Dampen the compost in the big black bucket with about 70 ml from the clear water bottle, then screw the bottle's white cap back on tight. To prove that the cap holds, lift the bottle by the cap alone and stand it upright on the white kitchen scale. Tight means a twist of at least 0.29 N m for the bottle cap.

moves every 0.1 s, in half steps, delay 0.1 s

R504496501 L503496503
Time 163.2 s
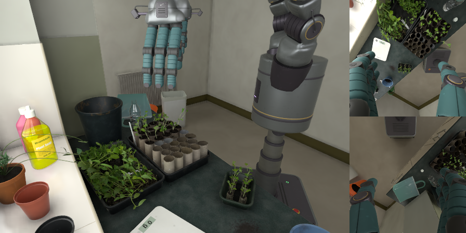C526 R508545579500600500475500403202t500381732i537616735m500616735r463616735e608415609 L495544431500600500525500597202t500620732i537383734m500383734r463383734e594421473

Li500497499r500497499
Li500483493r500483493
Li500472487r500472487
Li500462478r500462478
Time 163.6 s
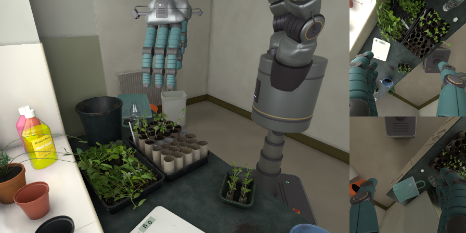C526 R508545579500600500475500403202t500381732i537616735m500616735r463616735e608415609 L495544432500600500525500597202t500620732i537374731m500383734r463374731e594421473

Li500473482r500473482
Li500481485r500481485
Li500490491r500490491
hold
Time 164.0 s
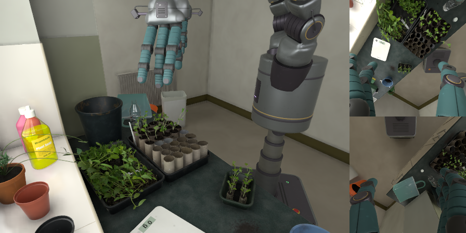C526 R508545578501600500475500403202t500381732i537616735m500616735r463616735e608415609 L495544432500600500525500597202t500620732i537340710m500383734r463340710e594421473

Lt500499500m500501500
R503500500499500499500t500506500i500494500m500494500r500494500 L506496503500498500500t500494500m500506500
R503504497496500499500t500511500i500489500m500489500r500489500 L507496504500496500500t500488500m500512500
R504512493492502494500t500511500i500489500m500489500r500489500 L510494507500492500500t500489500m500512500
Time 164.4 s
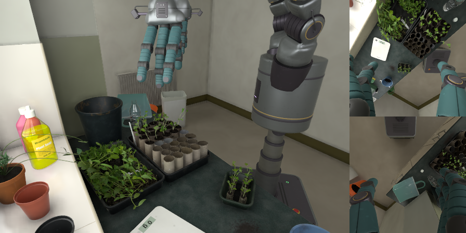C526 R508545578501600500475500403200t500384732i537613735m500613735r463613735e608415609 L495544432500600500524500597201t500616732i537336706m500387735r463336706e594421473

R506520489489502491500t500509499i500489499m500489499r500489499 L511494511500488500500t500490500m500511500
R504530484483504489500t500507499i500489499m500489499r500489499 L515496516500484500500t500493500m500511500
R502536476477504486500t500506500i500489500m500489500r500489500 L518498519500478500500t500494500m500511500
R503546472472506480500t500507500i500488500m500488500r500488500 L522496520500474500500t500494500m500511500
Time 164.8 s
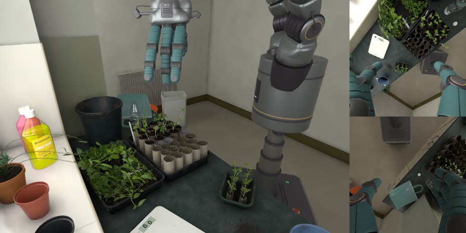C526 R509550574508599491473493404173t500396732i537597734m500597734r463597734e603419611 L497544434500600500515500599173t500604733i537336706m500402735r463336706e595419474

R502550467468508479500t500508500i500487500m500487500r500487500 L524494521500470500500t500493499m500511500
R502556465465510478500t500508500i500488500m500488500r500488500 L525494523500470500500t500492499m500511500
R502554462465510478500t500508500i500488500m500488500r500488500 L527496524500468500500t500492499m500511500
R499552462463512480500t500509499i500487500m500487500r500487500 L528494523500468500500t500492500m500511500
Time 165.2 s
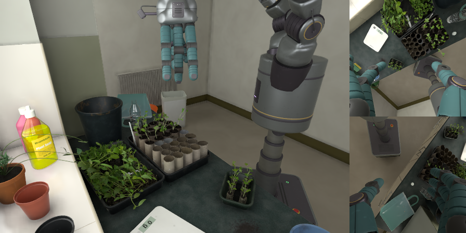C526 R509562565524591467465476409148t500405732i537581734m500581734r463581734e587433620 L502544438499600499489501599149t500594732i537336706m500417735r463336706e601415476

R496548462462514481500t500510499i500488500m500488500r500488500 L528496523501468499500t500491500m500512500
R495546466463516483500t500511499i500488500m500488500r500488500 L527496524501470499500t500491500m500512500
R493544467463518483500t500511500i500495500m500495500r500495500 L527496524501470499500t500490500m500512500
R490542467465520484500t500511500i500495500m500495500r500495500e452582542 L527494524500468500500t500490500m500505500
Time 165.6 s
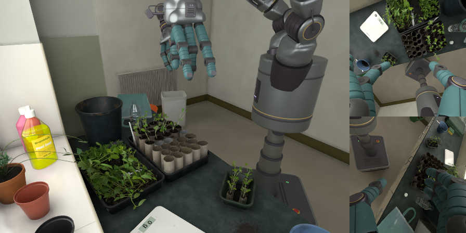C526 R508571557531579447454464419125t500415731i537569734m500569734r463569734e578445627 L506544442499600499469500595128t500586732i537336706m500430735r463336706e604413477

R489540469465522484500t500512500 L528494526500468500500t500490500m500505500
R489538469466522486500t500512500 L527494524501468499500t500490500m500503500
R488536473466524486500t500503500i500497500m500497500r500497500 L528496523501470499500t500490500
R483534474466526486500t500511500i500493500m500493500r500493500 L525496523501470499500t500490500m500502500
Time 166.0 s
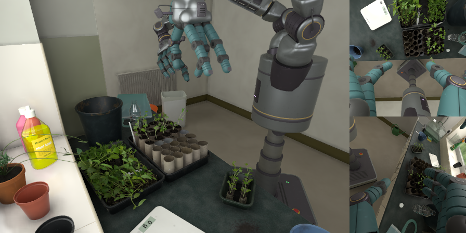C526 R505579550531560426439453436109t500428732i537566734m500566734r463566734e569461635 L511544447500600499447500585112t500575732i537336706m500436735r463336706e609410479

R480534477468528487500t500503500i500499500m500499500r500499500 L527496524500468500500t500501500
R479534479470528487500t500509500i500497500m500497500r500497500 L527496524501468499500t500494500i500504504m500513499r500504504
R479532481470528487500t500499500i500504500m500504500r500504500 L527496524500468500500t500498500i500499500m500501500r500499500
R478532483472530488500t500499500i500503500m500503500r500503500 L525496523500470500500t500495500i500499500r500499500
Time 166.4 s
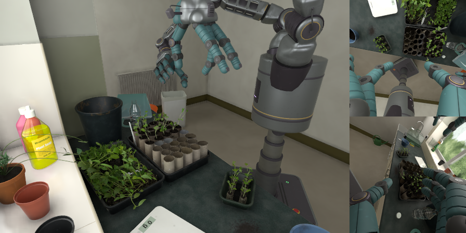C526 R500585544522540411424450459100t500434732i537562734m500562734r463562734e565477645 L516544452500600499428500570100t500570732i537337708m500442734r463337708e613408480

R475534486473532487500 L527496524501470499500t500497500
R473532490475534488500 L528494523501468499500m500497500
R472532491475534488500 L527496524501468499500
R472532494476536487500e502576540 L527496524500468500500
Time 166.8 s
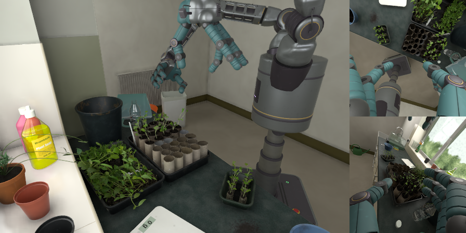C526 R493592540505521402414452485104t500432732i537565734m500565734r463565734e563493654 L521544456500600500414500551100t500566732i537336707m500438735r463336707e618406480

R472534497477536486500e507574538 L527496524500470500500
R472536500480536486500 L525496523500472500500
R472536503482536487500 L522496520501474499500
R470536504482536487500 L518494519501478499500
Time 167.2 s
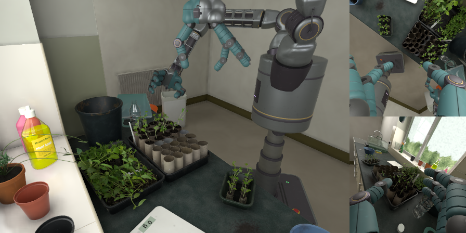C526 R486599539483506402409461513104t500432732i537565734m500565734r463565734e564508662 L525544461499600499405500530100t500566732i537336707m500438735r463336707e623405480

R472538505483536486500 L515496516501482499500
R473542507485536484500 L511498511500488500500
R473542510486538483500 L510496507500492500500
R474542511487538484500
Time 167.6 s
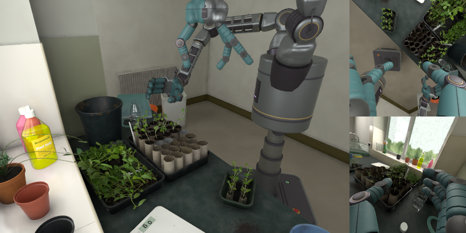C526 R477608540457497410413476542104t500432732i537565734m500565734r463565734e569528672 L528544463500600500402500517100t500566732i537336707m500438735r463336707e626404480

R477542514489538483500 L506496503
R476546513489536483500
R476550510489534483500e523576503
R476548507490530484500
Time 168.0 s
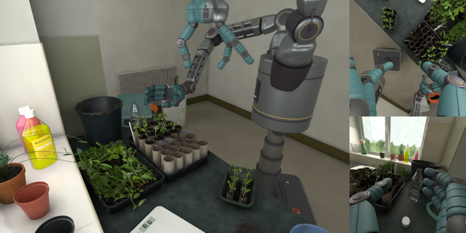C526 R471617543438497422422488562104t500432732i537565734m500565734r463565734e574540676 L528544463500600500401500517100t500566732i537336707m500438735r463336707e626404480

R479544504494526486500
R480538500494520489500
R483532497497514491500
R489524497497510494500
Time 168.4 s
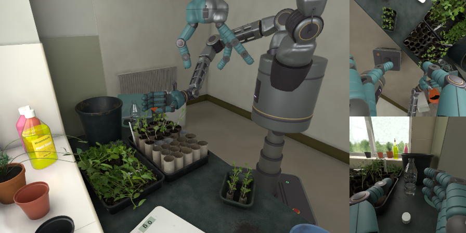C526 R465626544426499433433499574104t500432732i537565734m500565734r463565734e576552673 L528544463500600500402500517100t500566732i537336707m500438735r463336707e626404480

R492514494500506497500
R496508496
hold
hold
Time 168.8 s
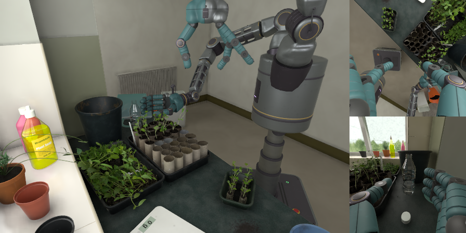C526 R463630543424500435435500576104t500432732i537565734m500565734r463565734e576557670 L528544463500600500402500517100t500566732i537336707m500438735r463336707e626404480

hold
hold
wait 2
R504492501 L506492503
L507492504
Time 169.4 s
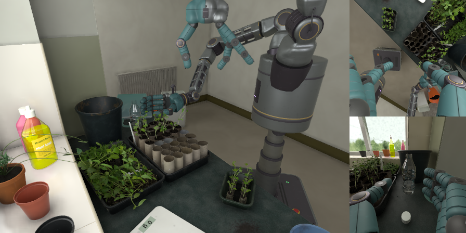C526 R463630543424500435435500576104t500432732i537565734m500565734r463565734e576557670 L528544463500600500402500517100t500566732i537336707m500438735r463336707e626404480

R503492503
hold
R503496503
Rt500502500i500498500m500498500r500498500
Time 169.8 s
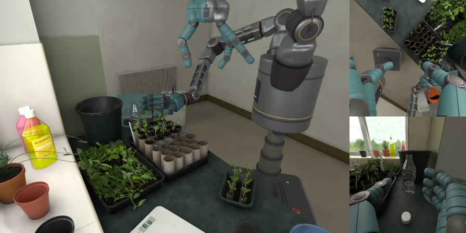C526 R463629543424500435435500576104t500432732i537565734m500565734r463565734e576556670 L529544464500600500402500517100t500566732i537336707m500438735r463336707e627404480

R499498499t500505500i500495500m500495500r500495500 L503496503500498500500
R492500494500496500500
R482504490500492500500t500505500i500495500m500495500r500495500 L503496503500500500500
R472508486500490500500t500505500i500495500m500495500r500495500
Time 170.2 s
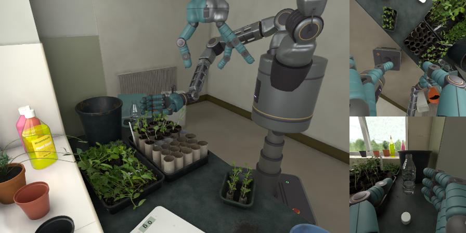C526 R462630542424500435435500576098t500435732i537562734m500562734r463562734e576556669 L528544464500600500401500516100t500566732i537336707m500438735r463336707e627404480

R459512478500488500500t500505500i500495500m500495500r500495500
R451514473500486500500t500505500i500495500m500495500r500495500
R449514471501486499500t500505500i500495500m500495500r500495500
R455512471501490499500t500505500i500495500m500495500r500495500 L504496501
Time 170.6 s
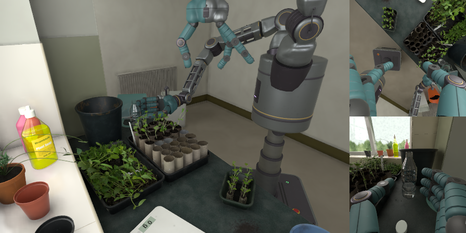C526 R454633537431499428428500569088t500440732i537556734m500556734r463556734e571556659 L528544464500600500401500517100t500566732i537336707m500438735r463336707e627404480

R465506476501494499500t500505500i500495500m500495500r500495500
R475504480t500505500i500495500m500495500r500495500
R483498489503502500500t500505500i500495500m500495500r500495500
R493496493t500505500i500495500m500495500r500495500
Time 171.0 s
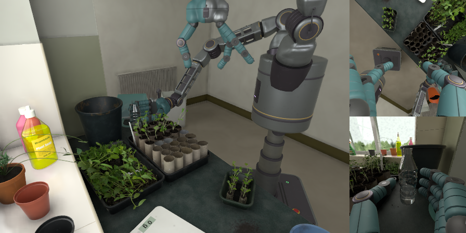C526 R446635531437499422422500563076t500446732i537550735m500550735r463550735e567557644 L528544464500600500401500517100t500566732i537336707m500438735r463336707e627404480

R499494496t500505500i500495500m500495500r500495500
Rt500505500i500495500m500495500r500495500
Rt500505500i500495500m500495500r500495500
Rt500505500i500495500m500495500r500495500
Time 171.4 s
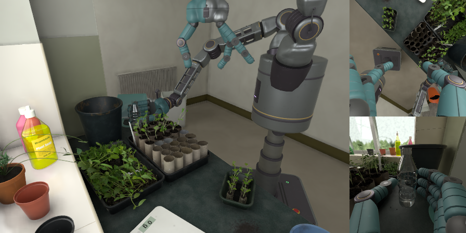C526 R445635530436500423423500564065t500451732i537544735m500544735r463544735e567557644 L528544464500600500401500517100t500566732i537336707m500438735r463336707e627404480

Rt500500499i500495500m500495500r500495500
Rt500499500i500501500m500500499r500495500
Rt500504499i500498499m500498499r500499499
Rt500513498i500496499m500496499r500497499
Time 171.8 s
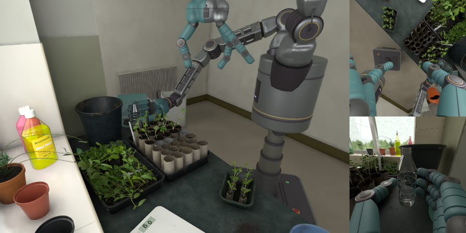C526 R445635530436500423423500564063t500451732i537542735m500542734r463540735e567557644 L528544464500600500401500517100t500566732i537336707m500438735r463336707e627404480

Rt500521495i500490498m500491498r500493498
Rt500522494i500489498m500489498r500491498
R503496503r500490498
Ri500488498m500488498
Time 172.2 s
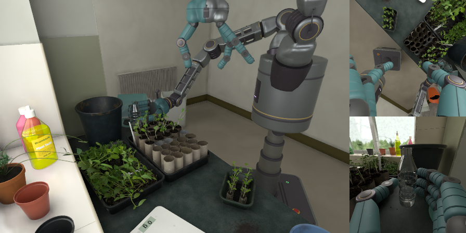C526 R445635530436500423423500564057t500456731i537542734m500542734r463540734e567557644 L528544464500600500401500517100t500566732i537336707m500438735r463336707e627404480

R504492501t500519495i500488497
R504488501
R503474500
R503460503499500499500
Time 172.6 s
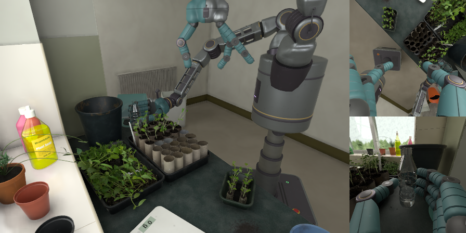C526 R445635530436500423423500564056t500456731i537541734m500541734r463540734e567556645 L528544464500600500401500517100t500566732i537336707m500438735r463336707e627404480

R504440501497500497500
R504424504497500497500
R506406503496498496500
R506394506494498497500
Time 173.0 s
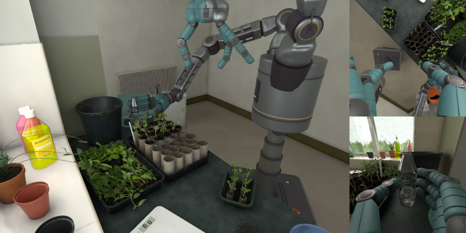C526 R445625530435501424424502565056t500456731i537541734m500541734r463540734e566550651 L528544464500600500401500517100t500566732i537336707m500438735r463336707e627404480

R506384503494498497500
R507382501493498496500
R507386496492498494500
R507396487489500491500e496442513
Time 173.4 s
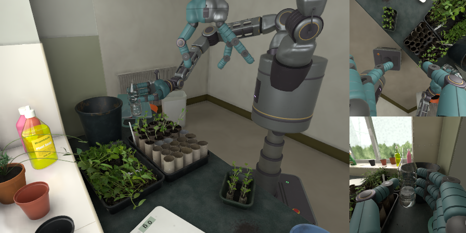C526 R446603531435501424424507565056t500456731i537541734m500541734r463540734e566535661 L528544464500600500401500517100t500566732i537336707m500438735r463336707e627404480

R506412475485504490500
R506426460483508489500
R506446446480512486500
R506456435476514484500
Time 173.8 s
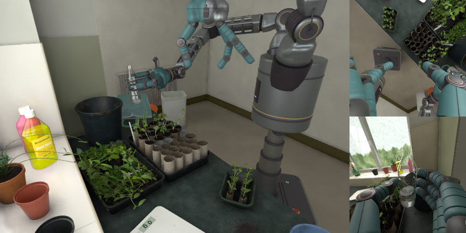C526 R447584525432500427429521567056t500456731i537541734m500541734r463540734e565525662 L528544464500600500401500517100t500566732i537336707m500438735r463336707e627404480

R509468427473516481500
R508474422472518480500
R506480421472520477500
R501482424472518477500e481528421
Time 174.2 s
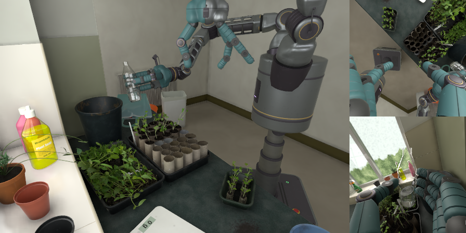C526 R447579512424498434440540569056t500456731i537541734m500541734r463540734e562526654 L528544464500600500401500517100t500566732i537336707m500438735r463336707e627404480

R494486428472514477500e487538426
R486492435470512479500
R479496442469508480500
R472500446468506479500
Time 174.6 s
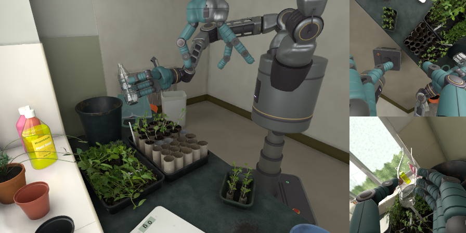C526 R445577497418500443456563564056t500456731i537541734m500541734r463540734e559532640 L528544464500600500401500517100t500566732i537336707m500438735r463336707e627404480

R464502452468502479500e503556438
R462504453468500479500e506560438
R462506459468500481500
R468506462469500483500
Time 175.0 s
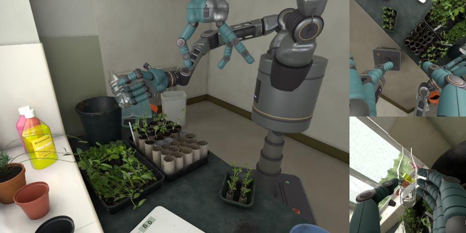C526 R436578484417500445470584546056t500456731i537541734m500541734r463540734e560544624 L528544464500600500401500517100t500566732i537336707m500438735r463336707e627404480

R472506471473502484500e506530441
R479504476479500487500e500508443
R485502484486500491500e500496458
R490498490492500494500e502502467
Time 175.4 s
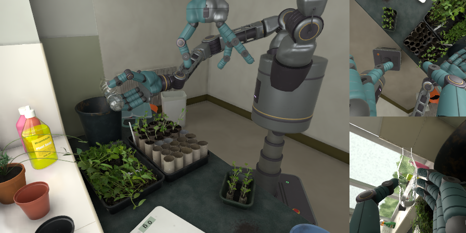C526 R430580477417500445480593530056t500456731i537541734m500541734r463540734e560547615 L528544464500600500401500517100t500566732i537336707m500438735r463336707e627404480

R496498499496502496500
hold
hold
hold
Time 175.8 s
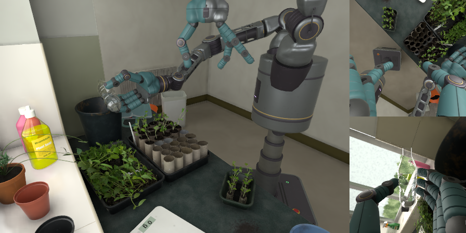C526 R429581476416500445482594528056t500456731i537541734m500541734r463540734e561547613 L528544464500600500401500517100t500566732i537336707m500438735r463336707e627404480

hold
hold
hold
hold
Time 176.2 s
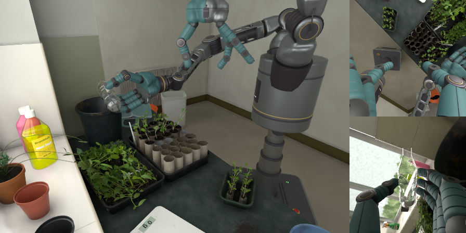C526 R429581476416500445482594528056t500456731i537541734m500541734r463540734e561547613 L528544464500600500401500517100t500566732i537336707m500438735r463336707e627404480

Rt500518496m500488497
hold
hold
hold
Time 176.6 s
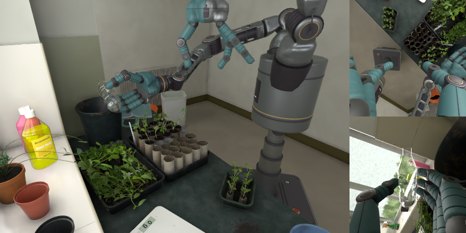C526 R429581476416500445482594528056t500456731i537541734m500541734r463540734e561547613 L528544464500600500401500517100t500566732i537336707m500438735r463336707e627404480

hold
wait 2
R504494501496500499500
R504494501493500496500
R503494503486500491500e501502493
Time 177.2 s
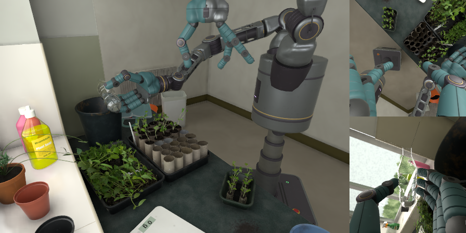C526 R429581476416500445482595527056t500456731i537541734m500541734r463540734e561547613 L528544464500600500401500517100t500566732i537336707m500438735r463336707e627404480

R503494503482500490500e499494490
R504494501480500489500
R503494500479500487500
R503492503479500487500e503506492
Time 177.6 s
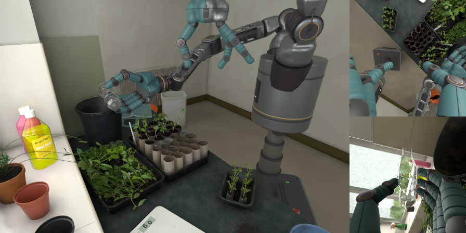C526 R429581476416500445489598516056t500456731i537541734m500541734r463540734e560547613 L528544464500600500401500517100t500566732i537336707m500438735r463336707e627404480

R503494503479500487500e500498489
R504492501480500489500t500520494m500489497r500489497
R504496501482500487500 L504496501
R504496501486500491500e503508492
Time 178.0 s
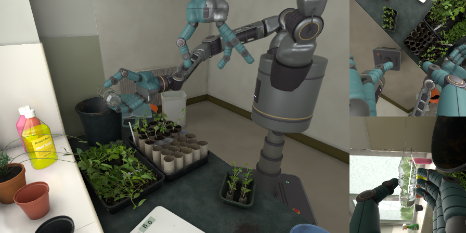C526 R429581476416500445499600501056t500456731i537541734m500541734r463540734e561548613 L528544464500600500401500517100t500566732i537336707m500438735r463336707e627404480

R504494501490500496500
R504494501496500499500e499496487
hold
hold
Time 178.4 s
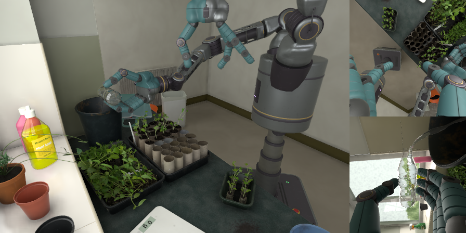C526 R429581476416500445504600494056t500456731i537541734m500541734r463540734e561548613 L528544464500600500401500517100t500566732i537336707m500438735r463336707e627404480

hold
R504494501500500500500
hold
hold
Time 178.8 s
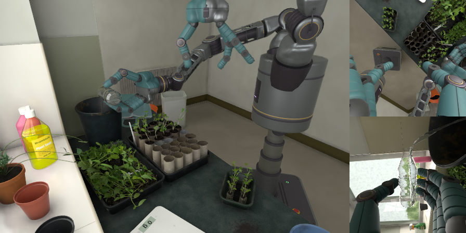C526 R429581476416500445504600494056t500456731i537541734m500541734r463540734e561548613 L528544464500600500401500517100t500566732i537336707m500438735r463336707e627404480

R503494503
hold
hold
hold
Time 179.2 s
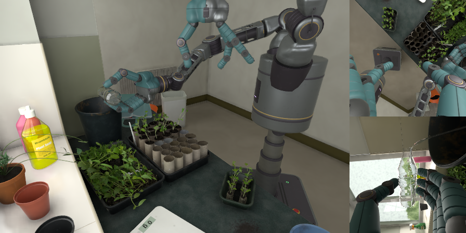C526 R429581476416500445504600494056t500456731i537541734m500541734r463540734e561547613 L528544464500600500401500517100t500566732i537336707m500438735r463336707e627404480

hold
hold
hold
hold
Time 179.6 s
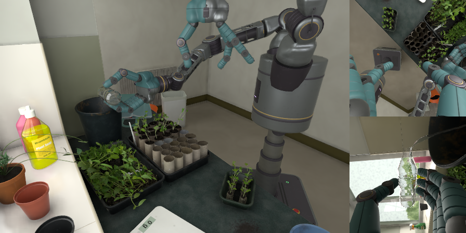C526 R429581476416500445504600494056t500456731i537541734m500541734r463540734e561547613 L528544464500600500401500517100t500566732i537336707m500438735r463336707e627404480

hold
hold
hold
hold
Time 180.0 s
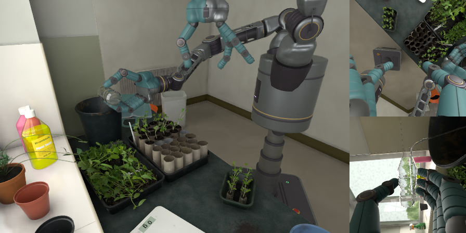C526 R429581476416500445504600494056t500456731i537541734m500541734r463540734e561547613 L528544464500600500401500517100t500566732i537336707m500438735r463336707e627404480

hold
hold
hold
hold
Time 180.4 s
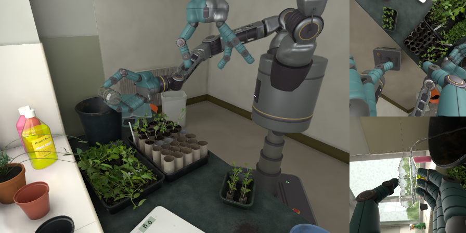C526 R429581476416500445504600494056t500456731i537541734m500541734r463540734e561547613 L528544464500600500401500517100t500566732i537336707m500438735r463336707e627404480

hold
hold
hold
hold
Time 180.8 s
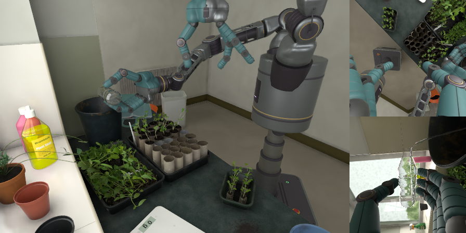C526 R429581476416500445504600494056t500456731i537541734m500541734r463540734e561547613 L528544464500600500401500517100t500566732i537336707m500438735r463336707e627404480

hold
Lt500495500m500505500
Lt500489500m500511500
Lt500488500m500512500
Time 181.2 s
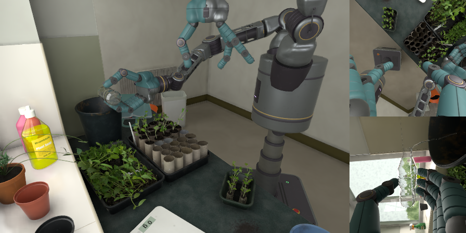C526 R429581476416500445504600494056t500456731i537541734m500541734r463540734e561547613 L528544464500600500401500517097t500564732i537336707m500440735r463336707e627404480

Lt500488498m500512495
R504494501501500501500 Lt500488489m500512485
R504492501506500503500 Lt500488484m500511481
R504490501510500507500 Lt500489481m500510481
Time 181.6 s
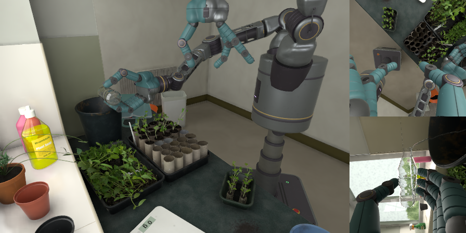C526 R429581476416500445504600495056t500456731i537541734m500541734r463540734e560547613 L528544464500600500401500517064t500549727i537336707m500457725r463336707e627404480

R503488503514500509500 Lt500493486m500504490
R503488503518500513500 Lt500498494m500503495
R506486506524500516500
R511488509530500519500 L501498504t500501499
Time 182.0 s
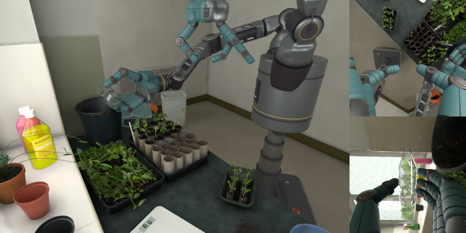C526 R429580476416500445497600504056t500456731i537541734m500541734r463540734e560544613 L528544464500600500401500517048t500540711i537336707m500464711r463336707e627404480

R517484517531500520500 L501500507t500500497
R524488527532500519500 L497504514t500500502m500502499
R532486538534500520500 L493508524t500497502i500503503m500506498r500503503
R539486548532500521500e494458545 L484516535t500499500i500501500m500501500r500501500
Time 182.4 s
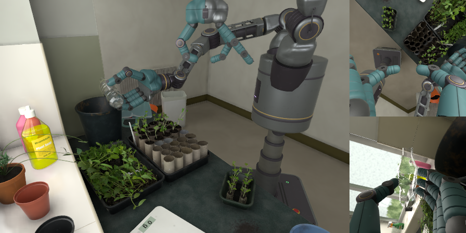C526 R432578480416500446481594529056t500456731i537541734m500541734r463540734e557533618 L527545465500600500401500517046t500540709i537336707m500465710r463336707e625404481

R545488557532500521500e497462554 L480524545t500498498i500500499m500499501r500500499
R550492565532500521500 L473534555i500497497m500497501r500497497
R550490568531498520500 L467536563i500496496r500496496
R542494565527498516500 L468536562i500496496r500496496
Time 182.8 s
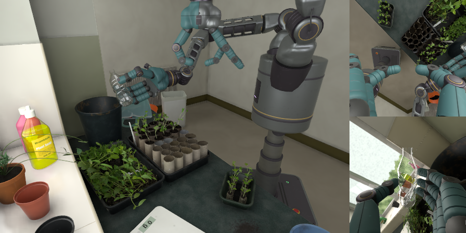C526 R440577490416500446469582548056t500456731i537541734m500541734r463540734e557525628 L523550473501600500401501517044t500538709i537342712m500466711r463342712e619406482

R531494557523500514500 L471532556i500494494r500494494
R526494553518500513500 L473530552i500496496r500494494
R526496555518500513500e507482538 L473530555i500496496r500494494e445508535
R525500565520500514500 L471534559r500494494e439508552
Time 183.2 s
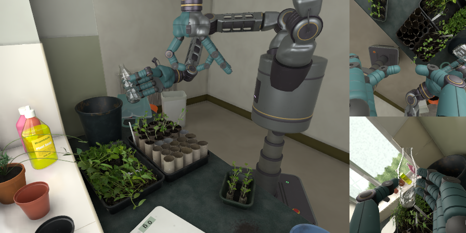C526 R448577502416500445460568561056t500456731i537541734m500541734r463540734e557515637 L516558485501600499401501517044t500537708i537343713m500465711r463342712e608408486

R522502574521500516500 L467536566i500496496e436512560
R520506589525500517500 L463544573i500496497r500490491e429520567
R520506601527498519500 L457548582e423524576
R519508613528500520500 L454552587r500494494e420530581
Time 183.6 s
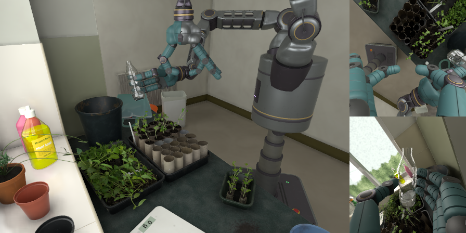C526 R452578520416500446453550573056t500456731i537541734m500541734r463540734e560507650 L507568500501600500401501517044t500537708i537345715m500465711r463341711e592411502

R516512616530500519500 L453552589i500494494r500495495e426536581
R515516615527498519500 L454554587i500494494e429542581
R512518612524496516500 L454554584i500494494r500496496e433544580
R509524615521496516500 L453554586i500496496r500496496e436548591
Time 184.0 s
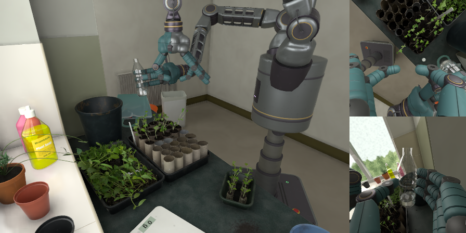C526 R455581540416500445448530580056t500456731i537541734m500541734r463540734e564502660 L498579516502600500401502517044t500537708i537343713m500465711r463340711e581417514

R505526613518496513500 L454556584i500496497e440554604
R503532612514496511500 L457562579i500492493r500496496e444562611
R500532612511494509500 L458568569r500496496e448568610
R498538612510492507500 L461574558i500494494r500496496e451576604
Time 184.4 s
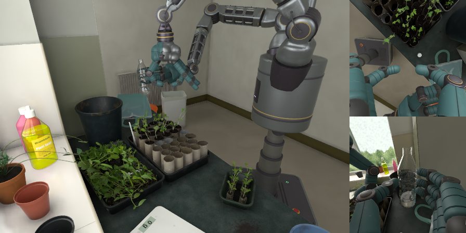C526 R456587563418500442443513581056t500456731i537541734m500541734r463540734e569501671 L487591533502600500401502517044t500537708i537343713m500465711r463342712e569427535

R498538609508492506500 L464580549i500495496r500496496e452584594
R498536600508494506500 L469588539r500496496e451586567
R498530589506496506500 L471594528i500494494r500492493e449584536
R497524571506496506500 L476598518i500497497r500491492e449582514
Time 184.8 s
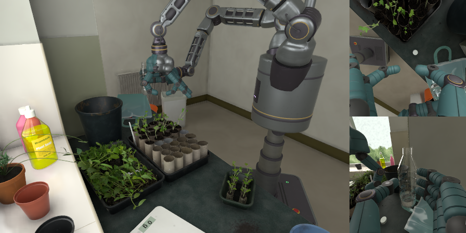C526 R455596588422500437437504578056t500456731i537541734m500541734r463540734e575505682 L478611545502600499401502517044t500537708i537338709m500465711r463345715e556448556

R500520554506498503500 L479602510i500497497e450582504
R498510538504500501500 L483598506r500494494e453580498
R500504525501500501500 L487590504r500494494e459576495
R503500511501500501500 L491576503r500494494
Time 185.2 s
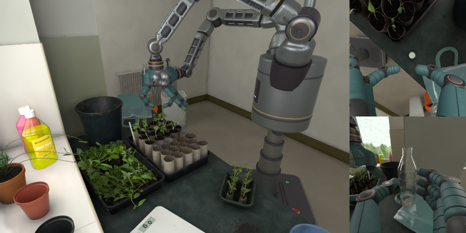C526 R454601599424500435435501576056t500456731i537541734m500541734r463540734e576507685 L473632547502600499401502517044t500537708i537339709m500465711r463341711e548464558

L493564501r500494494
L496546501
L499534499
L501522499
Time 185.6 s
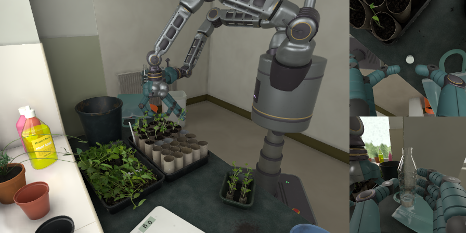C526 R454601600424500435435500576056t500456731i537541734m500541734r463540734e577507685 L472644548501600499401501517044t500537708i537338709m500465711r463342712e544472558

L503512500r500494494
hold
L501498499
Lr500493494
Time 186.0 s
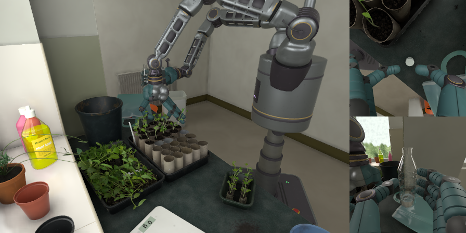C526 R454601599424500436436500576056t500456731i537541734m500541734r463540734e577507685 L472647548500600500401500517044t500537708i537338709m500465711r463343713e543474557

Lr500493494
hold
hold
hold
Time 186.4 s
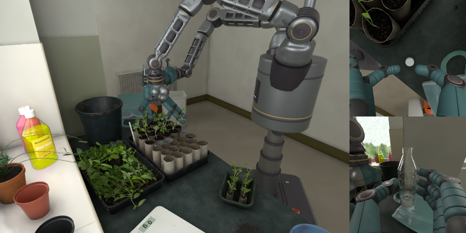C526 R454601599424500436436500576056t500456731i537541734m500541734r463540734e577507685 L471648548500600500401500517044t500537708i537338709m500465711r463337708e543474557

R501496499 L503496497
hold
hold
hold
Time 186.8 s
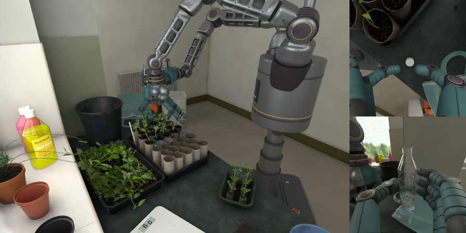C526 R454601599424500436436500576056t500456731i537541734m500541734r463540734e576507685 L471648548500600500401500517044t500537708i537338709m500465711r463336707e543474557

L500498500
L500502500
L500506500
L500510500
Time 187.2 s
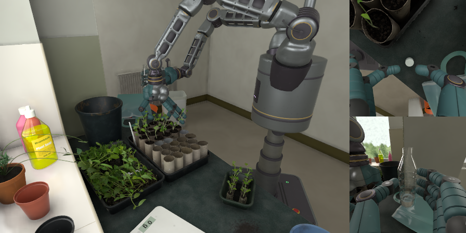C526 R454601599423500436436500577056t500456731i537541734m500541734r463540734e576507685 L471648548500600500401500517044t500537708i537338709m500465711r463336707e543475557

L500510500
L503508500
L501506501
L501506501
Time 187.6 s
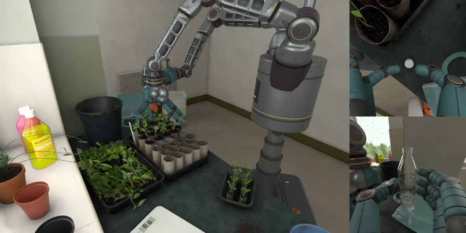C526 R454601599423500436436500577056t500456731i537541734m500541734r463540734e576507685 L471651548500600500401500517044t500537708i537338709m500465711r463336707e542477557

L500508500
L500508500
L499508501
L499506501
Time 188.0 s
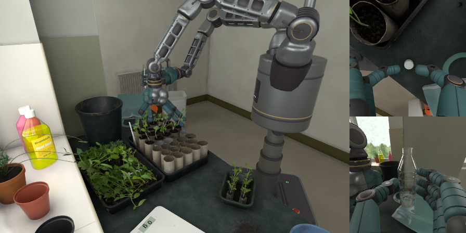C526 R454601599423500436436500577056t500456731i537541734m500541734r463540734e576507685 L470653548500600500401500517044t500537708i537338709m500465711r463336707e541479557

L500506500
L503508500
L504508499
L503508497
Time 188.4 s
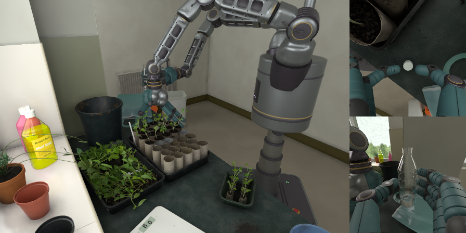C526 R454601599423500436436500577056t500456731i537541734m500541734r463540734e576507685 L470655548500600500401500517044t500537708i537338709m500465711r463336707e541481557

L501506499
L503508500
L503506500
L501508499
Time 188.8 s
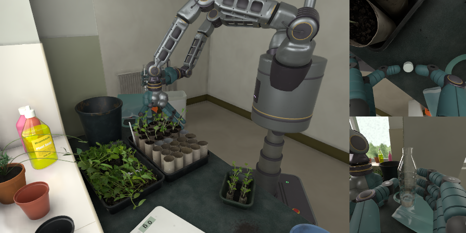C526 R454601599423500436436500577056t500456731i537541734m500541734r463540734e576507685 L470658548500600500401500517044t500537708i537338709m500465711r463336707e540483557

L501508499
L503508500
L503496500t500501500
hold
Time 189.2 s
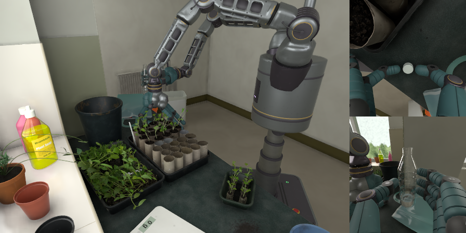C526 R454601599423500436436500577056t500456731i537541734m500541734r463540734e576507685 L470659548500600500401500517044t500537707i537338709m500465710r463336707e540484557

hold
hold
hold
hold
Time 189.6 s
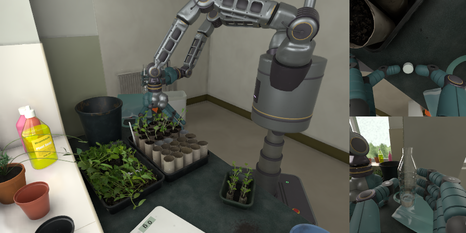C526 R454601599424500436436500576056t500456731i537541734m500541734r463540734e576508685 L470659548500600500401500517044t500538708i537338709m500465710r463336707e540484557

L503496497t500495500i500497497m500504500
L501498496m500505500
L501498496
Lt500497500i500497497m500505500
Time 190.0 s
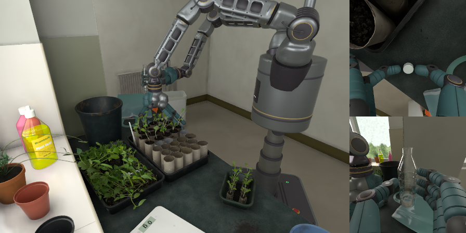C526 R454601599423500436436500577056t500456731i537541734m500541734r463540734e576507685 L470659548500600500401500517039t500535708i537339710m500468710r463336707e540484557

Lt500498500m500504500
Lt500498500m500504500
Lt500497500m500505500
Lt500496500
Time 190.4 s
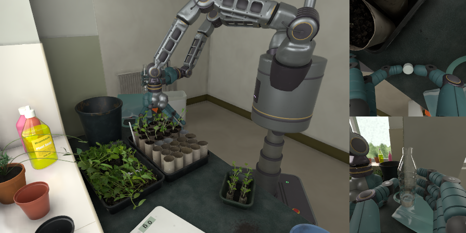C526 R454601599423500436436500577056t500456731i537541734m500541734r463540734e576507685 L470659548500600500401500517031t500532707i537340711m500473710r463336707e540484557

Lt500501500m500501500
Lt500500499i500498498m500502498r500502502
Lt500499499i500504503m500504498r500508507
Lt500498499i500509507r500513511
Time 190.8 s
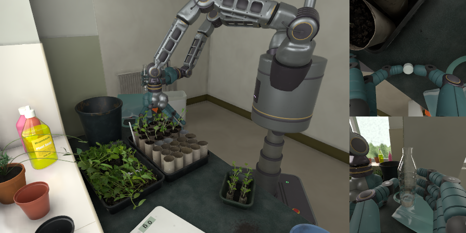C526 R454601599424500436436500577056t500456731i537541734m500541734r463540734e576507685 L470659548500600500401500517029t500532708i537341711m500474710r463336707e540484557

Lt500497499i500511508m500505499r500512510
Lt500496499i500511508r500511508
L499496499i500509507r500510507
L499492499t500496499i500507505
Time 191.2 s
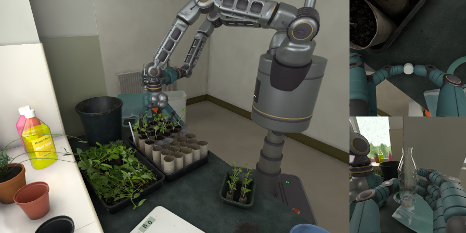C526 R454601599423500436436500577056t500456731i537541734m500541734r463540734e576507685 L471658548502600499401502517028t500531707i537350718m500476710r463349718e540485557

L497482500i500506504m500505498r500509506
L500468500r500508505
R503496497 L501450501
R503500494 L503434500
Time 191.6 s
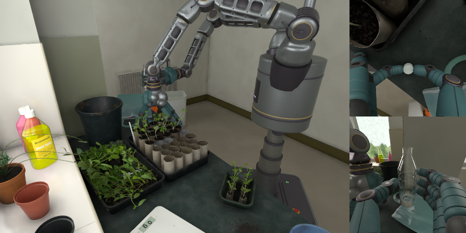C526 R454601599424500436436500576056t500456731i537541734m500541734r463540734e576508685 L470654548501600500401501517027t500531708i537362727m500475710r463361726e541479557

R504508487 L503416500i500496497r500504502
R503516477 L501402499
R502526467 L500392500
R500536460 L500384500r500504502
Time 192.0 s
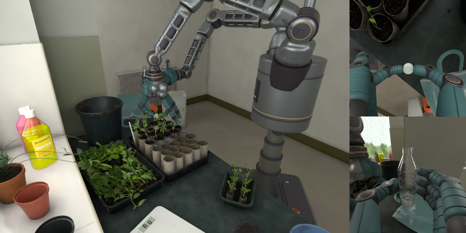C526 R454603597424500435435500576056t500456731i537541734m500541734r463540734e576510684 L470640548499600500401499517027t500531708i537365728m500475710r463365728e545469557

R500546452 L500382503
R502552445 L500382503
R506554441 L497386508r500503501
R509552441 L493394510
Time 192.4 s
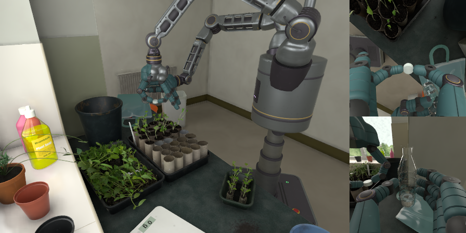C526 R453614586424500435435500576056t500456731i537541734m500541734r463540734e571523677 L470614548499600501401498517027t500531708i537365729m500475710r463369730e556450557

R513548439 L491408511r500503501
R520542438 L490426515r500504501e514496528
R526534438 L490444518
R533528439 L491462520r500503501
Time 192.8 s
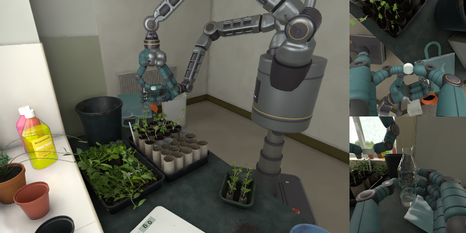C526 R456625573424500435435500576056t500456731i537541734m500541734r463540734e569532670 L468597551499600501401499517027t500531708i537365729m500475710r463374731e561445561

R537522441 L491482517
R537520444 L494498511
R534518449 L494506511
R527518459 L494508508
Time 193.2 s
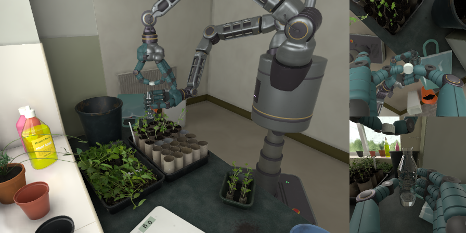C526 R462630563423500436436500577056t500456731i537541734m500541734r463540734e569536667 L466594554500600500401500517027t500531708i537365729m500475710r463375732e561446562

R521516470 L499508507
R517514480 L500504506
R510510490500498500500 L501502504
R506506497
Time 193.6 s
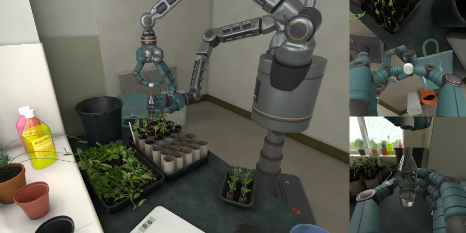C526 R467634556423500436436500577056t500456731i537541734m500541734r463540734e568541664 L465596556500600500401500517027t500531708i537365729m500475710r463375732e559448563

R504504499 L501498501
R503502500
hold
hold
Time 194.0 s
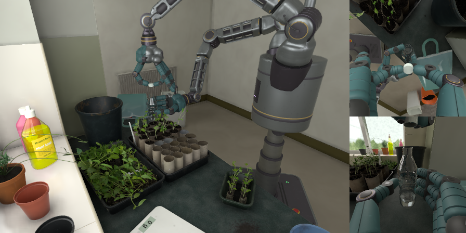C526 R467635555424500435435500576056t500456731i537541734m500541734r463540734e568542664 L464596556500600500401500517027t500531708i537365729m500475710r463375732e559448563

L503502500
L501506499
L501516496
L501522496
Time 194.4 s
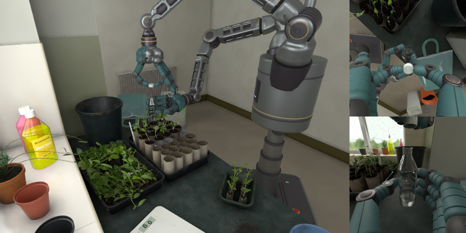C526 R467635555424500435435500576056t500456731i537541734m500541734r463540734e568542664 L464598556500600500401500517027t500531708i537365729m500475710r463375732e558449563

L503528494
L501528493
L501526493
L501522496
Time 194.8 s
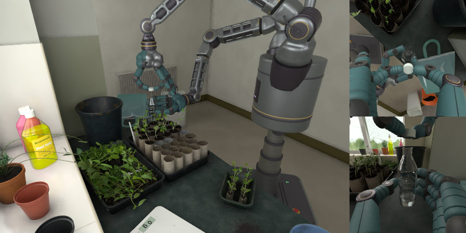C526 R467635555424500435435500576056t500456731i537541734m500541734r463540734e568542664 L464603555500600500401500517027t500531708i537365729m500475710r463375732e556452563

L501512499
L503504500
L503498500
hold
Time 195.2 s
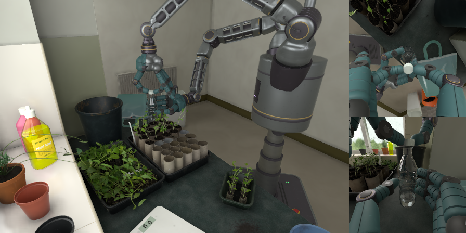C526 R467635555424500435435500576056t500456731i537541734m500541734r463540734e568542664 L464607554500600500401500517027t500531708i537365729m500475710r463375732e555454563

hold
L501496499
L501496496
L501498496
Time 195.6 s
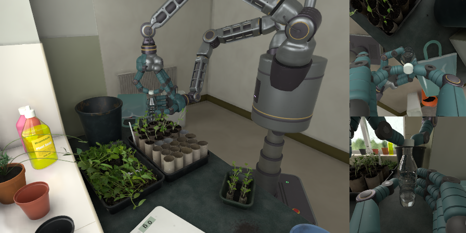C526 R467635555424500435435500576056t500456731i537541734m500541734r463540734e568542664 L464607554500600500401500517027t500531708i537365729m500475710r463375732e555454563

L501500496
L501504499
L503504500
L504504501
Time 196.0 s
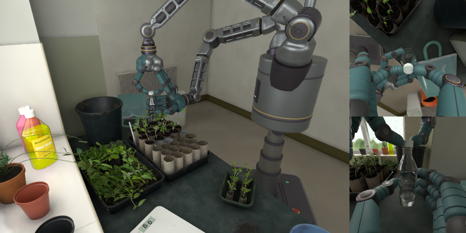C526 R467635555424500435435500576056t500456731i537541734m500541734r463540734e568542664 L464608553500600500401500517027t500531708i537365729m500475710r463375732e554455562

R503496500 L503496500
hold
hold
hold
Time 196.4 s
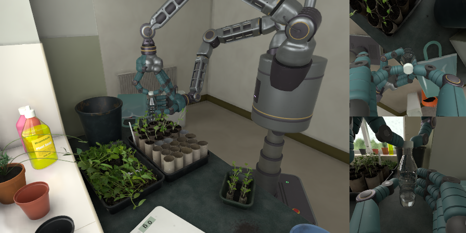C526 R467635555424500435435500576056t500456731i537541734m500541734r463540734e568542664 L464608553500600500401500517027t500531708i537365729m500475710r463375732e554455562

hold
hold
hold
L504496499
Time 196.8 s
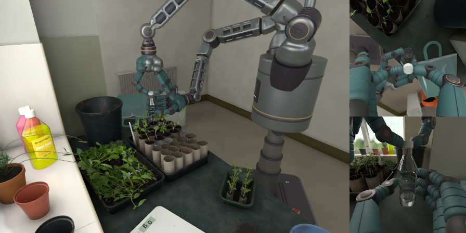C526 R467635555424500435435500576056t500456731i537541734m500541734r463540734e568542664 L464608553500600500401500517027t500531708i537365729m500475710r463375732e554455562

L503496497
L501498496
L501502499
L503504500
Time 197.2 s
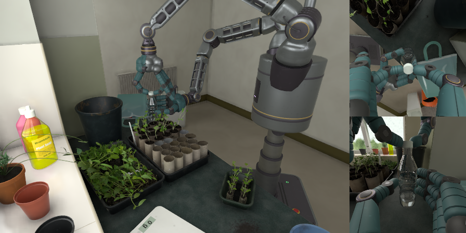C526 R467635555424500435435500576056t500456731i537541734m500541734r463540734e568542664 L464608553500600500401500517027t500531708i537365729m500475710r463375732e554455562

L503496500
hold
hold
R503496500
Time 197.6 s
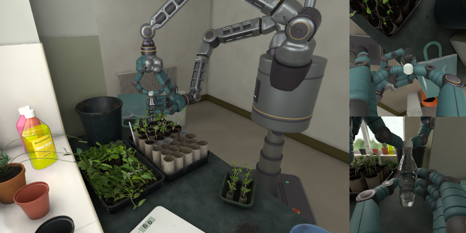C526 R467635555424500435435500576056t500456731i537541734m500541734r463540734e568542664 L464608552500600500401500517027t500531708i537365729m500475710r463375732e554455562

hold
hold
hold
hold
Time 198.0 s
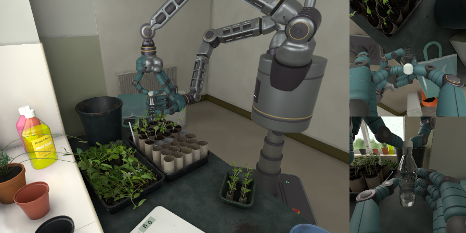C526 R467635555424500435435500576056t500456731i537541734m500541734r463540734e568542664 L464608552500600500401500517027t500531708i537365729m500475710r463375732e554455562

L504498501
hold
L503500503
hold
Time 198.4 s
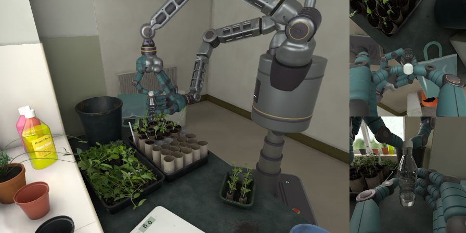C526 R467635555424500435435500576056t500456731i537541734m500541734r463540734e568542664 L464609552500600500401500517027t500531708i537365729m500475710r463375732e554455562

hold
hold
hold
hold
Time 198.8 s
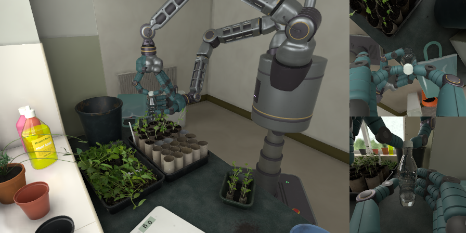C526 R467635555424500435435500576056t500456731i537541734m500541734r463540734e568542664 L464609553500600500401500517027t500531708i537365729m500475710r463375732e554455562

L504500501
hold
hold
hold
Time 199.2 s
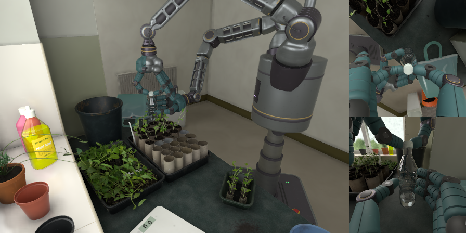C526 R467635555424500435435500576056t500456731i537541734m500541734r463540734e568542664 L464609553500600500401500517027t500531708i537365729m500475710r463375732e554455562

hold
hold
hold
L500500500
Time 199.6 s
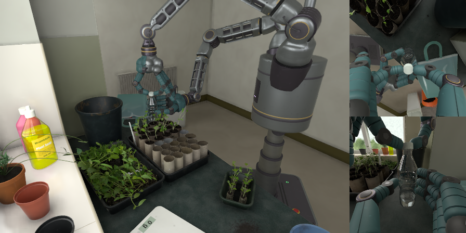C526 R467635555424500435435500576056t500456731i537541734m500541734r463540734e568542664 L464609553500600500401500517027t500531708i537365729m500475710r463375732e554455562

L500502500
L503502500
L503502500
L503494500
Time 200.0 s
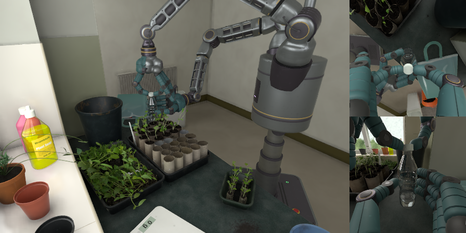C526 R467635555424501435435500576056t500456731i537541734m500541734r463539734e568542664 L464610553500600500401500517027t500531708i537365729m500475710r463375732e554456562

hold
hold
L503496500
hold
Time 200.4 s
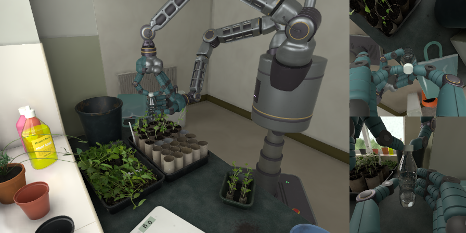C526 R467635555424501435435500576056t500456731i537541734m500541734r463539734e568542664 L464610553500600500401500517027t500531708i537365729m500475711r463375732e554456563

hold
L503500500500512500500
L503502500500528500500
L503502497500550500500
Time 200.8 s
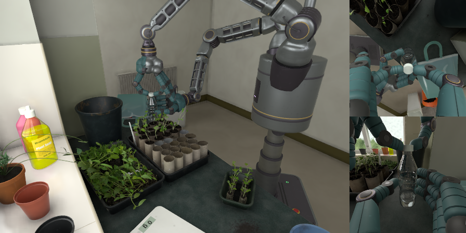C526 R467635555424501435435500576056t500456731i537541734m500541734r463539734e568542664 L464610553500600500402500520027t500530708i537365729m500475711r463375732e554456562

L503500497500570500500
L501500499500588500500
L503500497501600499500
L503500497503606500500
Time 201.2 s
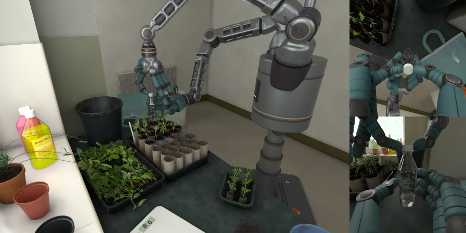C526 R467635555424501435435500576056t500456731i537541734m500541734r463540734e568542664 L464611553500600499428501570027t500530707i537365729m500475710r463375732e552453554

L503500497503606500500
L504500499501606499500
R501496501 L503500500501606499500
L501500499501606499500
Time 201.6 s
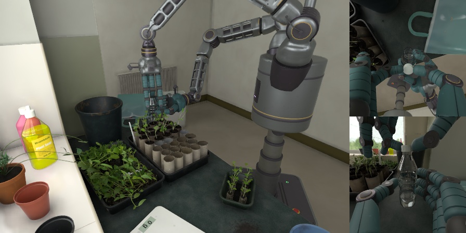C526 R467635555424501435435500576056t500456731i537541734m500541734r463540734e568542664 L464611553499600499489501599027t500530707i537365729m500475710r463375732e551452547

L503500497501604499500
L503500497501604499500
L501500499501606499500
L501500499501606499500
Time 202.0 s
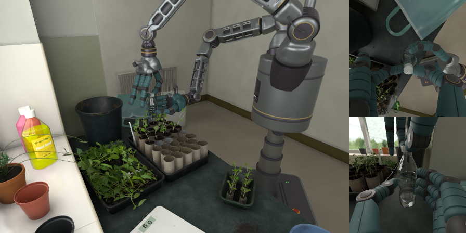C526 R467635555424501435435499576056t500456731i537541734m500541734r463539734e568542664 L463611553499600499561501579027t500530707i537366729m500475710r463375732e549452537

L504500499501606499500
L504500499501604499500
L504500499500604497500
L504500499499606499500
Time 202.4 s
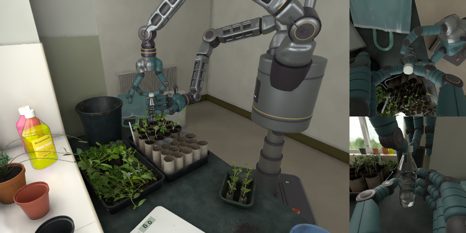C526 R467635555424501435435499576056t500456731i537541734m500541734r463539734e568541664 L463611553499600500599501513027t500530707i537366729m500475710r463375732e547453527

L504500499500606500500
L504500499500606500500
L504500499501602499500
L504500499501592499500
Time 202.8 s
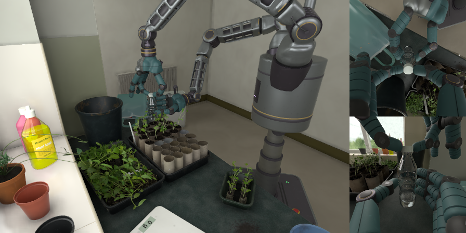C526 R467635555424501435435500576056t500456731i537541734m500541734r463539734e568541664 L463611553500600500579500439027t500530707i537366729m500475710r463375732e546455519

L503500497500578500500
L504500499500558500500e489524474
L503500500500540500500
L503500500500520500500
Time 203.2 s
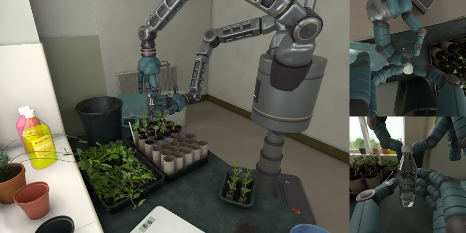C526 R467635555424501435435500576056t500456731i537541734m500541734r463539734e568541663 L463611553500600500529500404027t500530707i537366729m500475710r463375732e545459511

hold
hold
hold
L503500497500510500500t500493498i500489493m500512495r500494497
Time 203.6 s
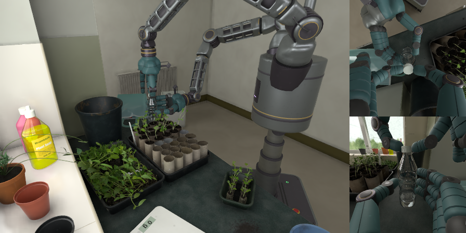C526 R467635555424501435435500576056t500456731i537541734m500541734r463539734e568541663 L463611553500600500524500403027t500530707i537366729m500475710r463375732e545459511

L503500497500522500500t500488495i500488492m500520490r500492496
L504500499500528500500t500484493i500490494m500526486r500495498
L504498499500526500500i500496497r500501501
L504498499500526500500i500499499m500526486r500505502
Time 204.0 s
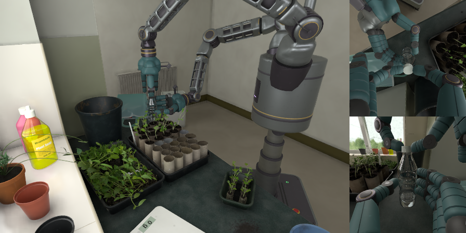C526 R467635555424501435435500576056t500456731i537541734m500541734r463539734e568541663 L463611553500600500509500400025t500529707i537357724m500476709r463369729e545460509

L503498500500528500500r500505502
L503498500500528500500t500485492i500505503r500504502
L503498500500526500500i500506503
L503498500500526500500
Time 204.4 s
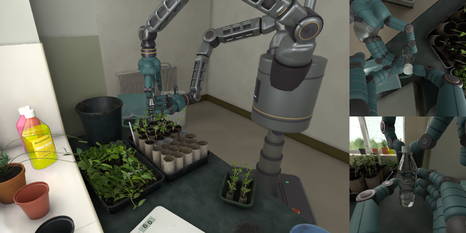C526 R467635555424501436436500576056t500456731i537541734m500541734r463539734e568541664 L463611553500600500491500400025t500529707i537358724m500476709r463374731e544460507

L503498500500528500500i500505503
Rm500489498r500491499 L503498500500528500500t500485493i500506503
L503498500500528500500
L503498500500528500500
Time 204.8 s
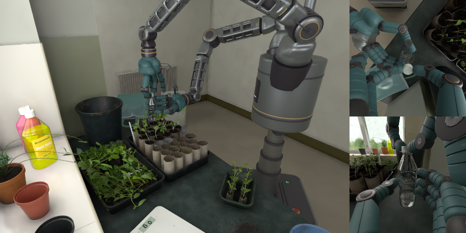C526 R467635555423501436436500577056t500456731i537541734m500541734r463539734e568542664 L463611553500600500472500404024t500528707i537365728m500476709r463375732e544461506

L503498500500528500500i500504502
L504498501500528500500
L504498501500528500500
L503498503500522500500
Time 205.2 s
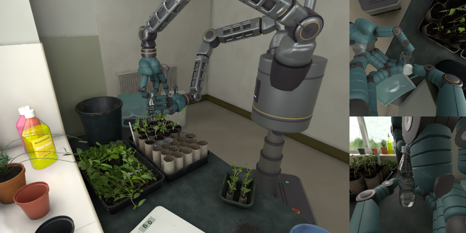C526 R467635555423501436436500577056t500456731i537541734m500541734r463539734e568542664 L464611553500600500454499411024t500528707i537371731m500476709r463375732e544462504

L501498501500514500500
L501498501500512500500i500502500
R501496501500500500500 L503496503500500500500
hold
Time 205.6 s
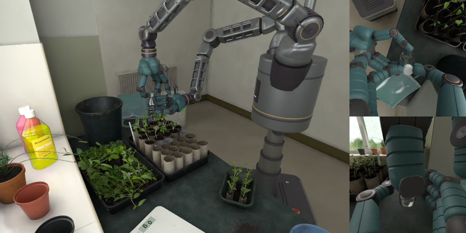C526 R467635555423501436436501577056t500456731i537541734m500541734r463539735e568542664 L464611553500600500444500417024t500528707i537372731m500476709r463375732e544463503

L503496503i500502501
R504496501
hold
hold
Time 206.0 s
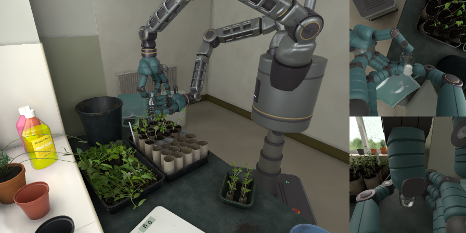C526 R467635555422501437437501578056t500456731i537541734m500541735r463539735e568542664 L464611553500600500446500416024t500528707i537375732m500476709r463375732e544463503

L501496501500504500500
L501496501500508500500
L501496501500510500500
L504496501500512500500
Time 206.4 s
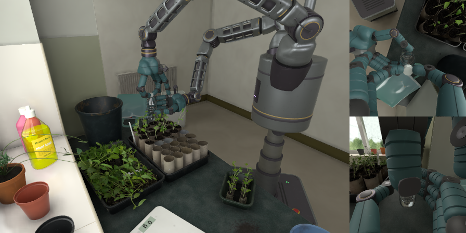C526 R467635555422501437437501578056t500456731i537541734m500541735r463539735e568542664 L464611553500600500444500417024t500528707i537376732m500476709r463375732e544463503

hold
L503496503
Ri500489498r500490497
hold
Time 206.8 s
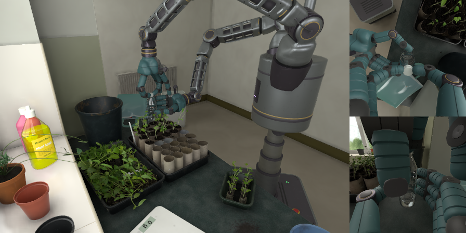C526 R467635555422501437437501578056t500456731i537541734m500541735r463539735e568542664 L464611553500600500441500420023t500528707i537376732m500477709r463375732e544463503

hold
L501496501500504500500
L501496501500508500500
L503496503500510500500
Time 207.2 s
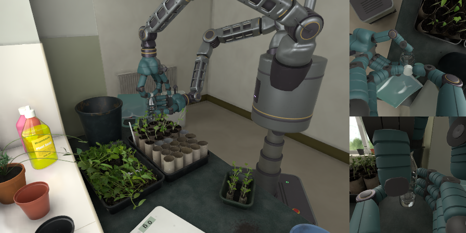C526 R467635555422501437437501578056t500456731i537541735m500541735r463539734e568542664 L464611553500600500440500420023t500528707i537376732m500477709r463375732e544463503

L503496503499508501500
L504496501499506501500
hold
hold
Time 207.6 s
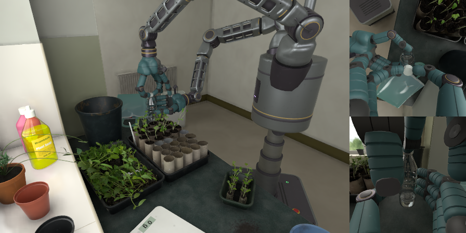C526 R467635555422501437437501578056t500456731i537541735m500541735r463539734e569542664 L464611553499600499437499423023t500528707i537376732m500477709r463375732e544463502

hold
L501496501500506500500
L500496503500508500500
L501496501500510500500
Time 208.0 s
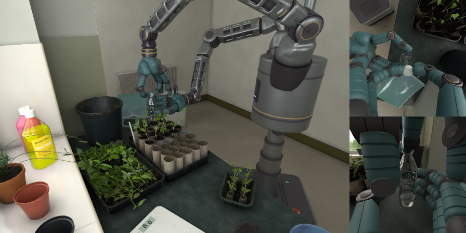C526 R467635555422501437437501578056t500456731i537541735m500541735r463539734e569542664 L464611553499600499436499423022t500528707i537376732m500478709r463375732e544463502

L503496503500510500500
hold
hold
hold
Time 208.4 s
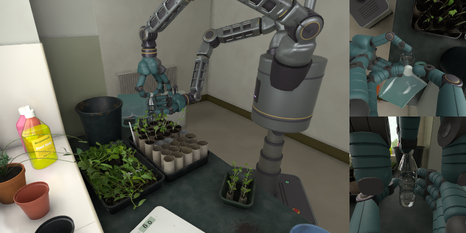C526 R467635555422501437437501578057t500456731i537541735m500541735r463539734e569542664 L464611553499600500432499427022t500528707i537376732m500478709r463375732e544463502

L501496501500504500500
hold
L501496501500506500500
L503496503500506500500
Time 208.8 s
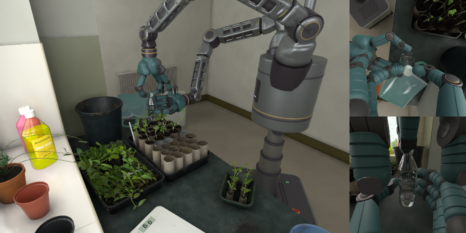C526 R467635555422501437437501578057t500456731i537541735m500541735r463539734e569542664 L464611553499600500431499427022t500528707i537376732m500478709r463375732e544463501

hold
Lt500485492m500524487
hold
hold
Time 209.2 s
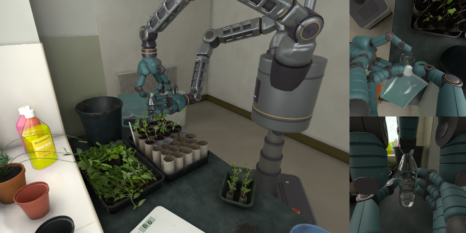C526 R467635555422501437437501578057t500456731i537541735m500541735r463539734e569542664 L464611553499600500430499429022t500528707i537376732m500478709r463375732e544463501

Lt500492496m500513494
Lt500500501m500501500
L500496503499500499500t500501500m500499500
L501498501499498499500t500502500m500499500
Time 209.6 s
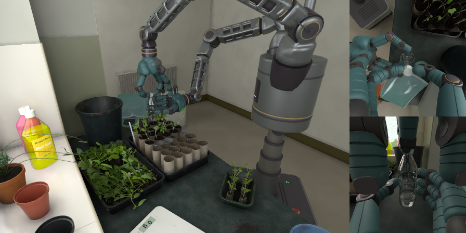C526 R467635555422501437437501578057t500456731i537541735m500541735r463539734e569542664 L464611553499600500430499429023t500529707i537376732m500477710r463375732e544463501

L501498504500496500500t500502499m500499499
Lt500503499m500499499
L501498504t500509501i500483491m500491500r500484492
L500498506500504500500t500509502i500478488m500489501r500478488
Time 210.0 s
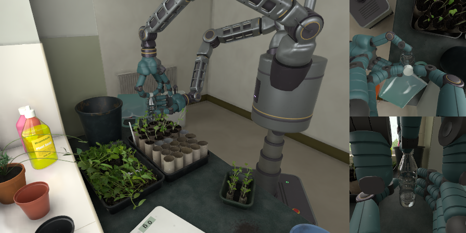C526 R467635555423501437437501577056t500456731i537541735m500541735r463540734e569542664 L464611553500600500432500427029t500531707i537376732m500475709r463375732e544464502

L499498507500506500500t500506501i500473484m500491501r500473483
L500498506499506501500t500501500i500479486m500497501r500479486
Lt500498499i500482487m500501500r500482487
Lt500498500i500489491r500489491
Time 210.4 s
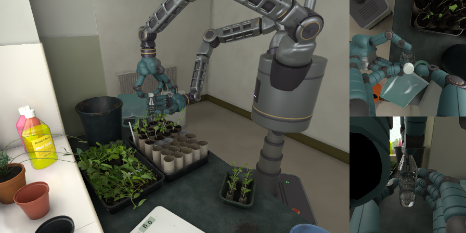C526 R467635555423501436436501577056t500456731i537541735m500541735r463540734e568542664 L463612554500600500429500429045t500539708i537348717m500465710r463348716e543465502

L503494500500500500500i500493494m500501500r500495495
Lr500496496
Li500498498r500494494
Lr500496496
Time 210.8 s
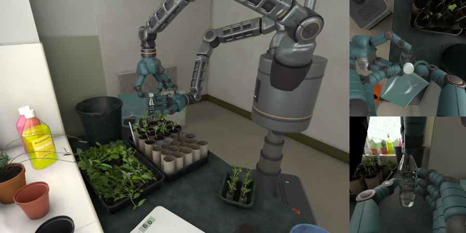C526 R467635555423501436436501577056t500456731i537541735m500541735r463540734e568542664 L463611554500600500429499430042t500537708i537337707m500466710r463342712e543465502

Lr500496496
L504496504r500496496
Lr500496496
Lr500496496
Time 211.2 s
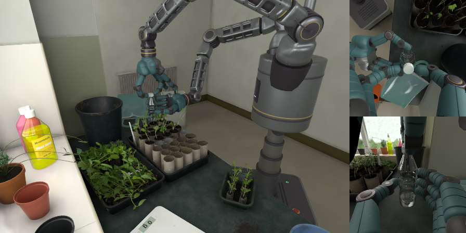C526 R467635555423501436436501577056t500456731i537541735m500541735r463540734e568542664 L463612554500600500429499430042t500537708i537336707m500466710r463343713e543465502

Lr500496496
Lr500491492
hold
Lt500495500m500505500
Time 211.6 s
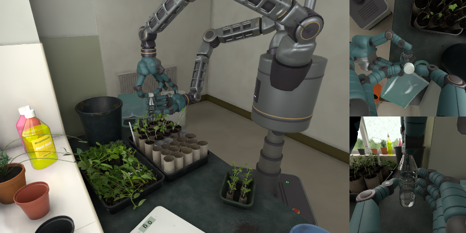C526 R467635555423501436436501577056t500456731i537541735m500541735r463540734e568542664 L463612554500600500429499430043t500537708i537336707m500466710r463344714e543465503

hold
Lt500495500m500505500
Lt500501500m500505500
Lm500505500
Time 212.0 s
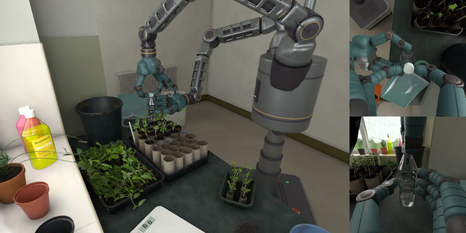C526 R467635555423501436436501577056t500456731i537541735m500541735r463540734e568542664 L463612554500600500429499430033t500533708i537336707m500471710r463340710e543465503

Lm500505500
Lm500505500
Lm500505500
Lt500498500m500501500
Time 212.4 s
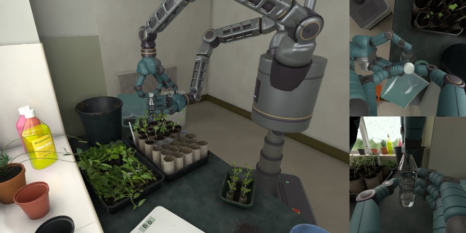C526 R467635555423501436436501577056t500456731i537541735m500541735r463540734e568542664 L463612554500600500429499430031t500535708i537336707m500476710r463340710e543465503

Lt500492497i500504504m500508496r500499499
Lt500486494i500510508m500517490r500503502
Lt500482491i500510508m500524485r500508507
Lt500484492i500510508m500524486r500510507
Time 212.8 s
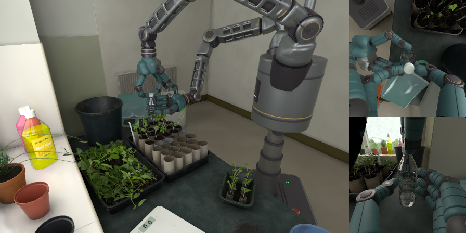C526 R467635555423501436436500577056t500456731i537541735m500541735r463540734e568542664 L463612554500600500429499430026t500532708i537339710m500478710r463342713e543465503

Lt500483492i500510507m500525486r500508506
Lt500484493i500510507m500525487r500507505
Li500511507r500510507
Li500511507r500506504
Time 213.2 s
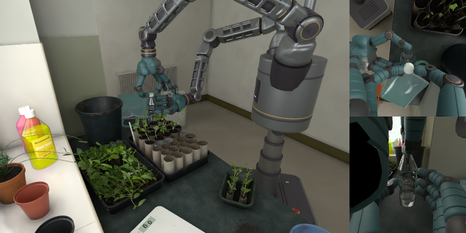C526 R467635555423501436436500577056t500456731i537541735m500541735r463540734e568542664 L463612554500600500429500430025t500531707i537353720m500478709r463353721e543465503

Rt500510498i500494499m500494499r500495499 Li500511506
Rt500501500i500499500m500499500r500499500 Li500511506r500501500
Rt500499500i500501500m500501500r500501500 Li500510505r500502501
Rt500499500i500502500m500502500r500502500 Li500510505r500503501
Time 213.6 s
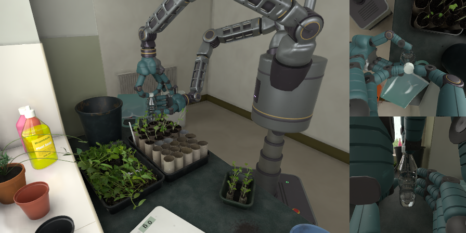C526 R467635555423501437437500577059t500454732i537542735m500542735r463540735e568542664 L463612554500600500429500430024t500531707i537367728m500478710r463360725e543465502

Rt500499500i500502500m500502500r500502500 Lt500487494i500509504m500521489r500506503
Rt500499500i500503500m500503500r500503500 Lt500490496i500510504m500517492r500509505
Rt500492500i500510500m500510500r500511500 Lt500493497i500508503m500512495r500510505
Rt500484500i500515500m500514500r500515500 Li500503501r500507503
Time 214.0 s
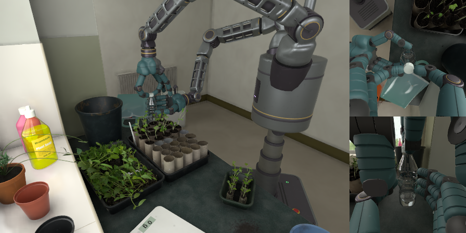C526 R467635555423501436436500577063t500453732i537544735m500544735r463543735e568542664 L463612554500600500429499430025t500531707i537377733m500478710r463366728e543465503

Rt500481500i500517500m500517500r500518500 Li500498499r500503501
Rt500487500 Li500496499r500502501
Lr500503501
Rt500498500
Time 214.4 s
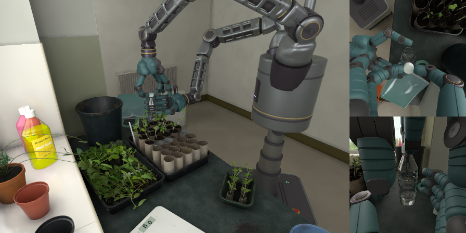C526 R467635555423501436436501577096t500436732i537561735m500561735r463560735e568542664 L463612554500600500429499430025t500531708i537379733m500477711r463373731e543465503

hold
hold
R507496504
R511496509
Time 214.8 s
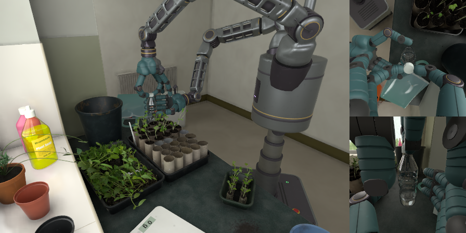C526 R467635555423501436436501577100t500435732i537563735m500563735r463563735e568542664 L463612554500600500429499430025t500531708i537377733m500478711r463376733e543465503

R521496516 L504494501
R531494523 L504492501
R541494533 L504486501
R551492543 L504478501
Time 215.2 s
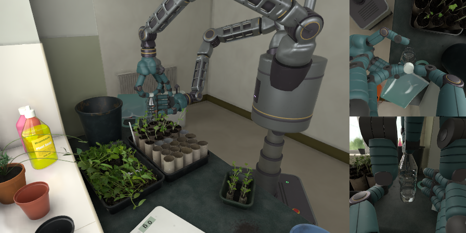C526 R470635558423501437437501577100t500435732i537563735m500563735r463563735e570541667 L463611554500600500429500430025t500531708i537377733m500477711r463376733e543464502

R560492550 L503466500
R566492553 L503454500
R562490560 L504440499t500491496i500499499m500516491
R553488563 L506426497t500490496m500518490
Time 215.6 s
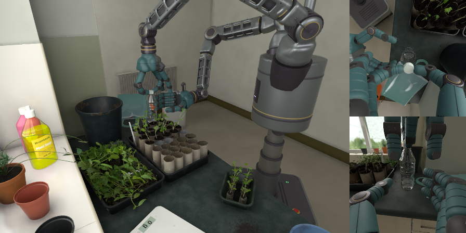C526 R482634567422502437437500578100t500435732i537563735m500563735r463563735e574537676 L463606554499600500429499430025t500531708i537377733m500477711r463376733e545461502

R543486567 L507414496t500488495m500521488
R533482571 L506402494t500486494m500523487
R522480574 L506392492t500485493m500525485
R513478574 L507386490t500484492m500526484
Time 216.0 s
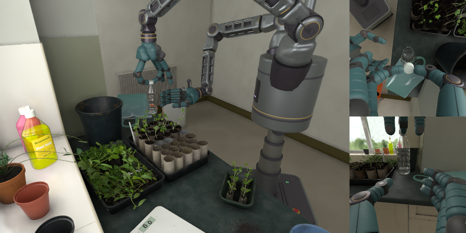C526 R491632581422502437437500578100t500435732i537563735m500563735r463563735e579533686 L464590553499600500429499430025t500531708i537376732m500478710r463376733e550452500

R506478567 L510390485
R502482557 L513398476m500526485
R501486541 L514412463500498497500
R500488528 L517424449500496497500
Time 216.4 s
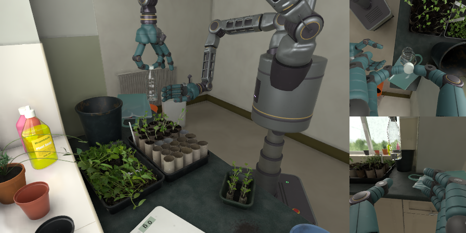C526 R492629595423501436436501577100t500435732i537563735m500563735r463563735e583527693 L466568550498600500429499430024t500530707i537376732m500478710r463376733e558442497

R501492516 L522440434
L526454421499496499500
L530468411499496499500e531484458
L533480400499494499500
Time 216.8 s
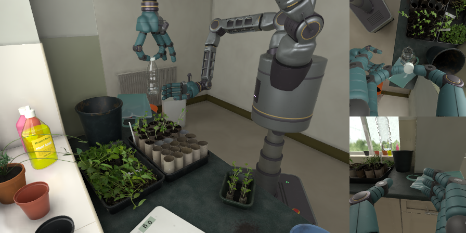C526 R492627599423501436436500577100t500435732i537563735m500563735r463563735e584525695 L470555538499600500430499428024t500530707i537376732m500478710r463376733e567434490

L535488393500494497500
L536490389500494497500
L538490390
L536490391499494499500
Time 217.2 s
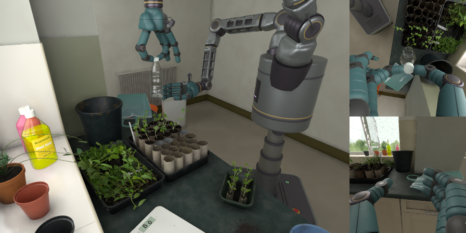C526 R492627598423501436436500577100t500435732i537563735m500563735r463563735e584525695 L476553516499600500433499426024t500530707i537376732m500478710r463376733e577429480

R503496503 L536490391499494499500
L536490391499494499500
L538492390499494499500
L539492391499494499500
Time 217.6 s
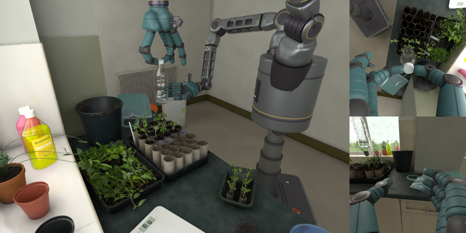C526 R492627599423501436436500577100t500435732i537563735m500563735r463563735e584525695 L483552493499600500435499424024t500530707i537376732m500478710r463376733e588424473

L536492391499494499500
L533490391499494499500
L531492391
L528494391499494499500
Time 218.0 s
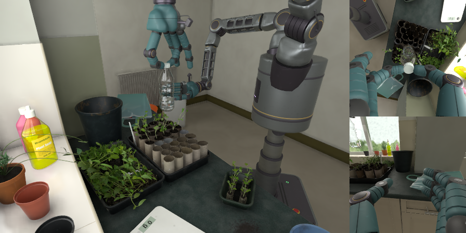C526 R492627599423501436436500577100t500435732i537563735m500563735r463563735e584525695 L490551470499600500439500421024t500530707i537376732m500478710r463376733e596422468

L525496391499494499500
L522496388497494500500
L518496387497494500500
L515498387497494500500
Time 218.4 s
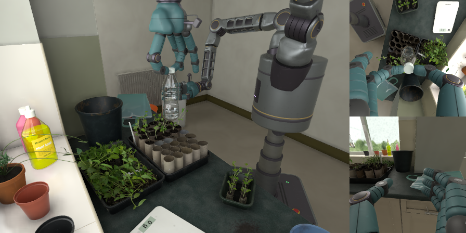C526 R492627598423501436436500577100t500435732i537563735m500563735r463563735e584525695 L495551444500600500442500419024t500530707i537376732m500478710r463376733e599424462

L511500388497494500500
L511500388497494500500e488534462
L509500387497494500500
L511500386497494503500
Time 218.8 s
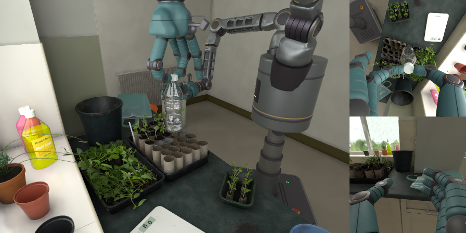C526 R492627599423501436436500577100t500435732i537563735m500563735r463563735e584525695 L497551423500600501445501417024t500530707i537376732m500478710r463376733e598429456

L508500388497494503500
L508500388496494501500
L508500388496494501500
L508504388496494501500
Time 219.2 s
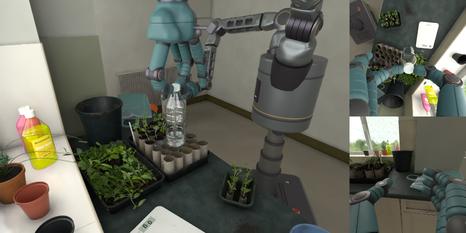C526 R492627599423501436436500577100t500435732i537563735m500563735r463563735e585525695 L499552396501600501448501414024t500530707i537376732m500478710r463376733e594440446

L508510394496494501500
L505518402496494501500
L502530414
L499544425496496501500
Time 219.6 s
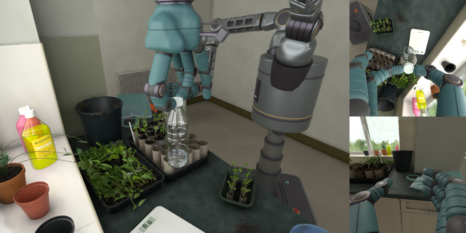C526 R492627598423501437437500577100t500435732i537563735m500563735r463563735e585525695 L500556374501600501452501412024t500530707i537376732m500478710r463376733e588455438

L495558438
L492570452
L490582465494498503500
L490590476
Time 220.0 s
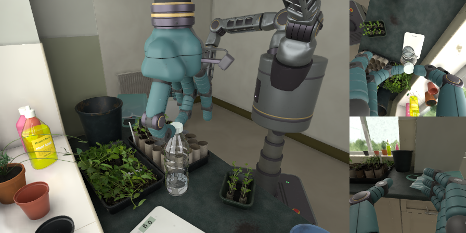C526 R492627598423501437437500577100t500435732i537563735m500563735r463563735e585525695 L499567362501600502453502412024t500530707i537376732m500478710r463376733e583469434

L490592484
L492588491
L493582496
L496572499
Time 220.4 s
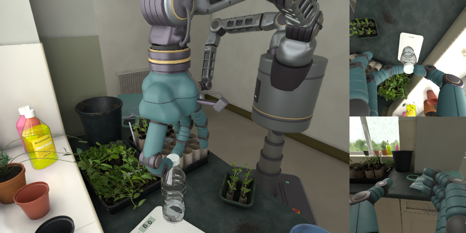C526 R492627599423501436436500577100t500435732i537563735m500563735r463563735e585525695 L497586358501600500454501411024t500530707i537376732m500478710r463376733e579482431

L499560501
L500546503
L501532504
L503522503
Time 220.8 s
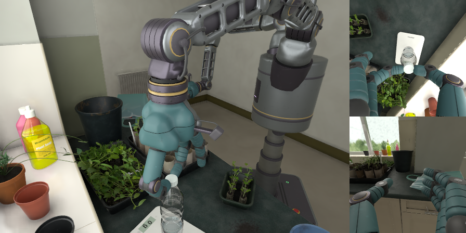C526 R492627599423501436436500577100t500435732i537563735m500563735r463563735e585525695 L496600357500600500454500411024t500530707i537376732m500478710r463376733e578490430

R503498500 L503514503
L504506501
hold
hold
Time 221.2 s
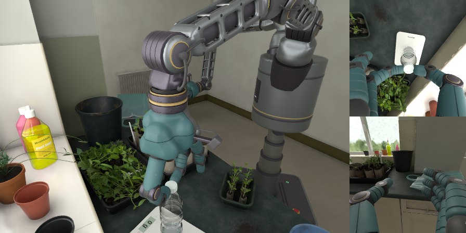C526 R492627598423501436436500577100t500435732i537563735m500563735r463563735e585525695 L496605357500600499454499411024t500530707i537376732m500478710r463376733e578491430

L504494504
hold
L503494503
hold
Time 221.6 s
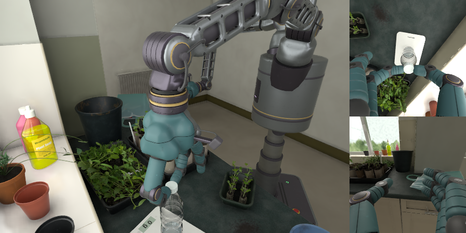C526 R492627598423501436436500577100t500435732i537563735m500563735r463563735e585525695 L496605357500600499454499411024t500530707i537376732m500478710r463376733e578491430

hold
R503496503
hold
hold
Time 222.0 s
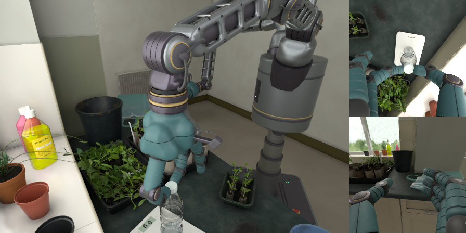C526 R492627598423501436436500577100t500435732i537563735m500563735r463563735e585525695 L496605357500600499454499411024t500530707i537376732m500478710r463376733e578491430

hold
L503496503
L503500503
L506504503
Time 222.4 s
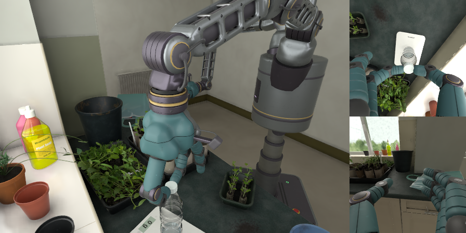C526 R492627599423501436436500577100t500435732i537563735m500563735r463563735e585525695 L496605357500600499454499411024t500530707i537376732m500478710r463376733e578492430

L506504503
L506504503
L503502503
L503504503
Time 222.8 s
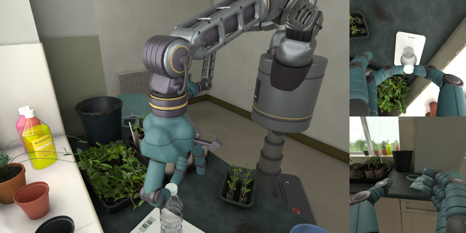C526 R492627599423501436436500577100t500435732i537563735m500563735r463563735e585525695 L496607357500600499454499411024t500530707i537376732m500478710r463376733e578492430

L504494504t500485494m500526485
hold
hold
hold
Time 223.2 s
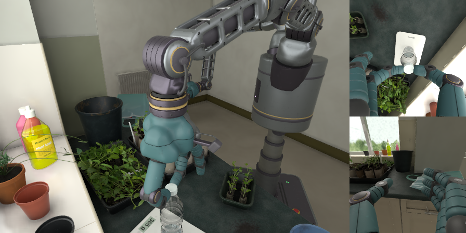C526 R492627599423501436436500577100t500435732i537563735m500563735r463563735e585525695 L496607357500600499454499411024t500530707i537376732m500478709r463376733e578492430

hold
hold
Lt500488494m500521488
Lt500495498m500509496
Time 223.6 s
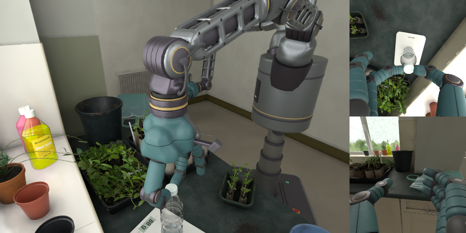C526 R492627599423501436436500577100t500435732i537563735m500563735r463563735e585525695 L496607357500600499454499411024t500530708i537376732m500478710r463376733e578492430

Lt500501500m500501500
Lt500501500m500499500
L504496501t500502500m500499500
Lt500502499m500499499
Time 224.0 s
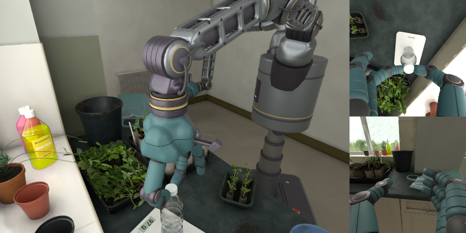C526 R492627599423501436436500577100t500435732i537563735m500563735r463563735e585525695 L496607357500600499454499411027t500532708i537376732m500477710r463376733e578492430

Lt500505500i500495498m500495499r500495498
Lt500510503i500480489m500486500r500479488
Lt500509505i500473485m500486501r500470482
Lt500504502i500474484m500491501r500471481
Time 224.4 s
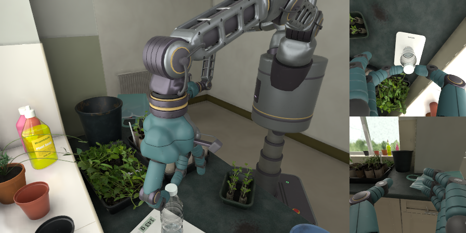C526 R492627599423501436436500577100t500435732i537563735m500563735r463563735e585525695 L496607357500600499454499411037t500537708i537370729m500471710r463370730e578492430

L503494503t500499498i500479485m500498500r500480486
L503490503i500487489r500488491
L503482503i500491493r500493495
L506468503i500495496r500497497
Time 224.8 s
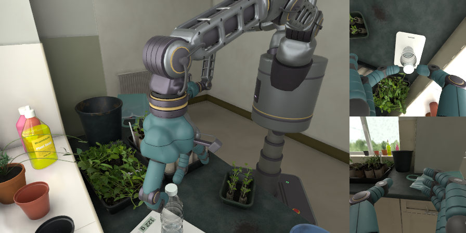C526 R492627599423501436436500577100t500435732i537563735m500563735r463563735e585525695 L496607357500600499454499411049t500540709i537341711m500463710r463339710e578492430

L507454504
L514440509r500498498
L523430514r500494495
L534424520i500498498
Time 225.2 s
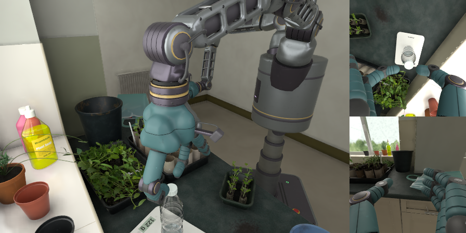C526 R492627599423501436436500577100t500435732i537563735m500563735r463563735e585525695 L496600357500600499454499411048t500540708i537338708m500463710r463341711e579485430

L544424527r500497497
L546432530
L544442527i500497497
L532460521
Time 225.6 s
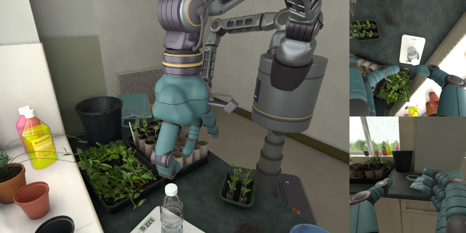C526 R492627599423501436436500577100t500435732i537563735m500563735r463563735e585526695 L504585362499600498454497411048t500540708i537338709m500463710r463336707e588466432

L523474514
L513486507i500496496
hold
hold
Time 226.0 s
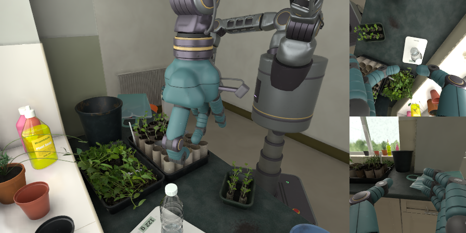C526 R492627599423501436436500577100t500435732i537563735m500563735r463563735e585526695 L508580365499600498454498411048t500540708i537339710m500463710r463336707e592458434

hold
Li500495495
hold
hold
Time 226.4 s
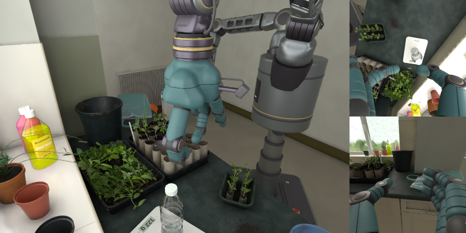C526 R492627598423501436436500577100t500435732i537563735m500563735r463563735e585525695 L508580365500600499454499411048t500540708i537339710m500463710r463336707e592459433

L501494504
hold
hold
L504496501
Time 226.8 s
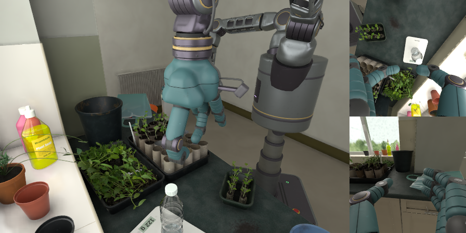C526 R492627599423501436436500577100t500435732i537563735m500563735r463563735e585525695 L508580365500600499454499411048t500540708i537339710m500463710r463336707e592459433

hold
hold
hold
hold
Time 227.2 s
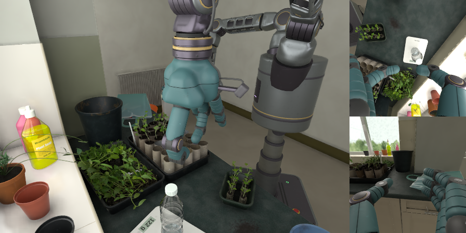C526 R492627599423501436436500577100t500435732i537563735m500563735r463563735e585525695 L508580365500600499454499411048t500540708i537339710m500463710r463336707e592459433

hold
hold
hold
hold
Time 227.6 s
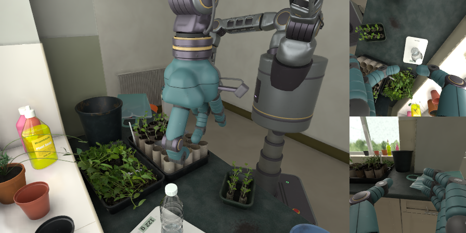C526 R492627599423501436436500577100t500435732i537563735m500563735r463563735e585525695 L508580365500600499454499411048t500540708i537339710m500463710r463336707e592459433

hold
hold
hold
hold
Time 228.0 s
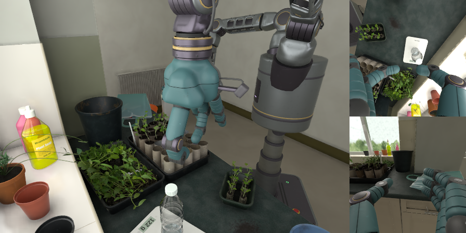C526 R492627599423501436436500577100t500435732i537563735m500563735r463563735e585525695 L508580365500600499454499411048t500540708i537339710m500463710r463336707e592459433

hold
hold
hold
hold
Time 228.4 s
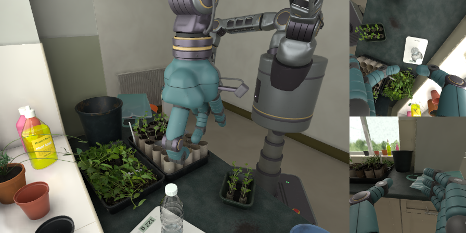C526 R492627599423501436436500577100t500435732i537563735m500563735r463563735e585525695 L508580365500600499454499411048t500540708i537339710m500463710r463336707e592459433

done
